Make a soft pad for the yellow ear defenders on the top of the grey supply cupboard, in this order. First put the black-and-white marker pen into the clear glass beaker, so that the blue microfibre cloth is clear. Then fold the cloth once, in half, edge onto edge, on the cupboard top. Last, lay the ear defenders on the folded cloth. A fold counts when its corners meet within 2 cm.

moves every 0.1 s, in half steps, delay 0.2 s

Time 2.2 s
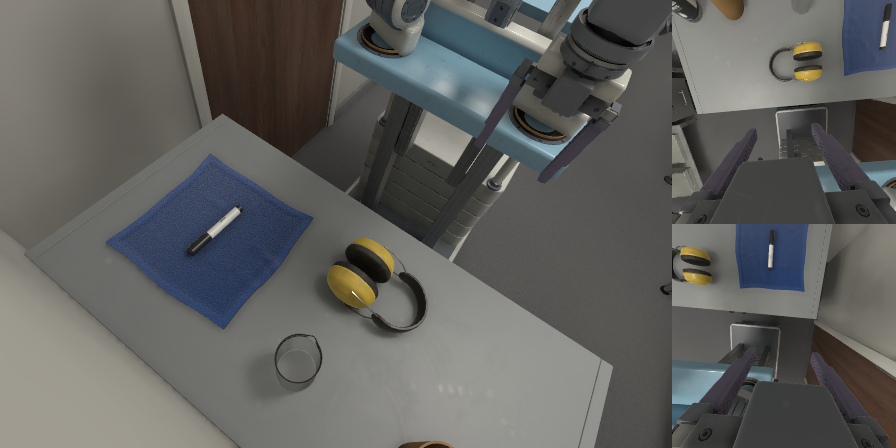C558 R485568409500600500418500558080e548507447 L570584332500600500418500558080e617507388

hold
R496510489
R490528474500500500495
R481552452501500498500
R473574434501500498497
R467590419501500498500
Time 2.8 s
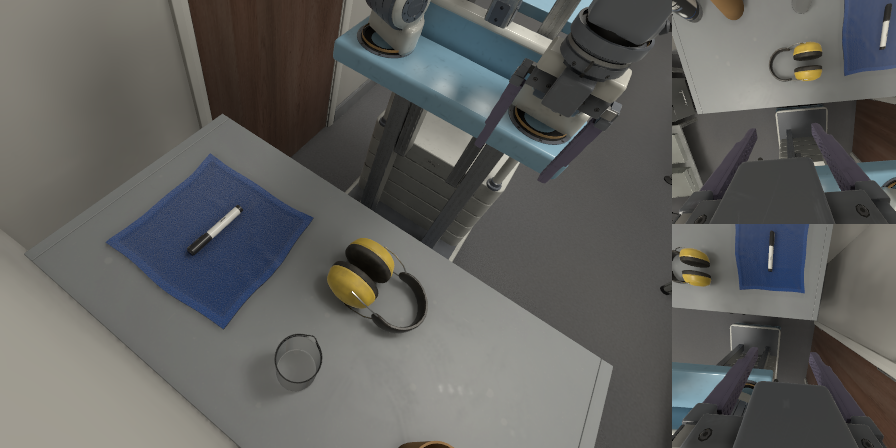C558 R484571407500600500418500558075e547507446 L570584332500600500418500558080e617507388

R465596412501500498497
R464598409503500500500
R464598409503502500496
R464600409
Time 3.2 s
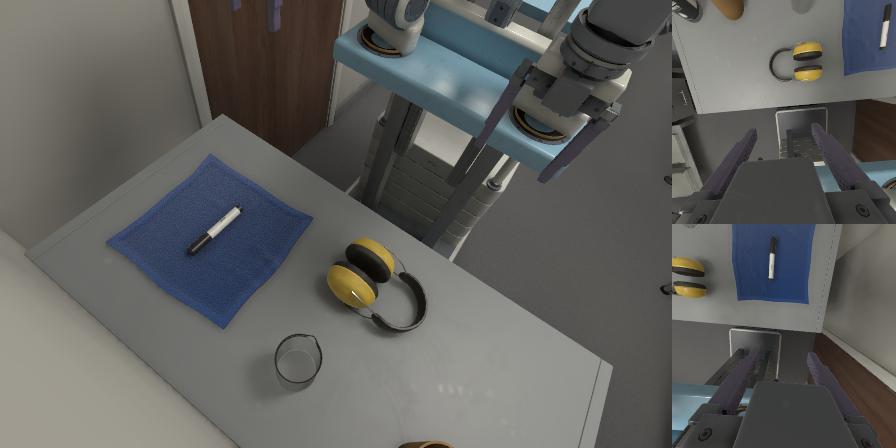C558 R479585393501600502418500558069e536508438 L570584332500600500418500558080e617507388

R463600411501500498497
R463598411501500498500
R464598409501500498497
R463598408501500498500
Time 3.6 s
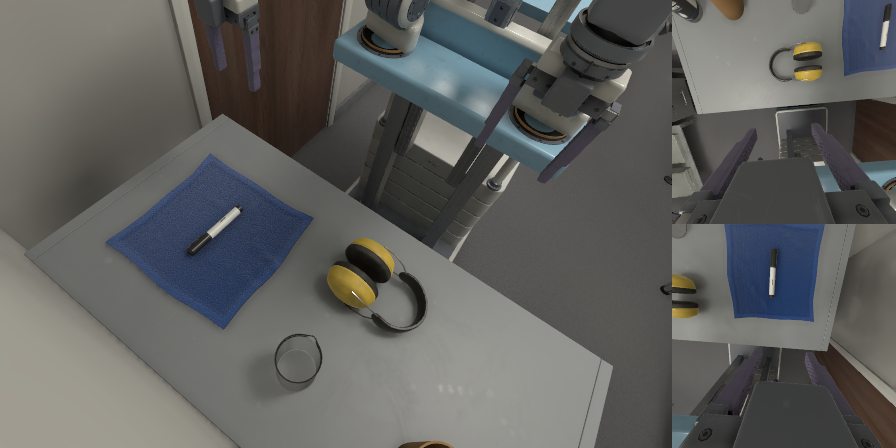C558 R473602378502600504419500558062e523512425 L570584332500600500418500558080e617507388

R463598408501500498497
R463598411
R463598411500502500496
R464598409500502500500
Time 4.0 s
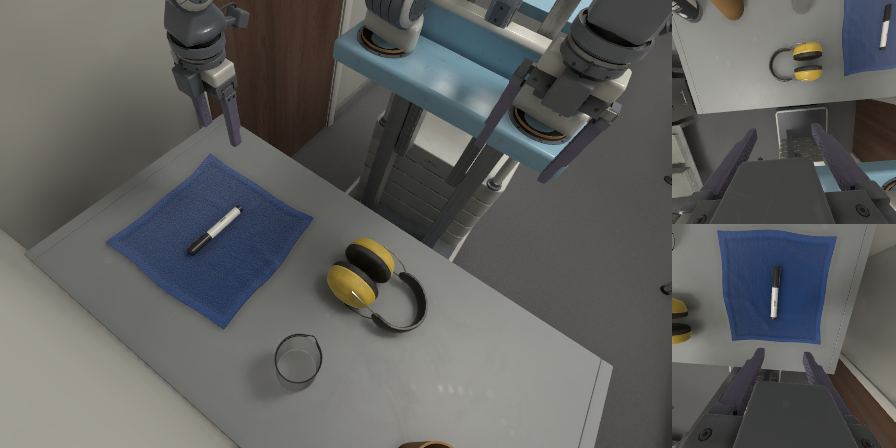C558 R467617364503600505419500558056e511523410 L570584332500600500418500558080e617507388

R464600409501500498497
R463598411501500498500
R465596412501500498500
R471584424
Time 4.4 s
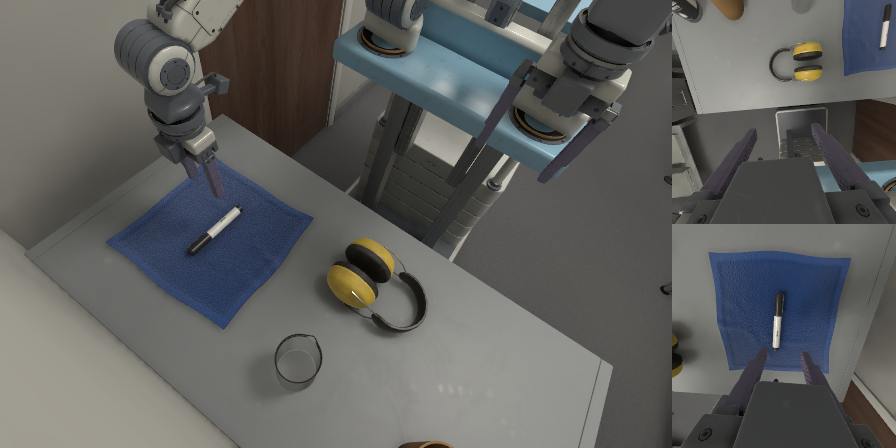C558 R460635347505600506419500559049e502538396 L570584332500600500418500558080e617507388

R477566442
R485540463500500500500
R492520481
hold
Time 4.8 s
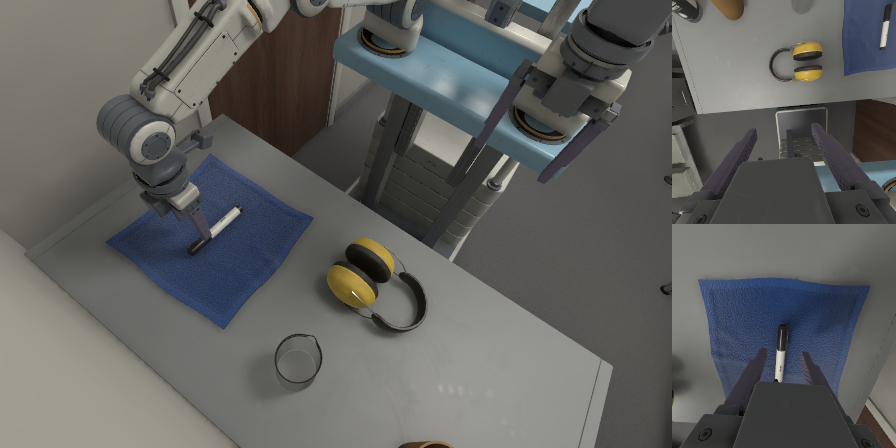C558 R455649335505600507419500559049e496559385 L570584332500600500418500558080e617507388

hold
hold
R500514500
R501530498500500500497
R501552498
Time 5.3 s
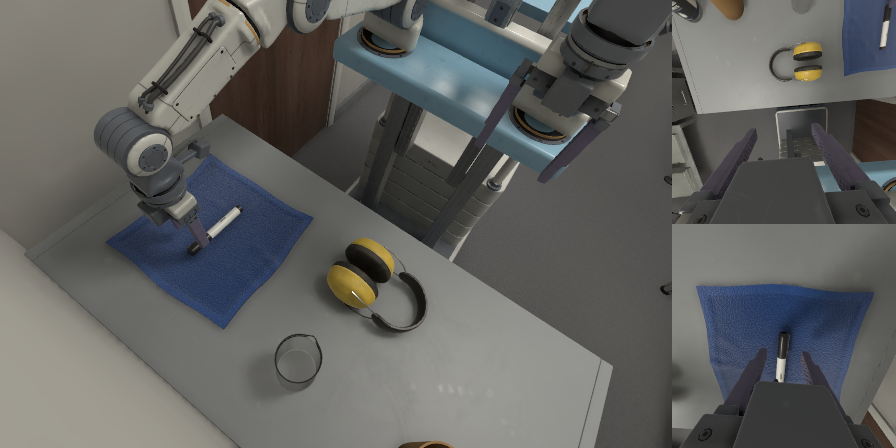C558 R455651334505600507419500559049e495564383 L570584332500600500418500558080e617507388

R501560496
R501556498499500502500
R501544498
R500526500
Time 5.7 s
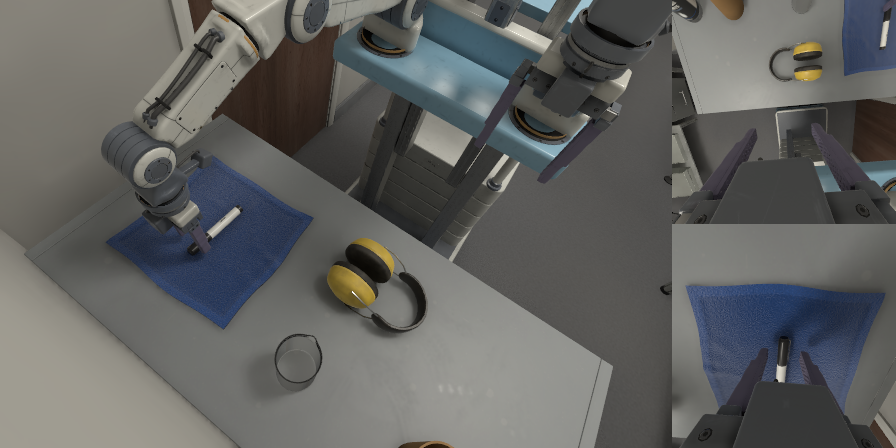C558 R455658333505600507419500559046e494568382 L570584332500600500418500558080e617507388

hold
hold
R500500500
R500500500500500500490
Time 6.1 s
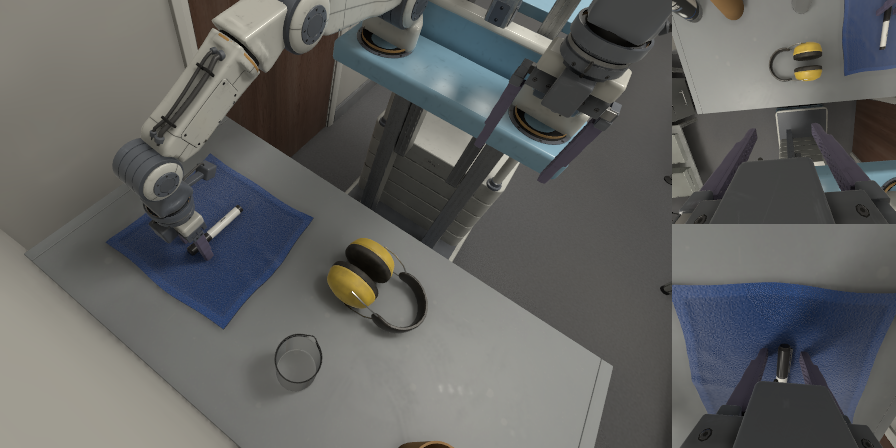C558 R455663333505600507419500559046e494571382 L570584332500600500418500558080e617507388

R500500500500500500490
R500500500500500500490
R500500500500500500490
R500500500500500500490
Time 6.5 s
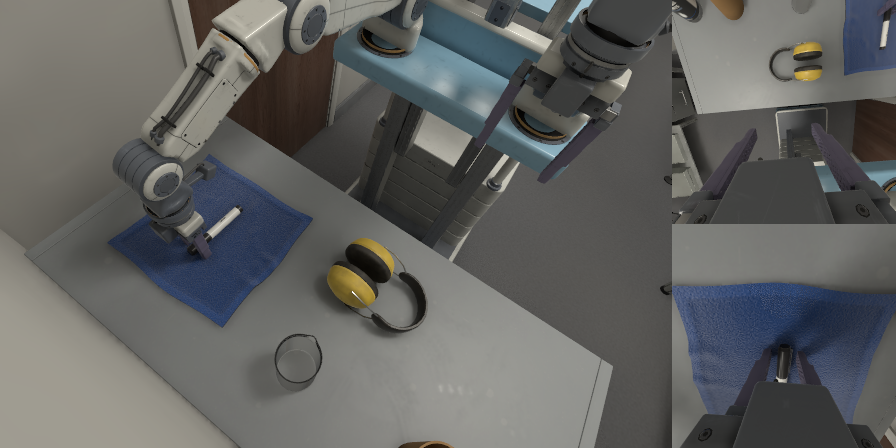C558 R455663333505600507419500559026e494571382 L570584332500600500418500558080e617507388

R500500500500500500490
R500502500500500500490
R500502500500500500490
R500488500498500499490
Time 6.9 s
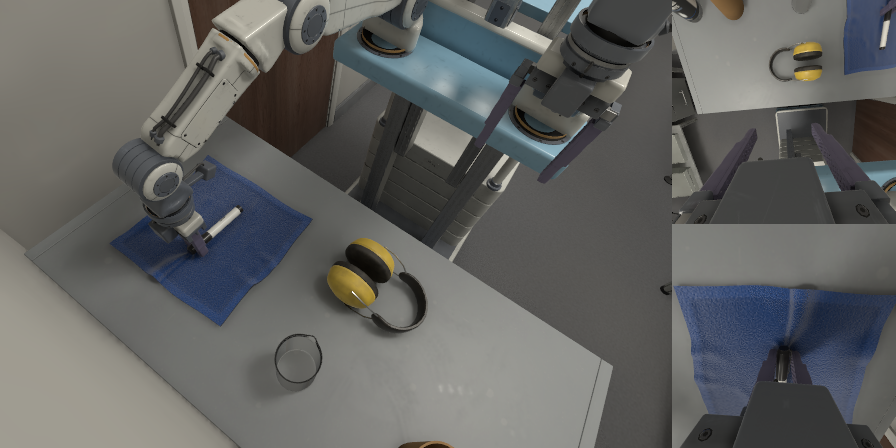C558 R455663333505600507419500559019e494571382 L570584332500600500418500558080e617507388

R501464498494498501500
R505438491489492501500
R514414478480486502500
R527410462472480504500
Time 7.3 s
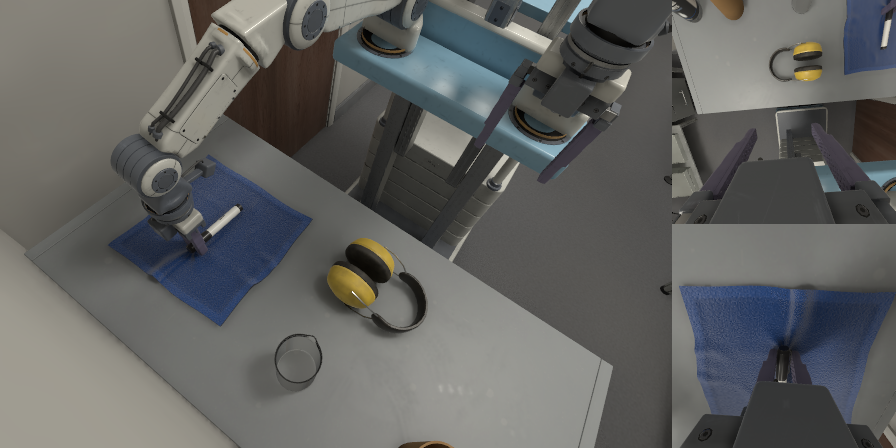C558 R455661333505600505419501558019e494570382 L570584332500600500418500558080e617507388

R539416449465478503500
R545424442462476503500
R549430437460476502500
R550432435459474504500
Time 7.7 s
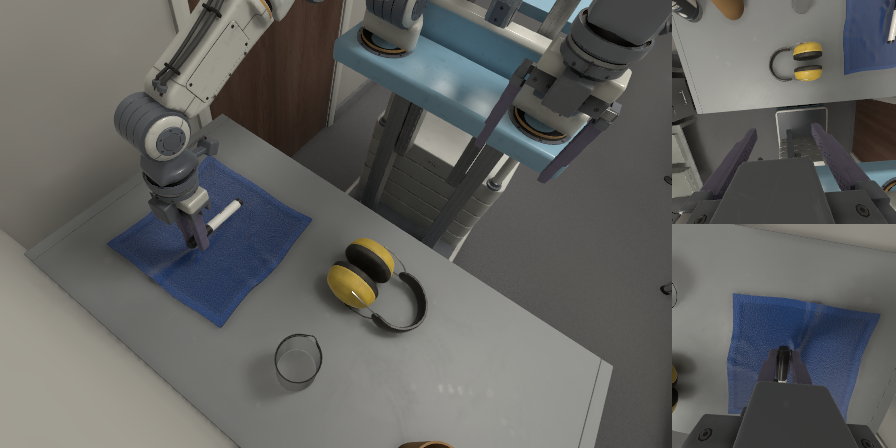C558 R460646326503599489413508548019e498555386 L570584332500600500418500558080e617507388

R552432436459474504500
R552434436461474505500
R552436436461474505500
R553442435459474504500
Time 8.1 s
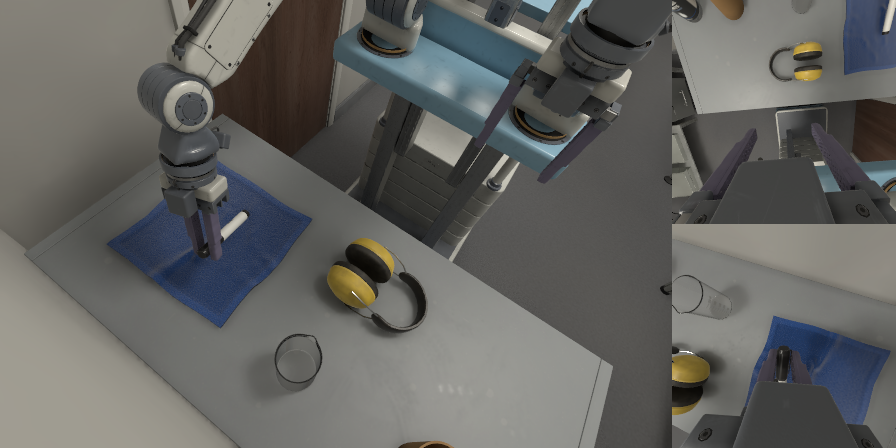C558 R468635316504594467406515532019e504543389 L570584332500600500418500558080e617507388

R554448433459474504500
R556452435459474504500
R556456435459474504500
R557462433459474504500
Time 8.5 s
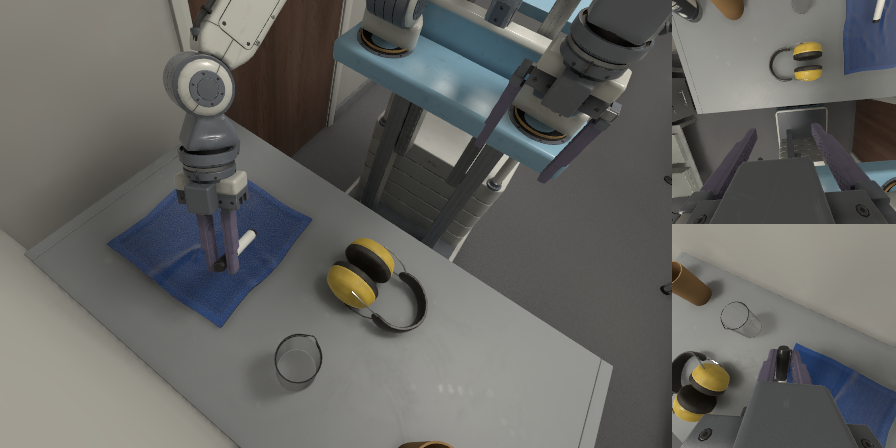C558 R477625305509584447403518513019e508537392 L570584332500600500418500558080e617507388

R557466433459474504500
R560470433459474504500
R559472434459474504500
R560476433459474504500
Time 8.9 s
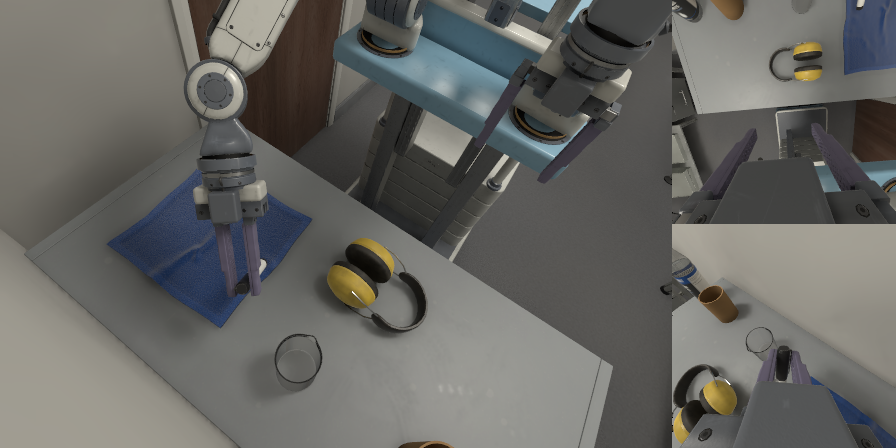C558 R487619293516570431402517494019e510536391 L570584332500600500418500558080e617507388

R560478433458474505500
R560478435458474505500
R562478437458474505500
R557478440462476503500
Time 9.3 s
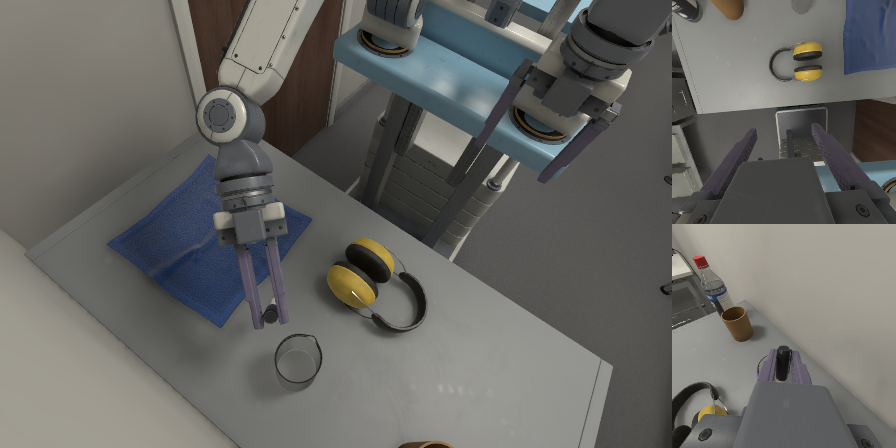C558 R497615282526553419404511476019e511540388 L570584332500600500418500558080e617507388

R551480448466480504500
R537486463475486503500
R522492479486492502500
hold
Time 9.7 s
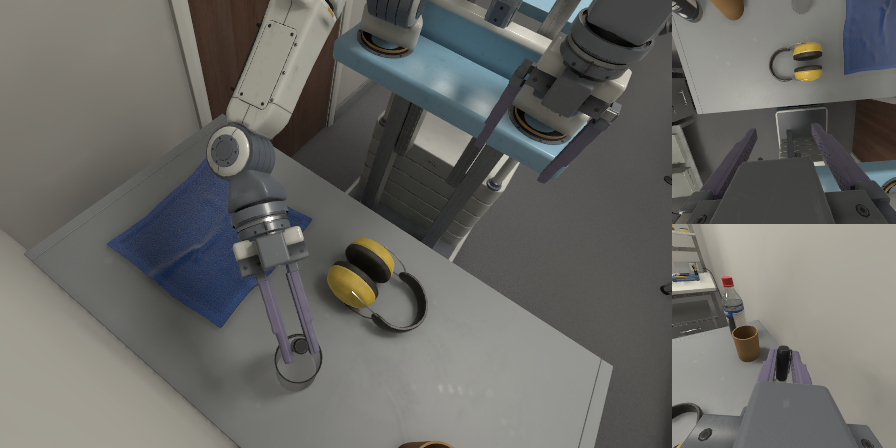C558 R506612272536536414408502462019e511547382 L570584332500600500418500558080e617507388

hold
hold
hold
R499524504
R497550508
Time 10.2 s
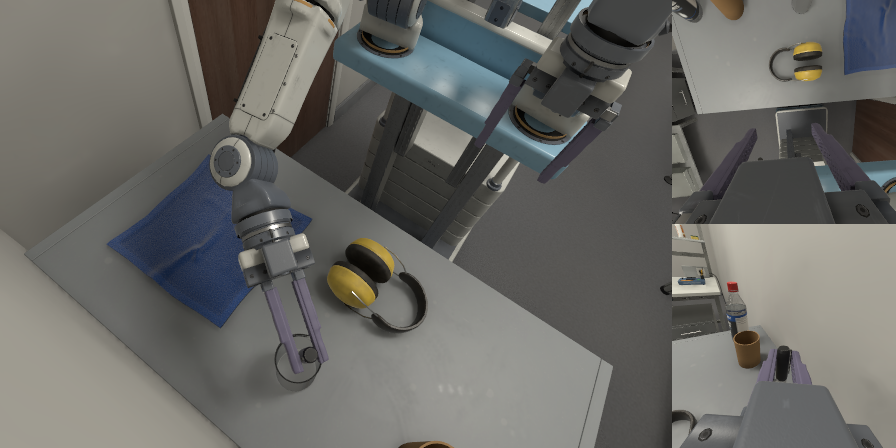C558 R508611271538532413408500460019e512549380 L570584332500600500418500558080e617507388

R495582514
R493596515
R493600515
R494592511
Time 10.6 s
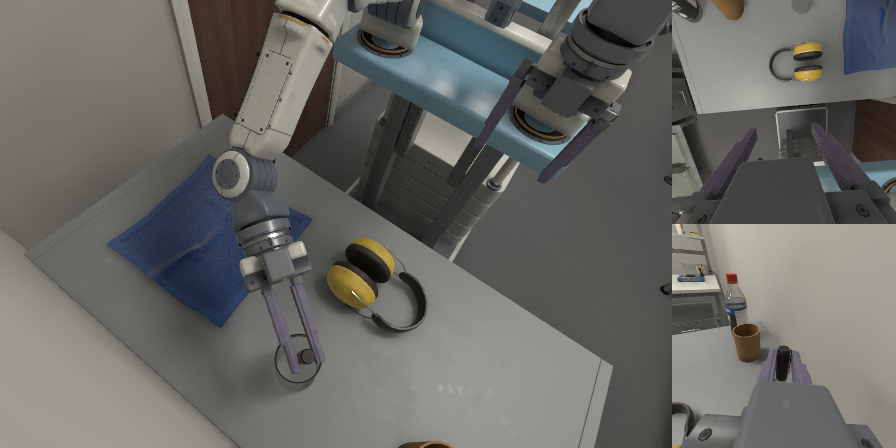C558 R508620272538533414409500460019e510553379 L570584332500600500418500558080e617507388

R497574508
R499554504500500500521
R499530502
R500514500
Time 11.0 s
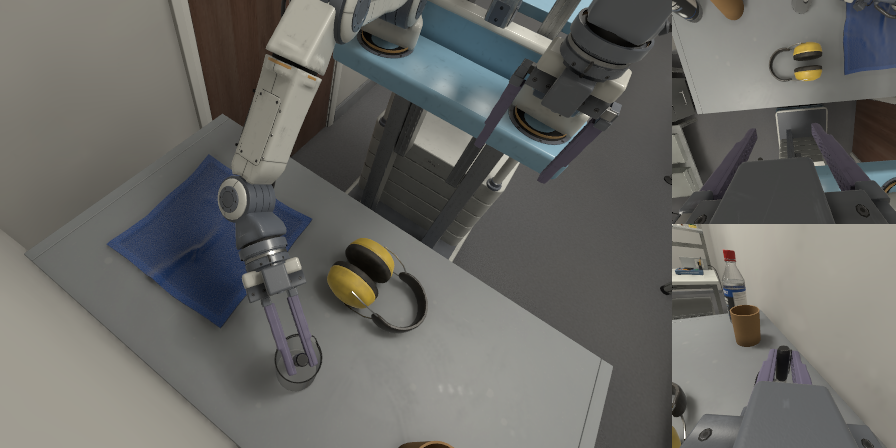C558 R507635274538532413408500460019e508562376 L570584332500600500418500558080e617507388

R500504500
hold
hold
R496478512 L484516505499510502497
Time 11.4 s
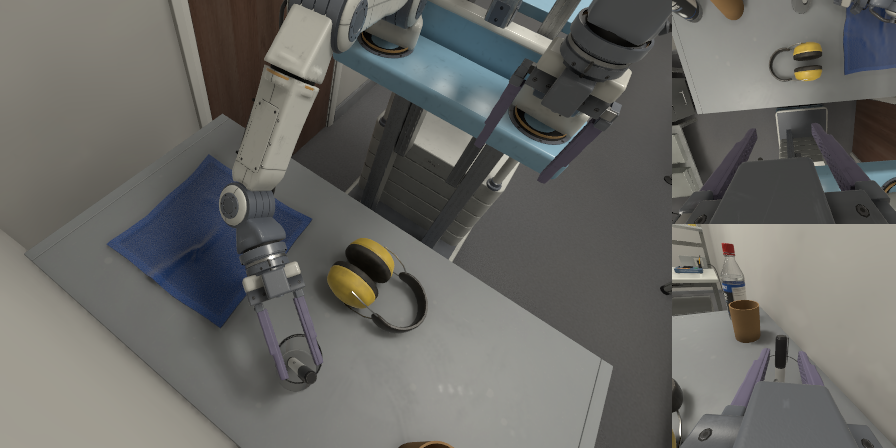C558 R507637274538532413408500460040e507565375 L570584332500600500418500558080e617507388

R490454525 L467534510500522503493
R481430544502498504500 L447554517499536504500
R473428560505496506500 L436564521499542504496
R459454585513492513500 L428570520498546506500
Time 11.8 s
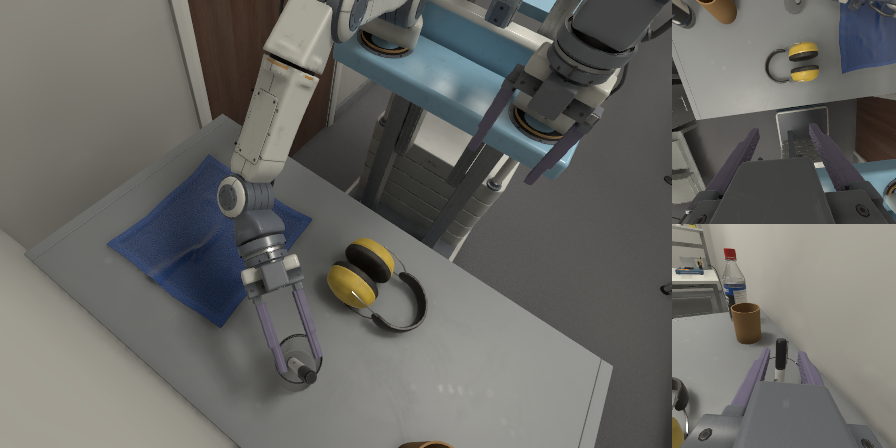C558 R506633276538532413408500460040e507562376 L567587333499600500423499563073e616507387

R449488608524488518500 L427572522499546507496
R440520623532484525500 L426574521499548507500
R438534629534482529500 L427574522499548507496
R435540632535482530500 L426572524498548506500
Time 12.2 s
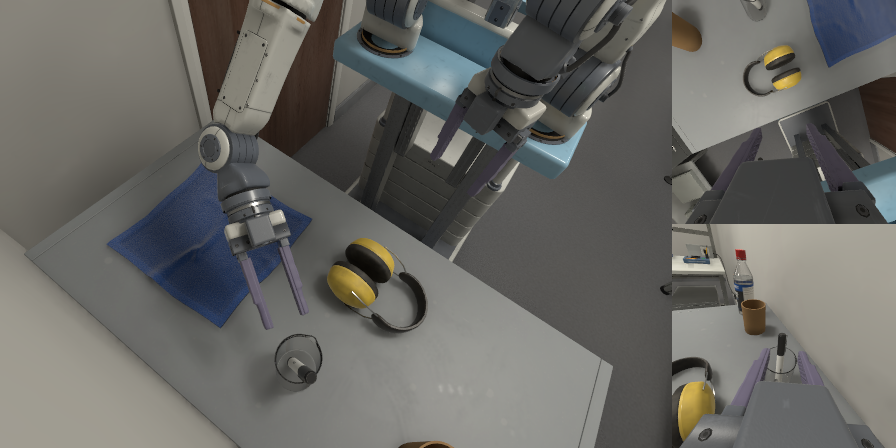C558 R499626291539543418411497455040e505549385 L555599336496600500442498581065e610508382

R435542632537482531497 L427572522499548507496
R434540634537480531497 L427572522499548507500
R432540632537480531500 L427572522499546507496
R431540634536482528500 L427572522499546507500
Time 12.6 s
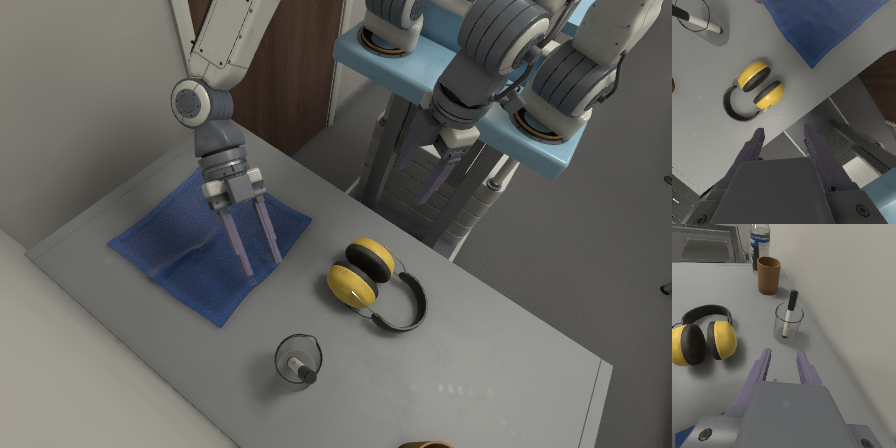C558 R489632313537564433417492445037e500541394 L543611340493600501467497594057e601511377

R431538634536482528500 L427572522497546508496
R431538634537482531500 L427574522499548507500
R431538634537480531500 L426574524499548507496
R431536634537480531500 L427572522499548507500
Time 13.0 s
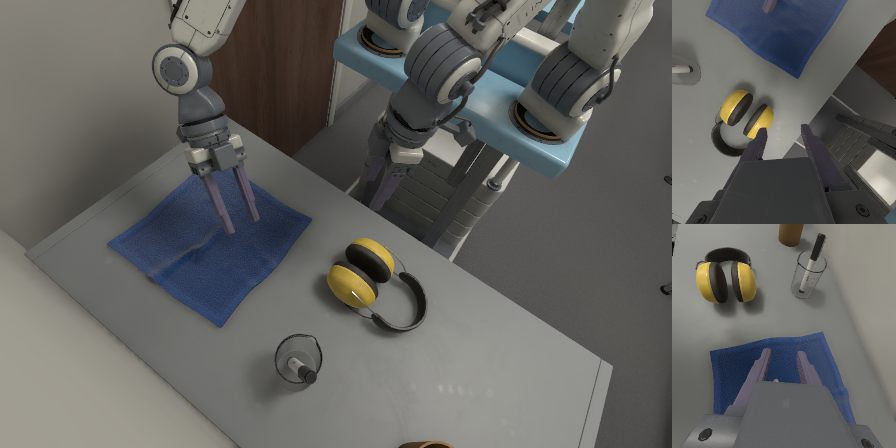C558 R477639335531582451425490435037e497537401 L531624344490599503494497600049e589515372

R430536633537482531500 L427572522498548509496
R431534634537482531500 L429572523497548508500
R430534633537482531500 L429574523498546506496
R428534634535482530500 L429574523498546506500
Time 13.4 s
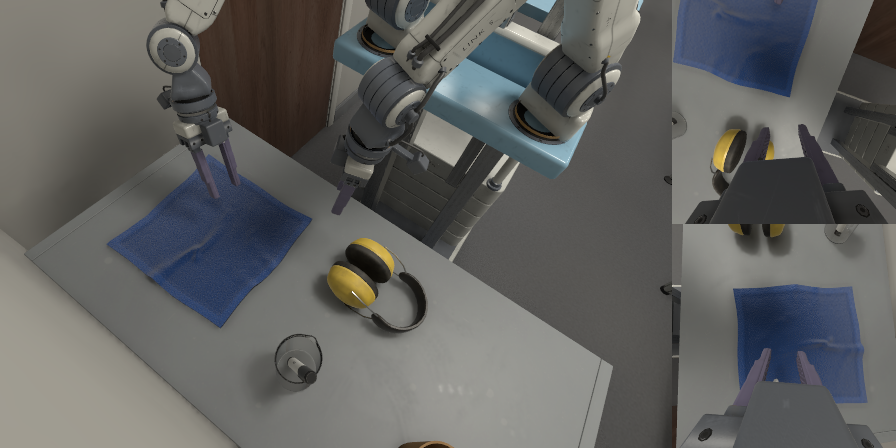C558 R466645357520594472434492426037e496534407 L518636348487599506522497597041e577523369

R431536628534482529500 L432576523499544507500
R446548602527486524500 L445580518501536506500
R460562571521490516500 L463580512499524504500
R479568537513494510500 L481574505500512503500
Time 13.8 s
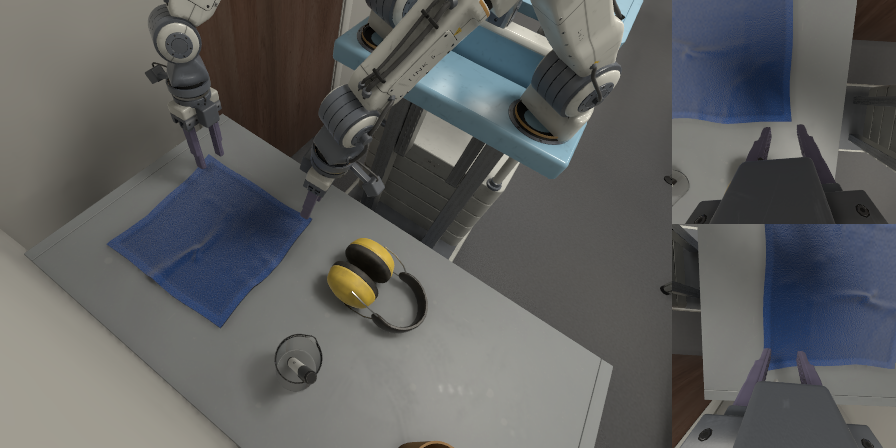C558 R454650380505600493443497418037e494533411 L507649351486599508548499588037e565533367

R491562515 L493562502
R498540503 L497538500
L501520498
R500506500
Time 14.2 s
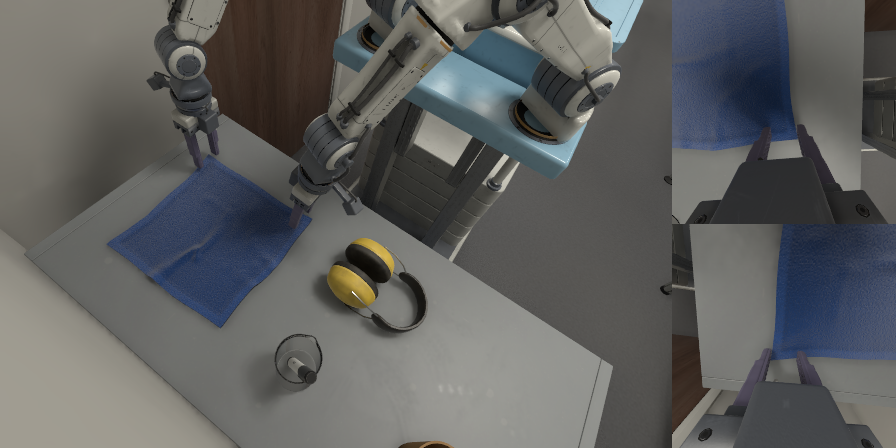C558 R451661386500600500446500416037e489538410 L503661353486598510554500584037e557542365

hold
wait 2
R500500497 L498498499
R498500493 L497496498498500499500
R497504490 L496502495
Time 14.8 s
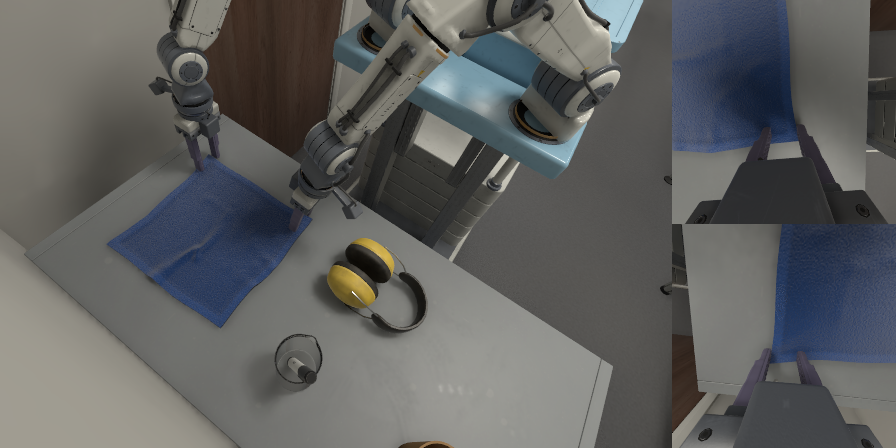C558 R451663386499600500446500416037e488540410 L503663352485598510554500584037e556544365

R498512493500500497500 L497512498
R500518497 L498518499
R500516500498500499497 L497516500
R500512497500500500492 L497512498500500500492
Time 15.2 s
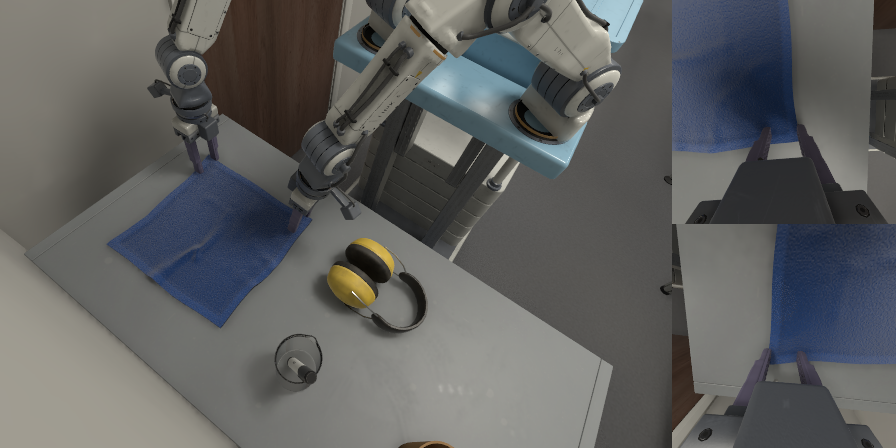C558 R450664385500600500446500416037e488541409 L503663352486599509554500584037e556545365

R498510496 L496508495
R496508492501500498490 L495508491500500500490
R496506489500498500490 L494506488500500500490
R494506488500498500492 L493506487500500500490
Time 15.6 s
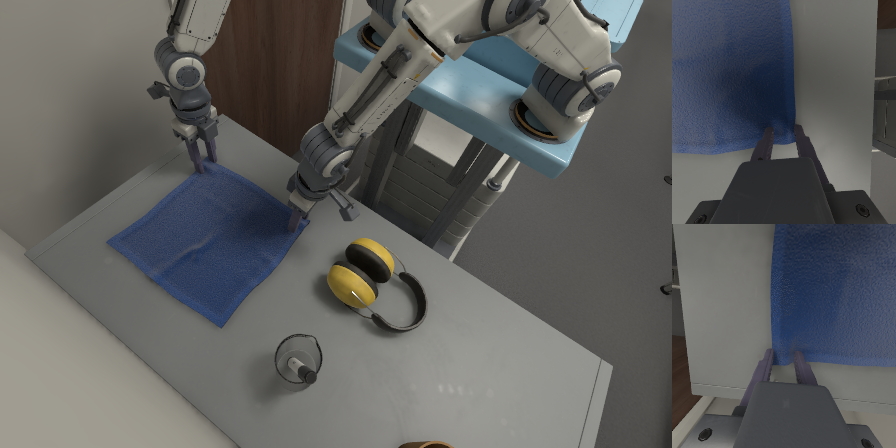C558 R450664384500600500446500416020e487542408 L502664351486599509554500584027e555545364

R493506487 L493506487500500500492
R493504487500500500494 L494506488500500500492
R493506489500500500494 L496506489500500500494
R496506492 L496506492500500500495
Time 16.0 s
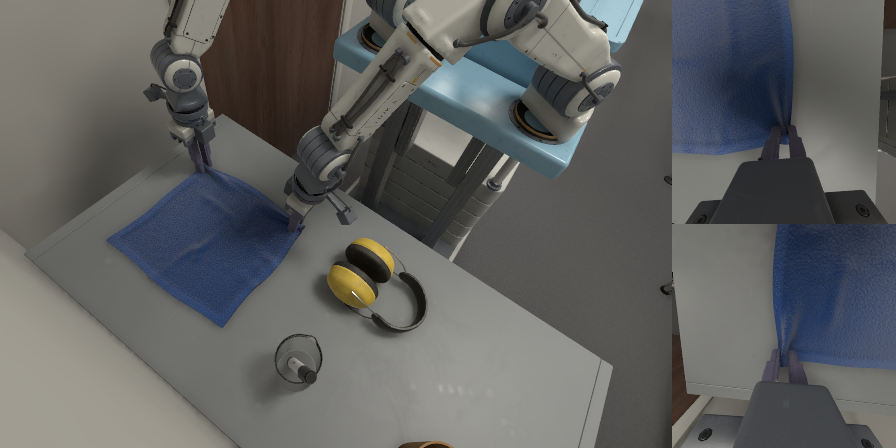C558 R449664383500600500446500416007e487543408 L501664349485599509554500584010e555546363

L499506494
R505504506 L506506505
R516504525 L517506523
R530506546 L531506545
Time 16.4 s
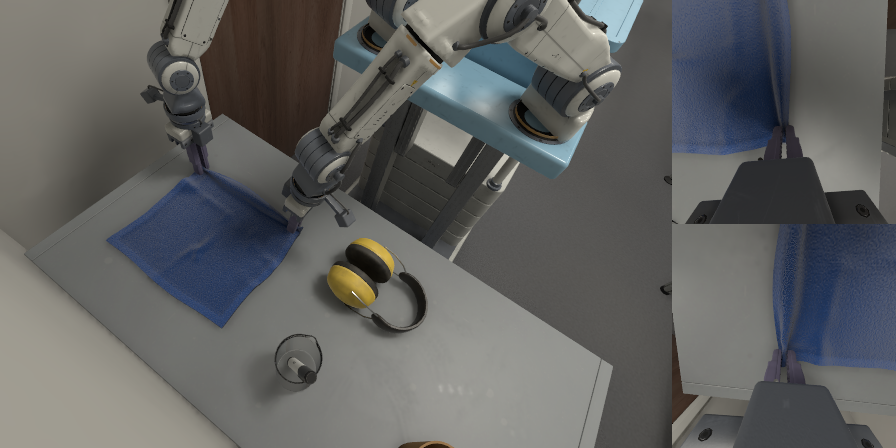C558 R448664382500600500446500416007e487543407 L500664348485598509554500584006e555547363

R542506566 L545508566
R549506576 L552508576501500498490
R553504582 L556506581
R549506576 L552506576
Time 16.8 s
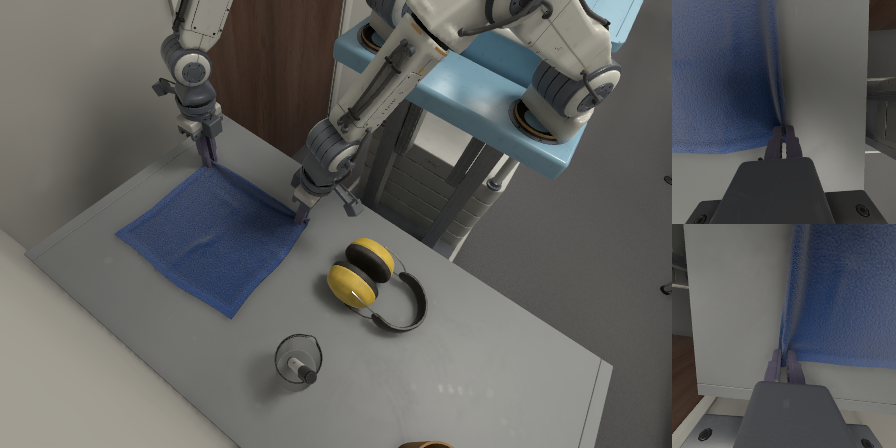C558 R452664389500600499446499416007e488540410 L504663355484598508554501584005e556544366

R542506563 L542506563
R528506545 L531506545
R518506526 L519506525
hold
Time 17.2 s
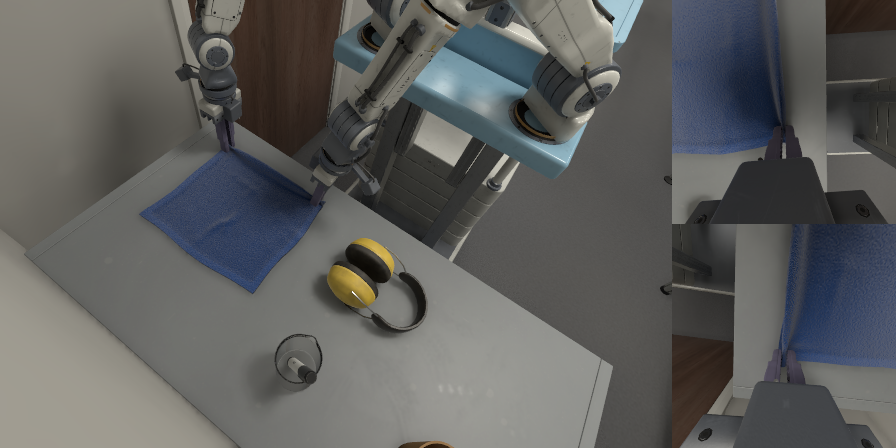C558 R460664400500600499446499416007e489535416 L512663367484598509554501584005e558538372

hold
hold
hold
R500484497 L502486497
R495462491 L499462489
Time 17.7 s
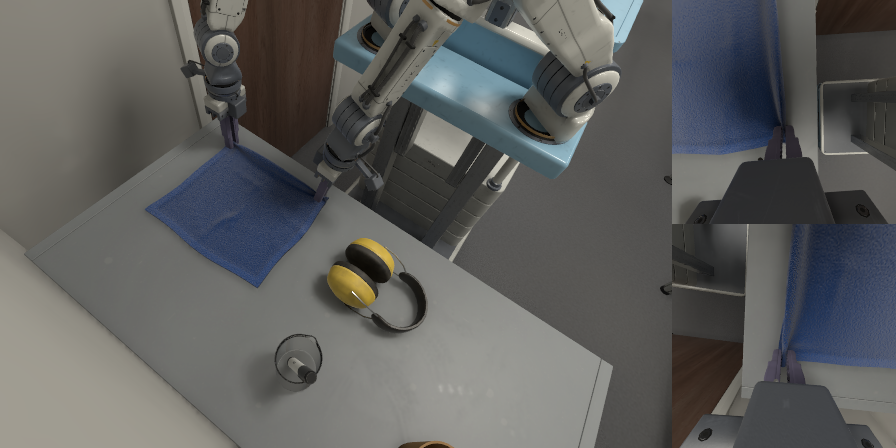C558 R461664402500600499446499416007e490534417 L513663369484598509554501584005e558537373

R484432472 L488432473
R473412456 L476412453
R460412434 L462412432
R450422418 L451424416
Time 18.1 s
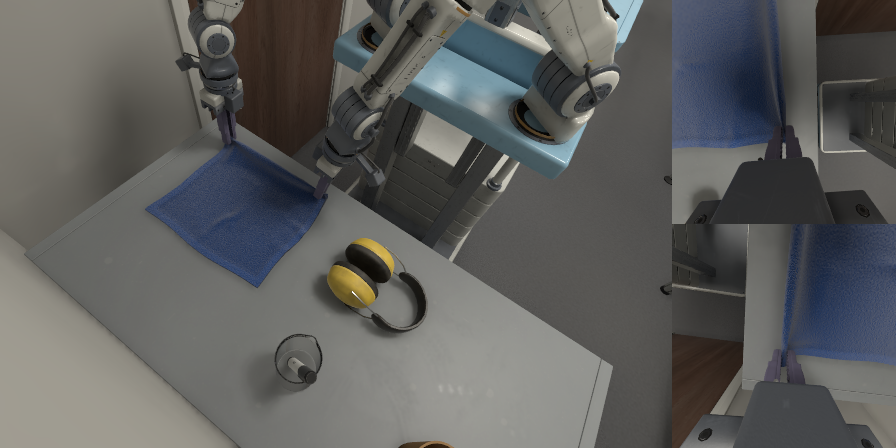C558 R460657400500600500446500416007e492531418 L512657366485598509554500584004e561535373

R441444406 L442446405
R438466401 L440468398
R438490401 L440490398
R441512403 L440512401
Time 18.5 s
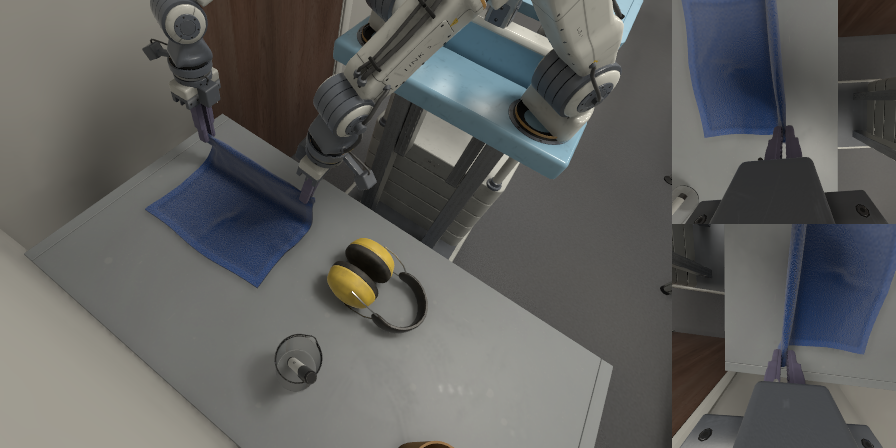C558 R451644386500600500446500416007e496529415 L504644353485598509554500584004e564532369

R443536410 L446536407
R450556418 L451556416
R459566432 L460566431
R469568448 L469568448
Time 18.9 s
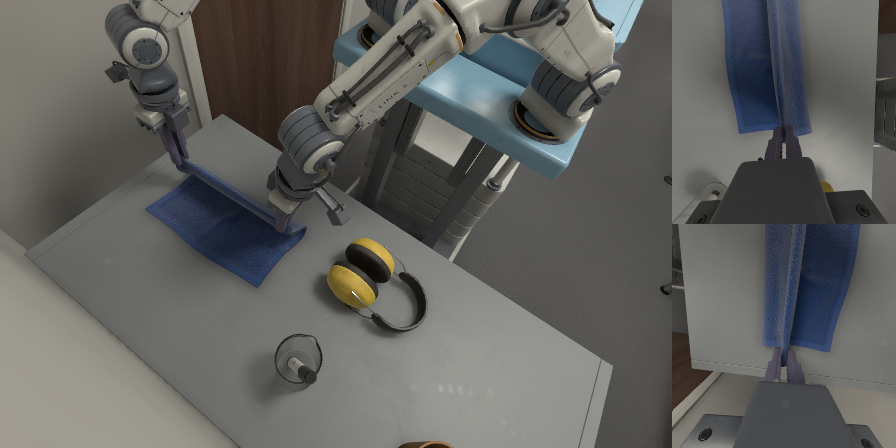C558 R442647370501600500446500416007e491539407 L494646336485598510554500584004e559543360

R479560466 L480562464
R486552479 L489554479
R492532491 L494534488
R497516498 L498516496
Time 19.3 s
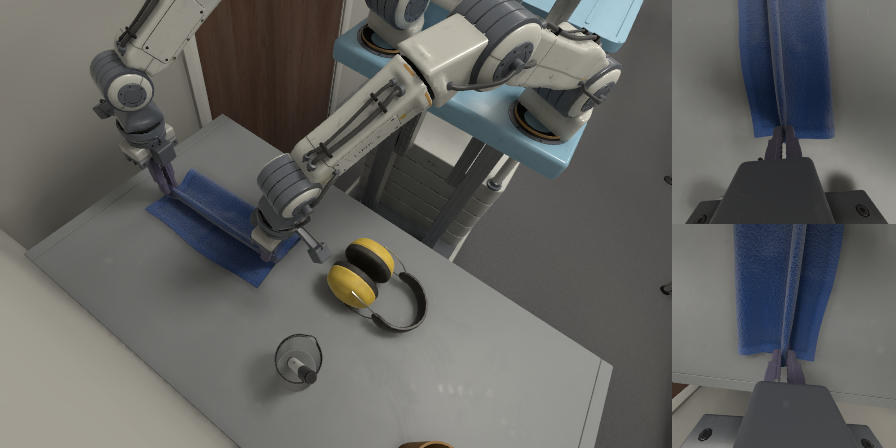C558 R437658362501600500446500416007e485553400 L489657327485598510554500584004e554557354

hold
L502502501
hold
hold
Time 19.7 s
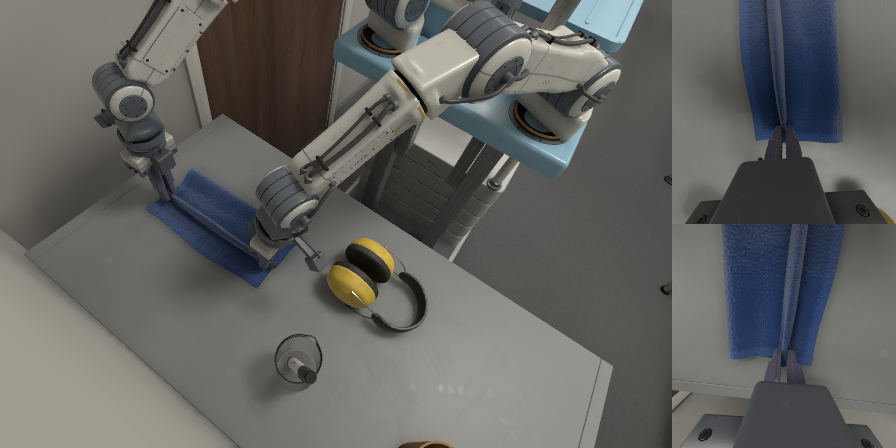C558 R436661361500600500446500416007e484556398 L488660326485598509554500584004e553561352

R499500502500500500538 L500500500500500497540
L500500500500500497540
L500500500500500500536
hold
R495500491 L493500492
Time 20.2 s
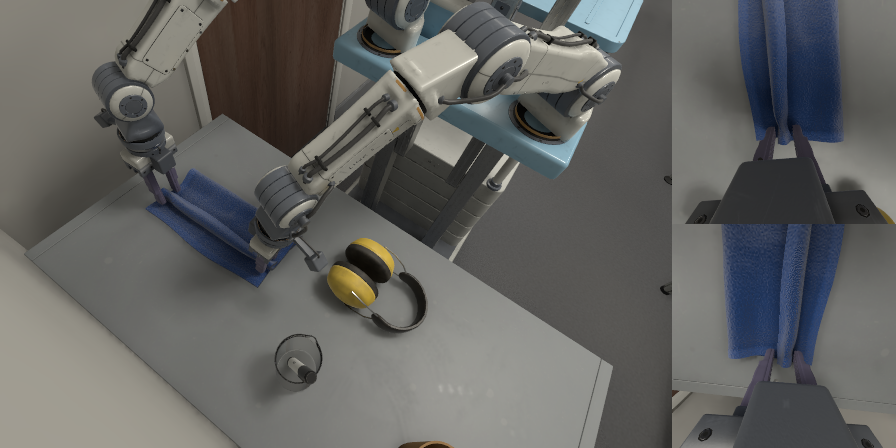C558 R436661361500600500446500416043e484556399 L488661326486599509554500584040e553561352

R484502475 L483502477
R473504456 L472502458
R464502442 L463502443
R465484445 L465484445
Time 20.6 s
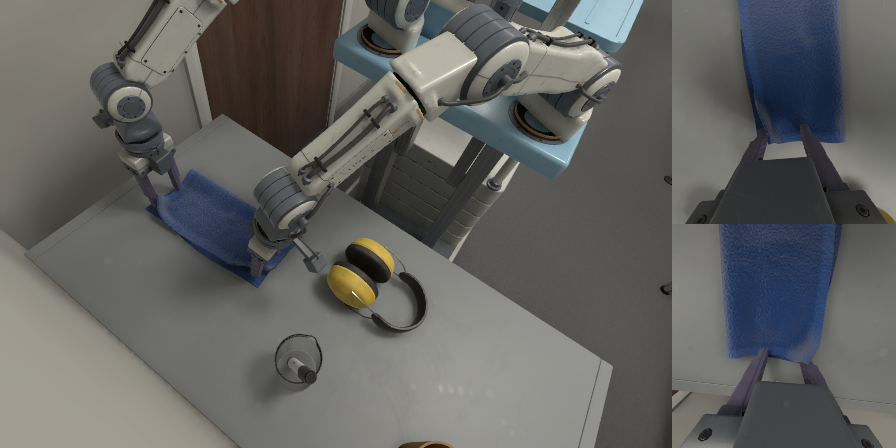C558 R435661360500600500446500416045e484558398 L487661325485598509554500584046e552563352

R472456458 L473456459
R484436475 L483436477
R491436488 L491434488
R496454495 L496454495
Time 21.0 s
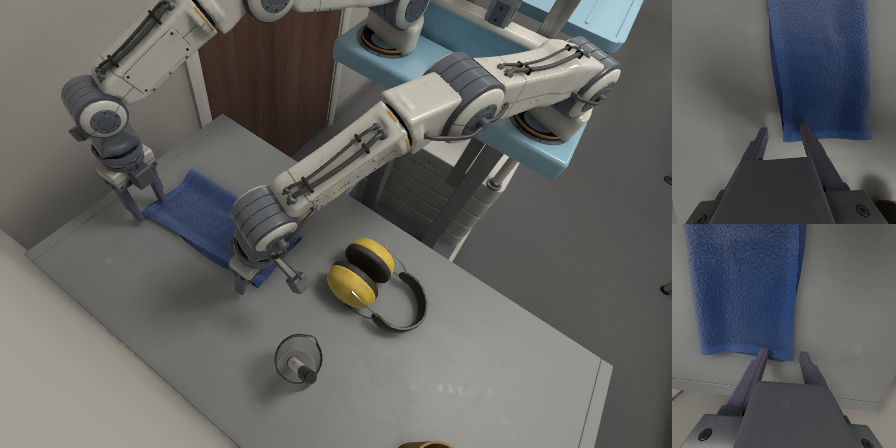C558 R429659351501600500446500416045e482569394 L482659317485598509554500584046e551575348

hold
hold
hold
L500500500
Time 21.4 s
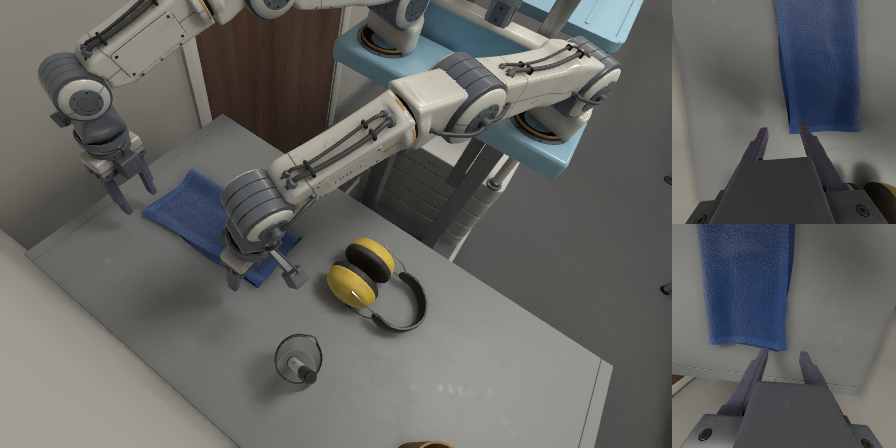C558 R428650349500600500446500416045e483567394 L481650315485598509554500584046e551574348

hold
R500496500 L501496498501498498500
R500480500 L515484497501490498500
R500458500 L535468491502482497500
R500432500 L559446490502470497500
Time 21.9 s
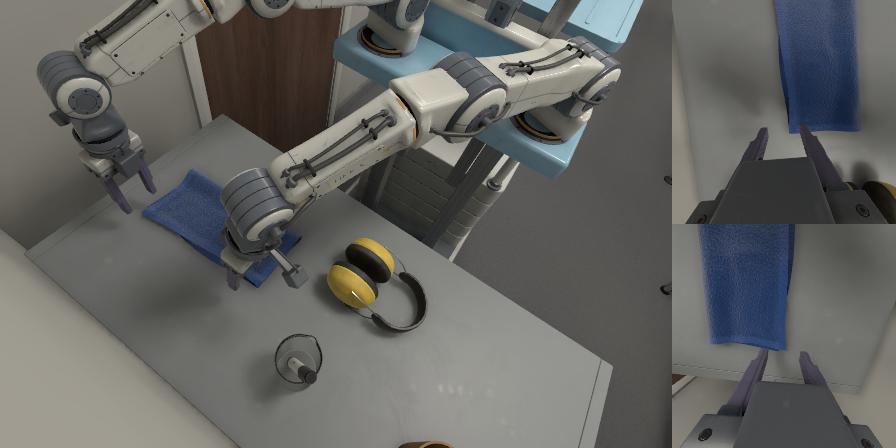C558 R428650349500600500446500416045e483566394 L481649315486599509554500584046e551574348

R500414500 L575436485505462496500
R500420500 L585438485506456495500
R502436501 L588448485506454495500
R503464500 L588464485506454495500
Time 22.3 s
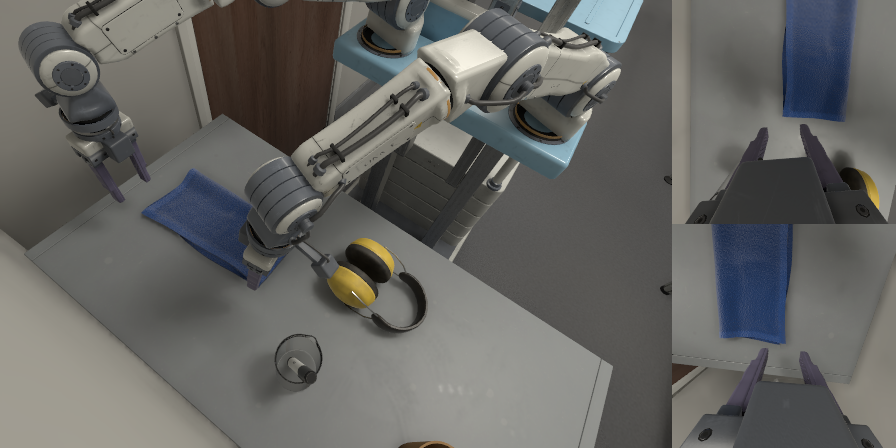C558 R428639349500600500446500416045e484563395 L490641313485599509538497592046e556560348

L586476483506454495500
L586486483506454495500
R500500500 L586494483508454493500
L586498483508454493500
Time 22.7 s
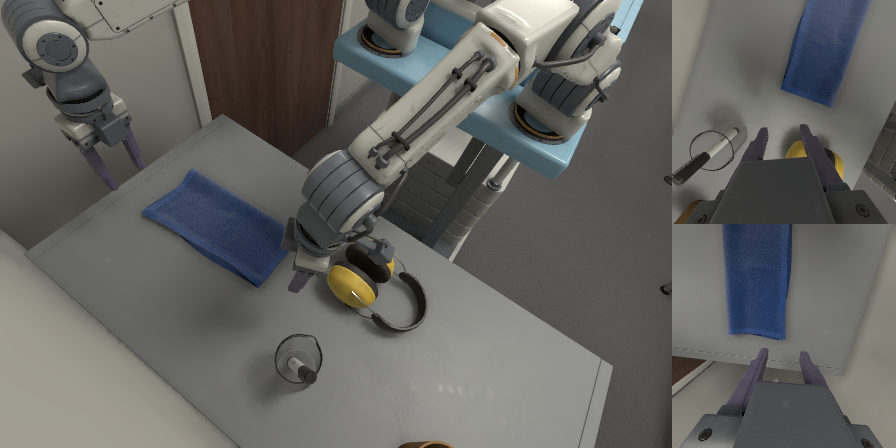C558 R428632349500600500446500416045e485560396 L505635310486599509512493599046e565545348

L586500483506454495500
L588500482506454495500
L588498485506454495500
L586498483506456495500
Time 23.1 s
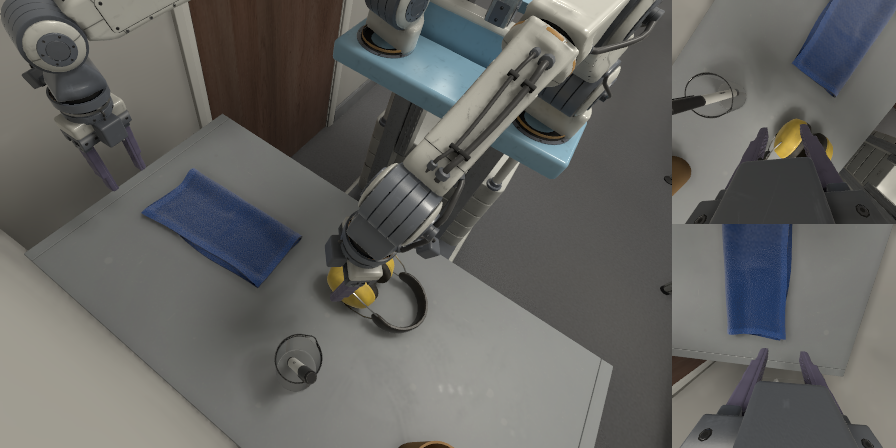C558 R428632349500600500446500416045e485560396 L519635308486599509485489598046e573538347

L586500483506456495500
L586502483506454495500
L586504483506454495497
L586510483506454495500
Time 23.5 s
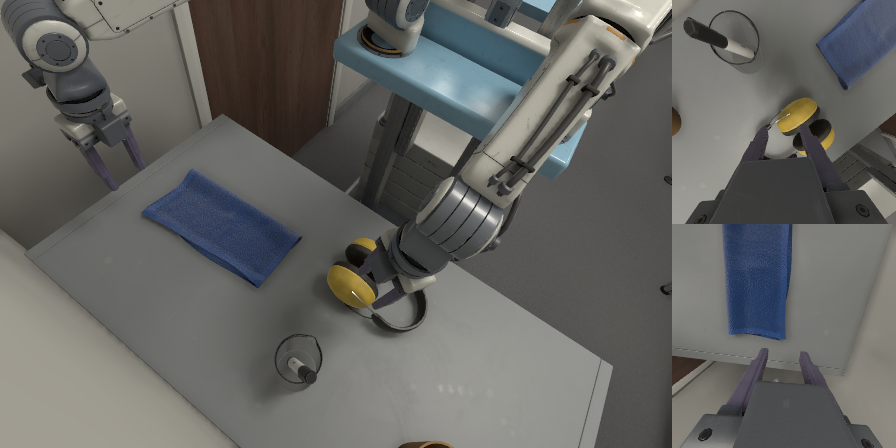C558 R428632349500600500446500416045e485560396 L534634305486599509459486590046e581532346

L586516483506454495500
L588526485508454493500
L585530485506456495500
L575530485506462495500
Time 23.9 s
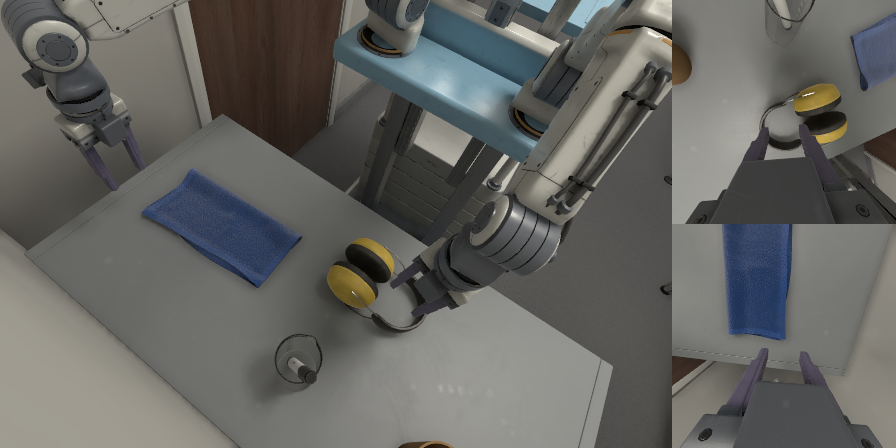C558 R428632349500600500446500416045e485560396 L549636302486599509436484575043e588529345

L560526488505470496500
L536516493502480497500
L518508496
hold
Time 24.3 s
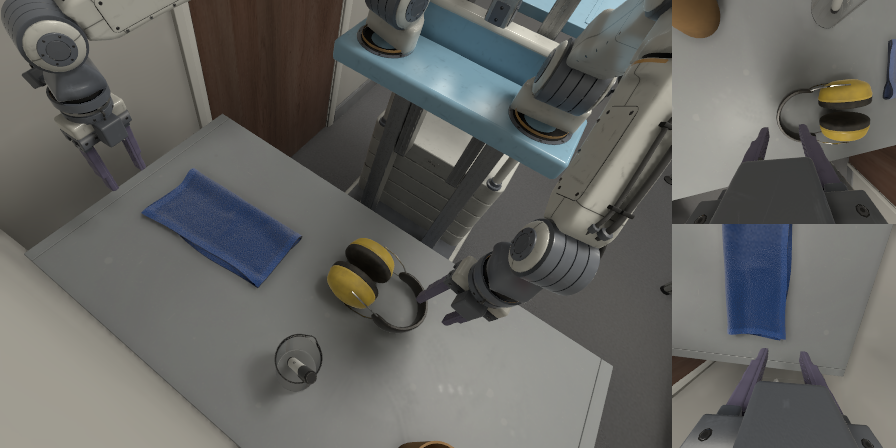C558 R428632349500600500446500416045e485560396 L561641300487599510421483559043e594529342

hold
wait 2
L498516503
L496536505
L492564507
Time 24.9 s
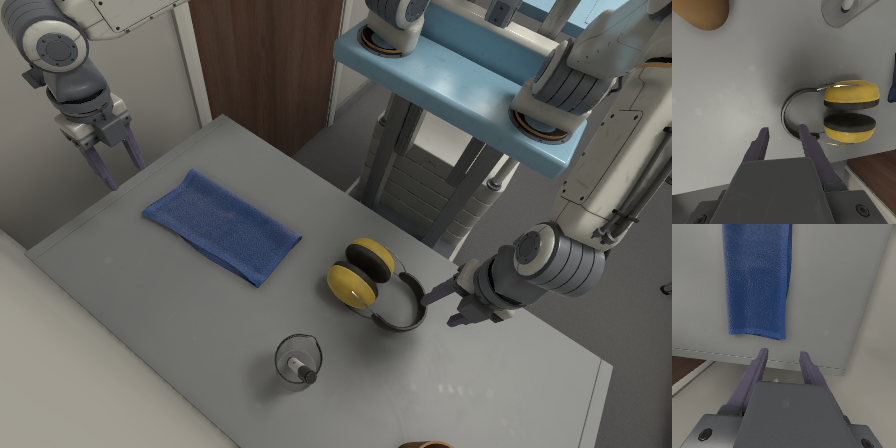C558 R428632349500600500446500416045e485560396 L562642299487599510419484557043e595529341

L491582508
L491584508
L491578508499500502500
R500500500 L492562507
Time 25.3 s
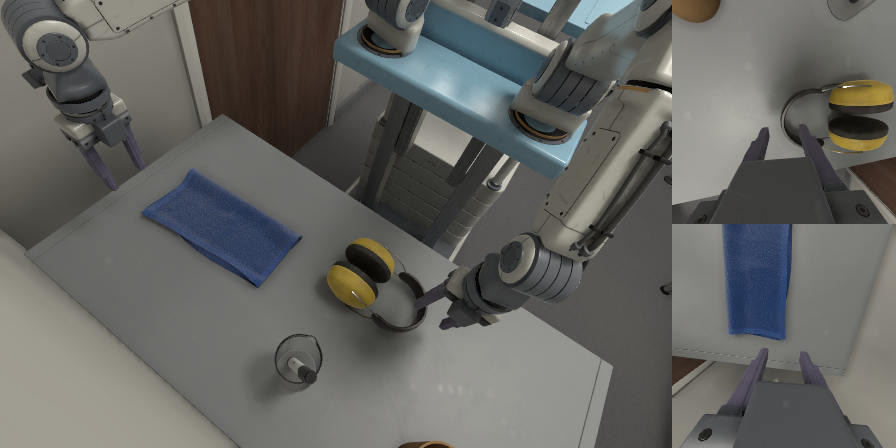C558 R428632349500600500446500416045e485560396 L561650300487599510419484557043e592533338

L494548505
L496528502
hold
hold
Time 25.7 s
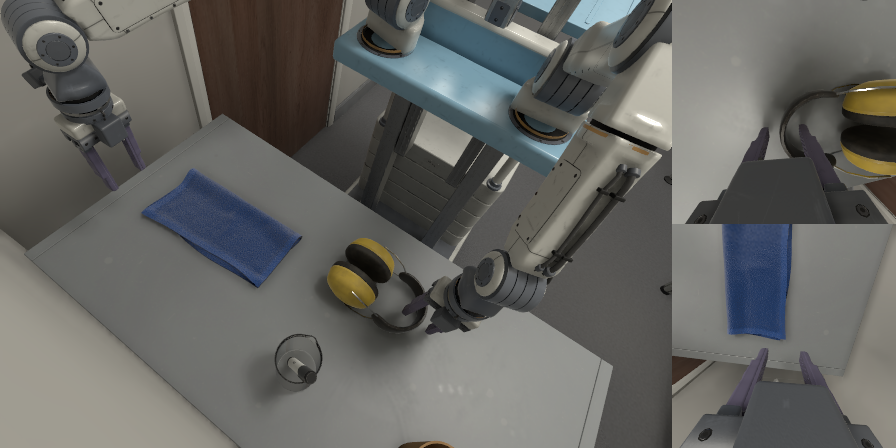C558 R428632349500600500446500416045e485560396 L560662301487599509419484557043e589540333

hold
hold
L498504499502500501460
L498504499502500501460
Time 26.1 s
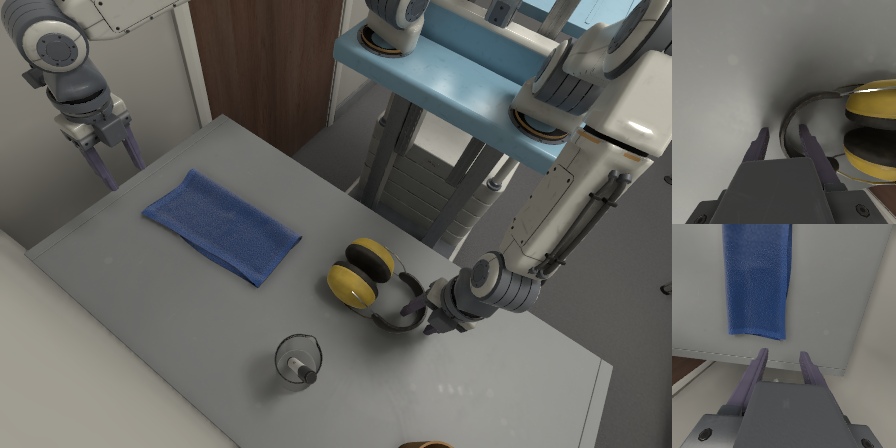C558 R428632349500600500446500416045e485560396 L560663302487599509419484557043e588540333

L500504500502500501460
L500500500500500500486
L502496501
L500478500
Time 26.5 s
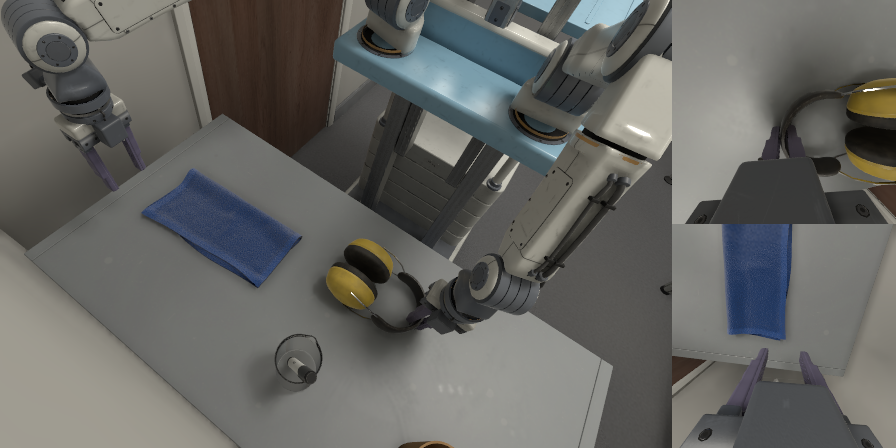C558 R428632349500600500446500416045e485560396 L560664301487599510419483557010e588541333

L496458502
L477444510
L453446522
L423462534502498501500
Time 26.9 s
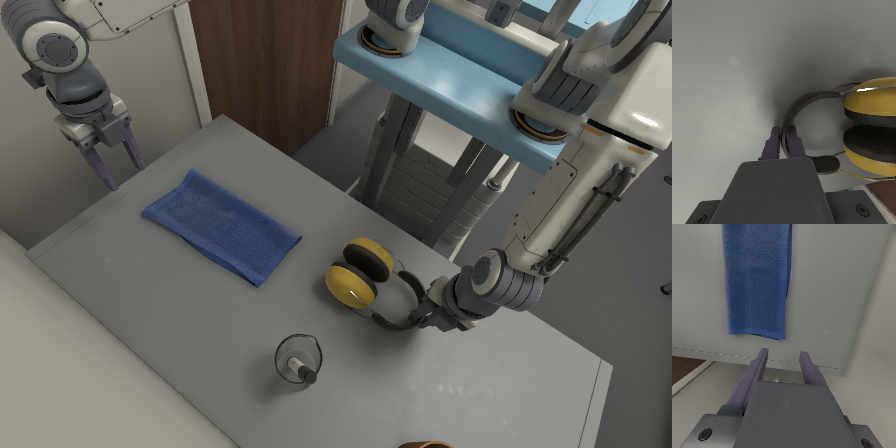C558 R428632349500600500446500416045e485560396 L559660302487599509419485557011e588539334

L400480544
L386492548500498503500
L383498553500498503500
L381498552
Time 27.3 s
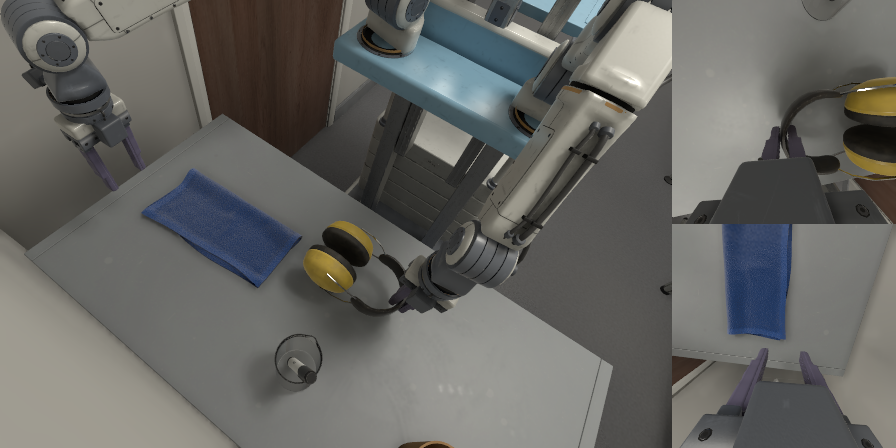C558 R428632349500600500446500416045e485560396 L547654307488599509419485556010e584536340

L383498553
L381498552503498502500
L381498552
L381498552502496504500
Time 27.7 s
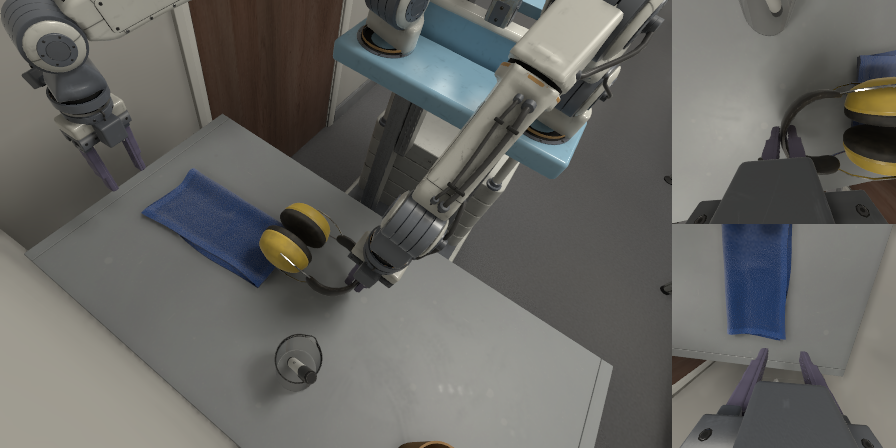C558 R428632349500600500446500416045e485560396 L527654316488599508418485556010e574539346

L383498553
L383498553500498503500
L383498553502498501500
L385500550
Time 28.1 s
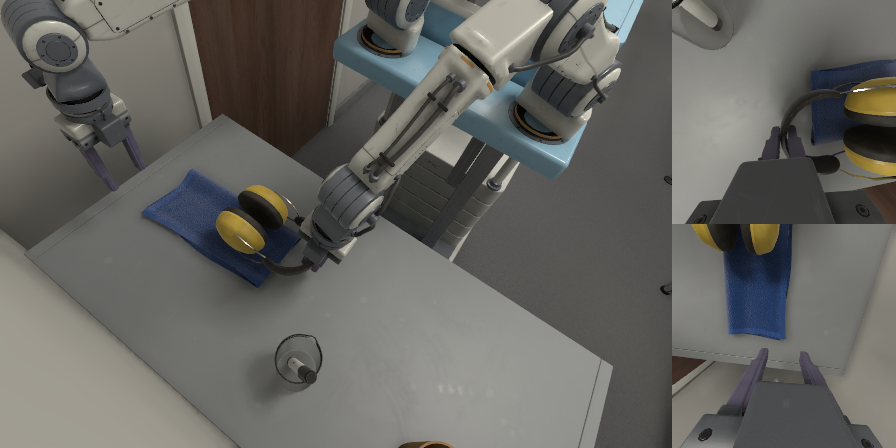C558 R428632349500600500446500416045e485560396 L507654325487599508417484554010e564544351

L396502546500498503500
L420514534
L449526524
L473536512
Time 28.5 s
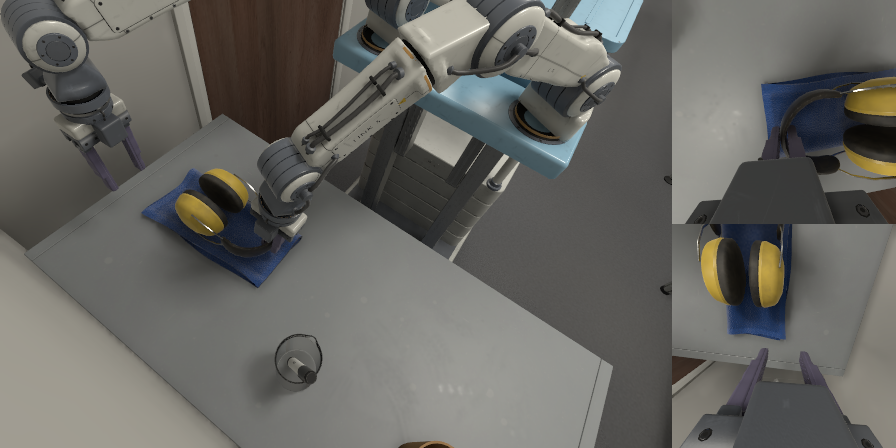C558 R428632349500600500446500416045e485560396 L488655333487599508417485553010e554554356

L488538506
L496526502
hold
hold
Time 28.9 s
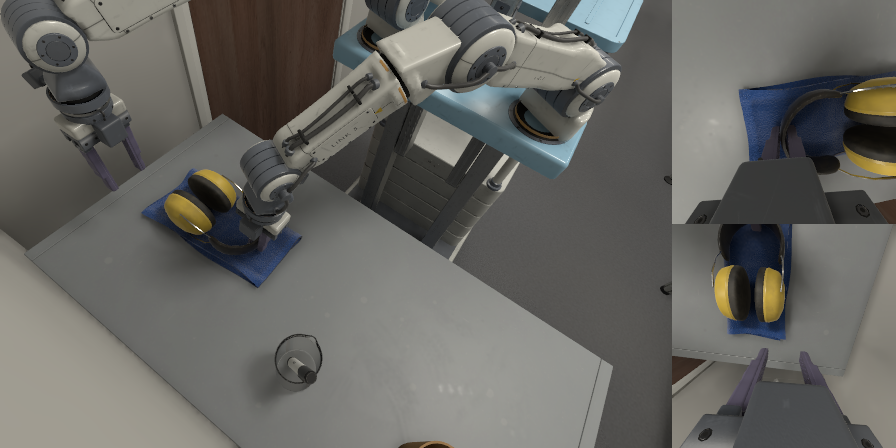C558 R428632349500600500446500416045e485560396 L483660335487599508417484553010e550561358

hold
hold
L501502498500500500526
hold
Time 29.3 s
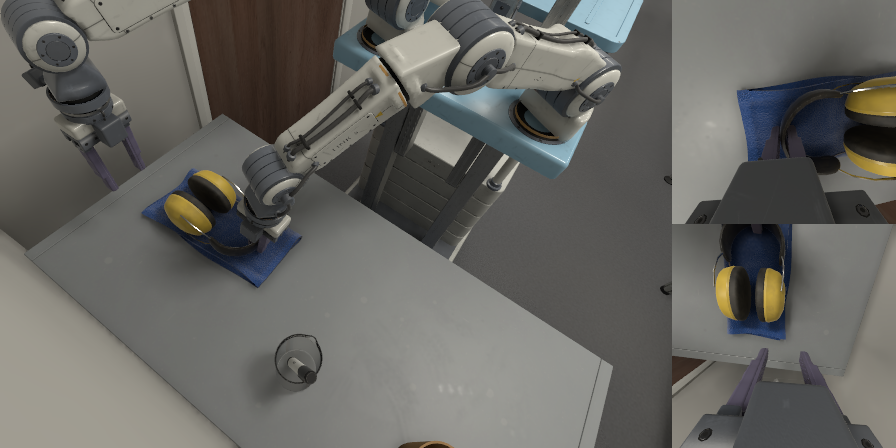C558 R428632349500600500446500416045e485560396 L483661335486599509417483553010e550562357

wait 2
L502498501
L504476498
L506450495
L509422492
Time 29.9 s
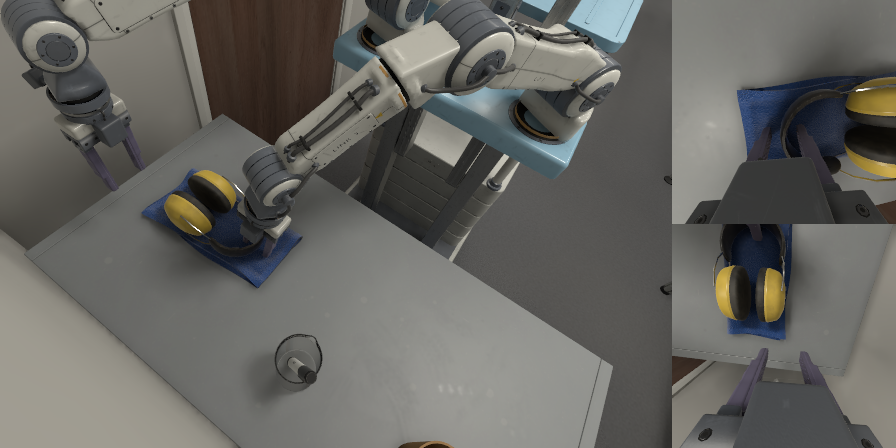C558 R428632349500600500446500416045e485560396 L483662335486599509417483553036e550562357

L511402493
L509386495
L505376496
L501392498
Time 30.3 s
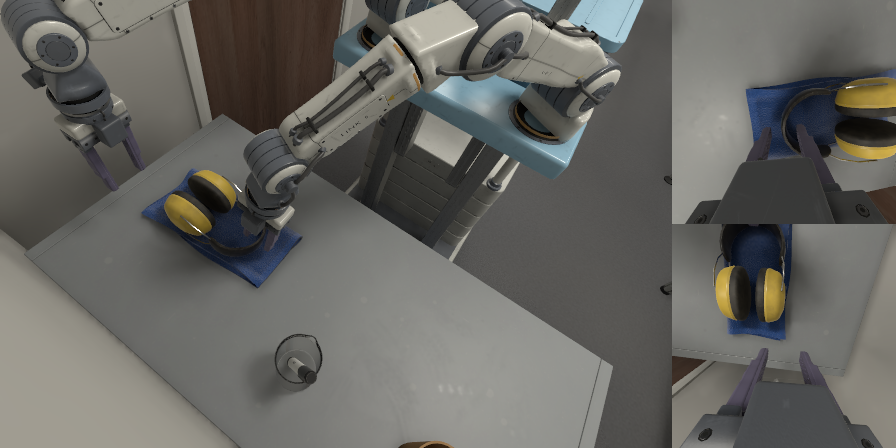C558 R428632349500600500446500416045e485560396 L485651334485599509417483553036e553555358

L500416500
L500454500
L500478500
hold
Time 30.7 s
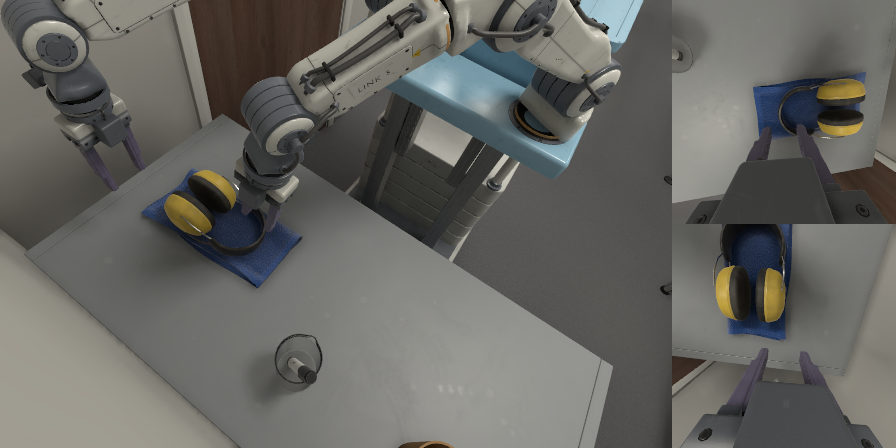C558 R428632349500600500446500416045e485560396 L485633334485599509417483553036e557547359

hold
hold
hold
hold
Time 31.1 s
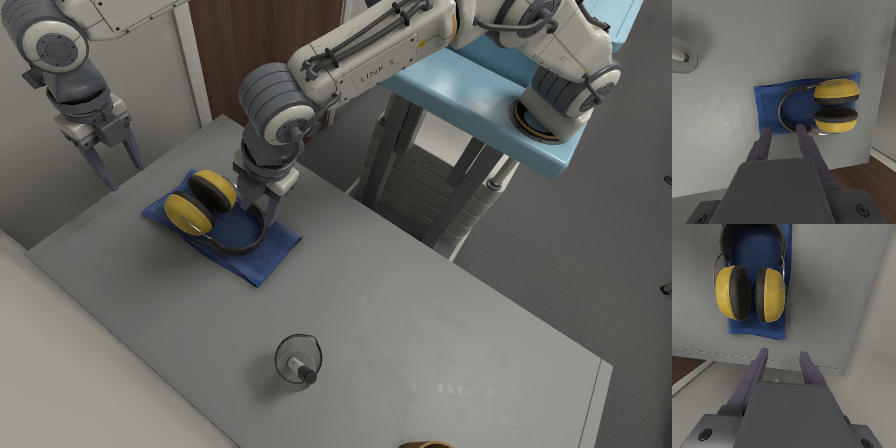C558 R428632349500600500446500416045e485560396 L485630333486599509417483553036e557546360

hold
hold
hold
hold
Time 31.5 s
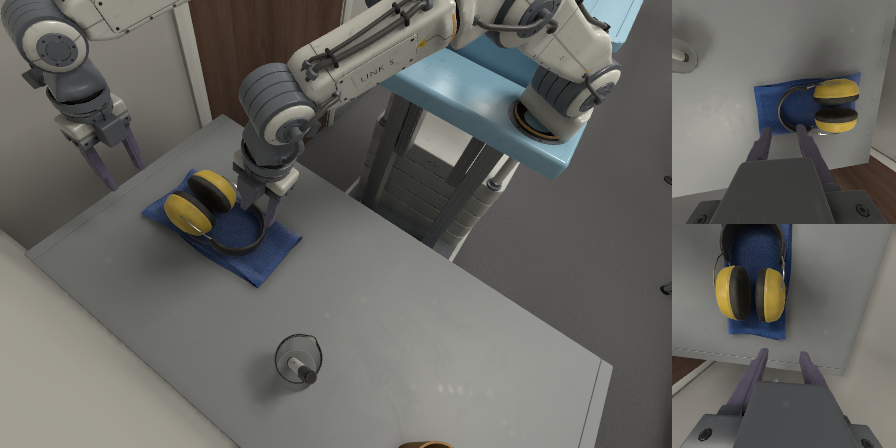C558 R428632349500600500446500416045e485560396 L485630333486599509417483553036e557546360

hold
hold
hold
hold
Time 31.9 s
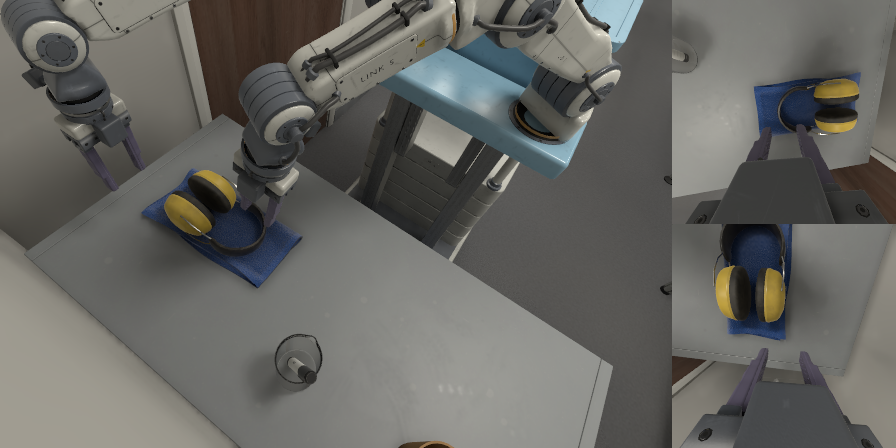C558 R428632349500600500446500416045e485560396 L485630333486599509417483553036e557546360

done
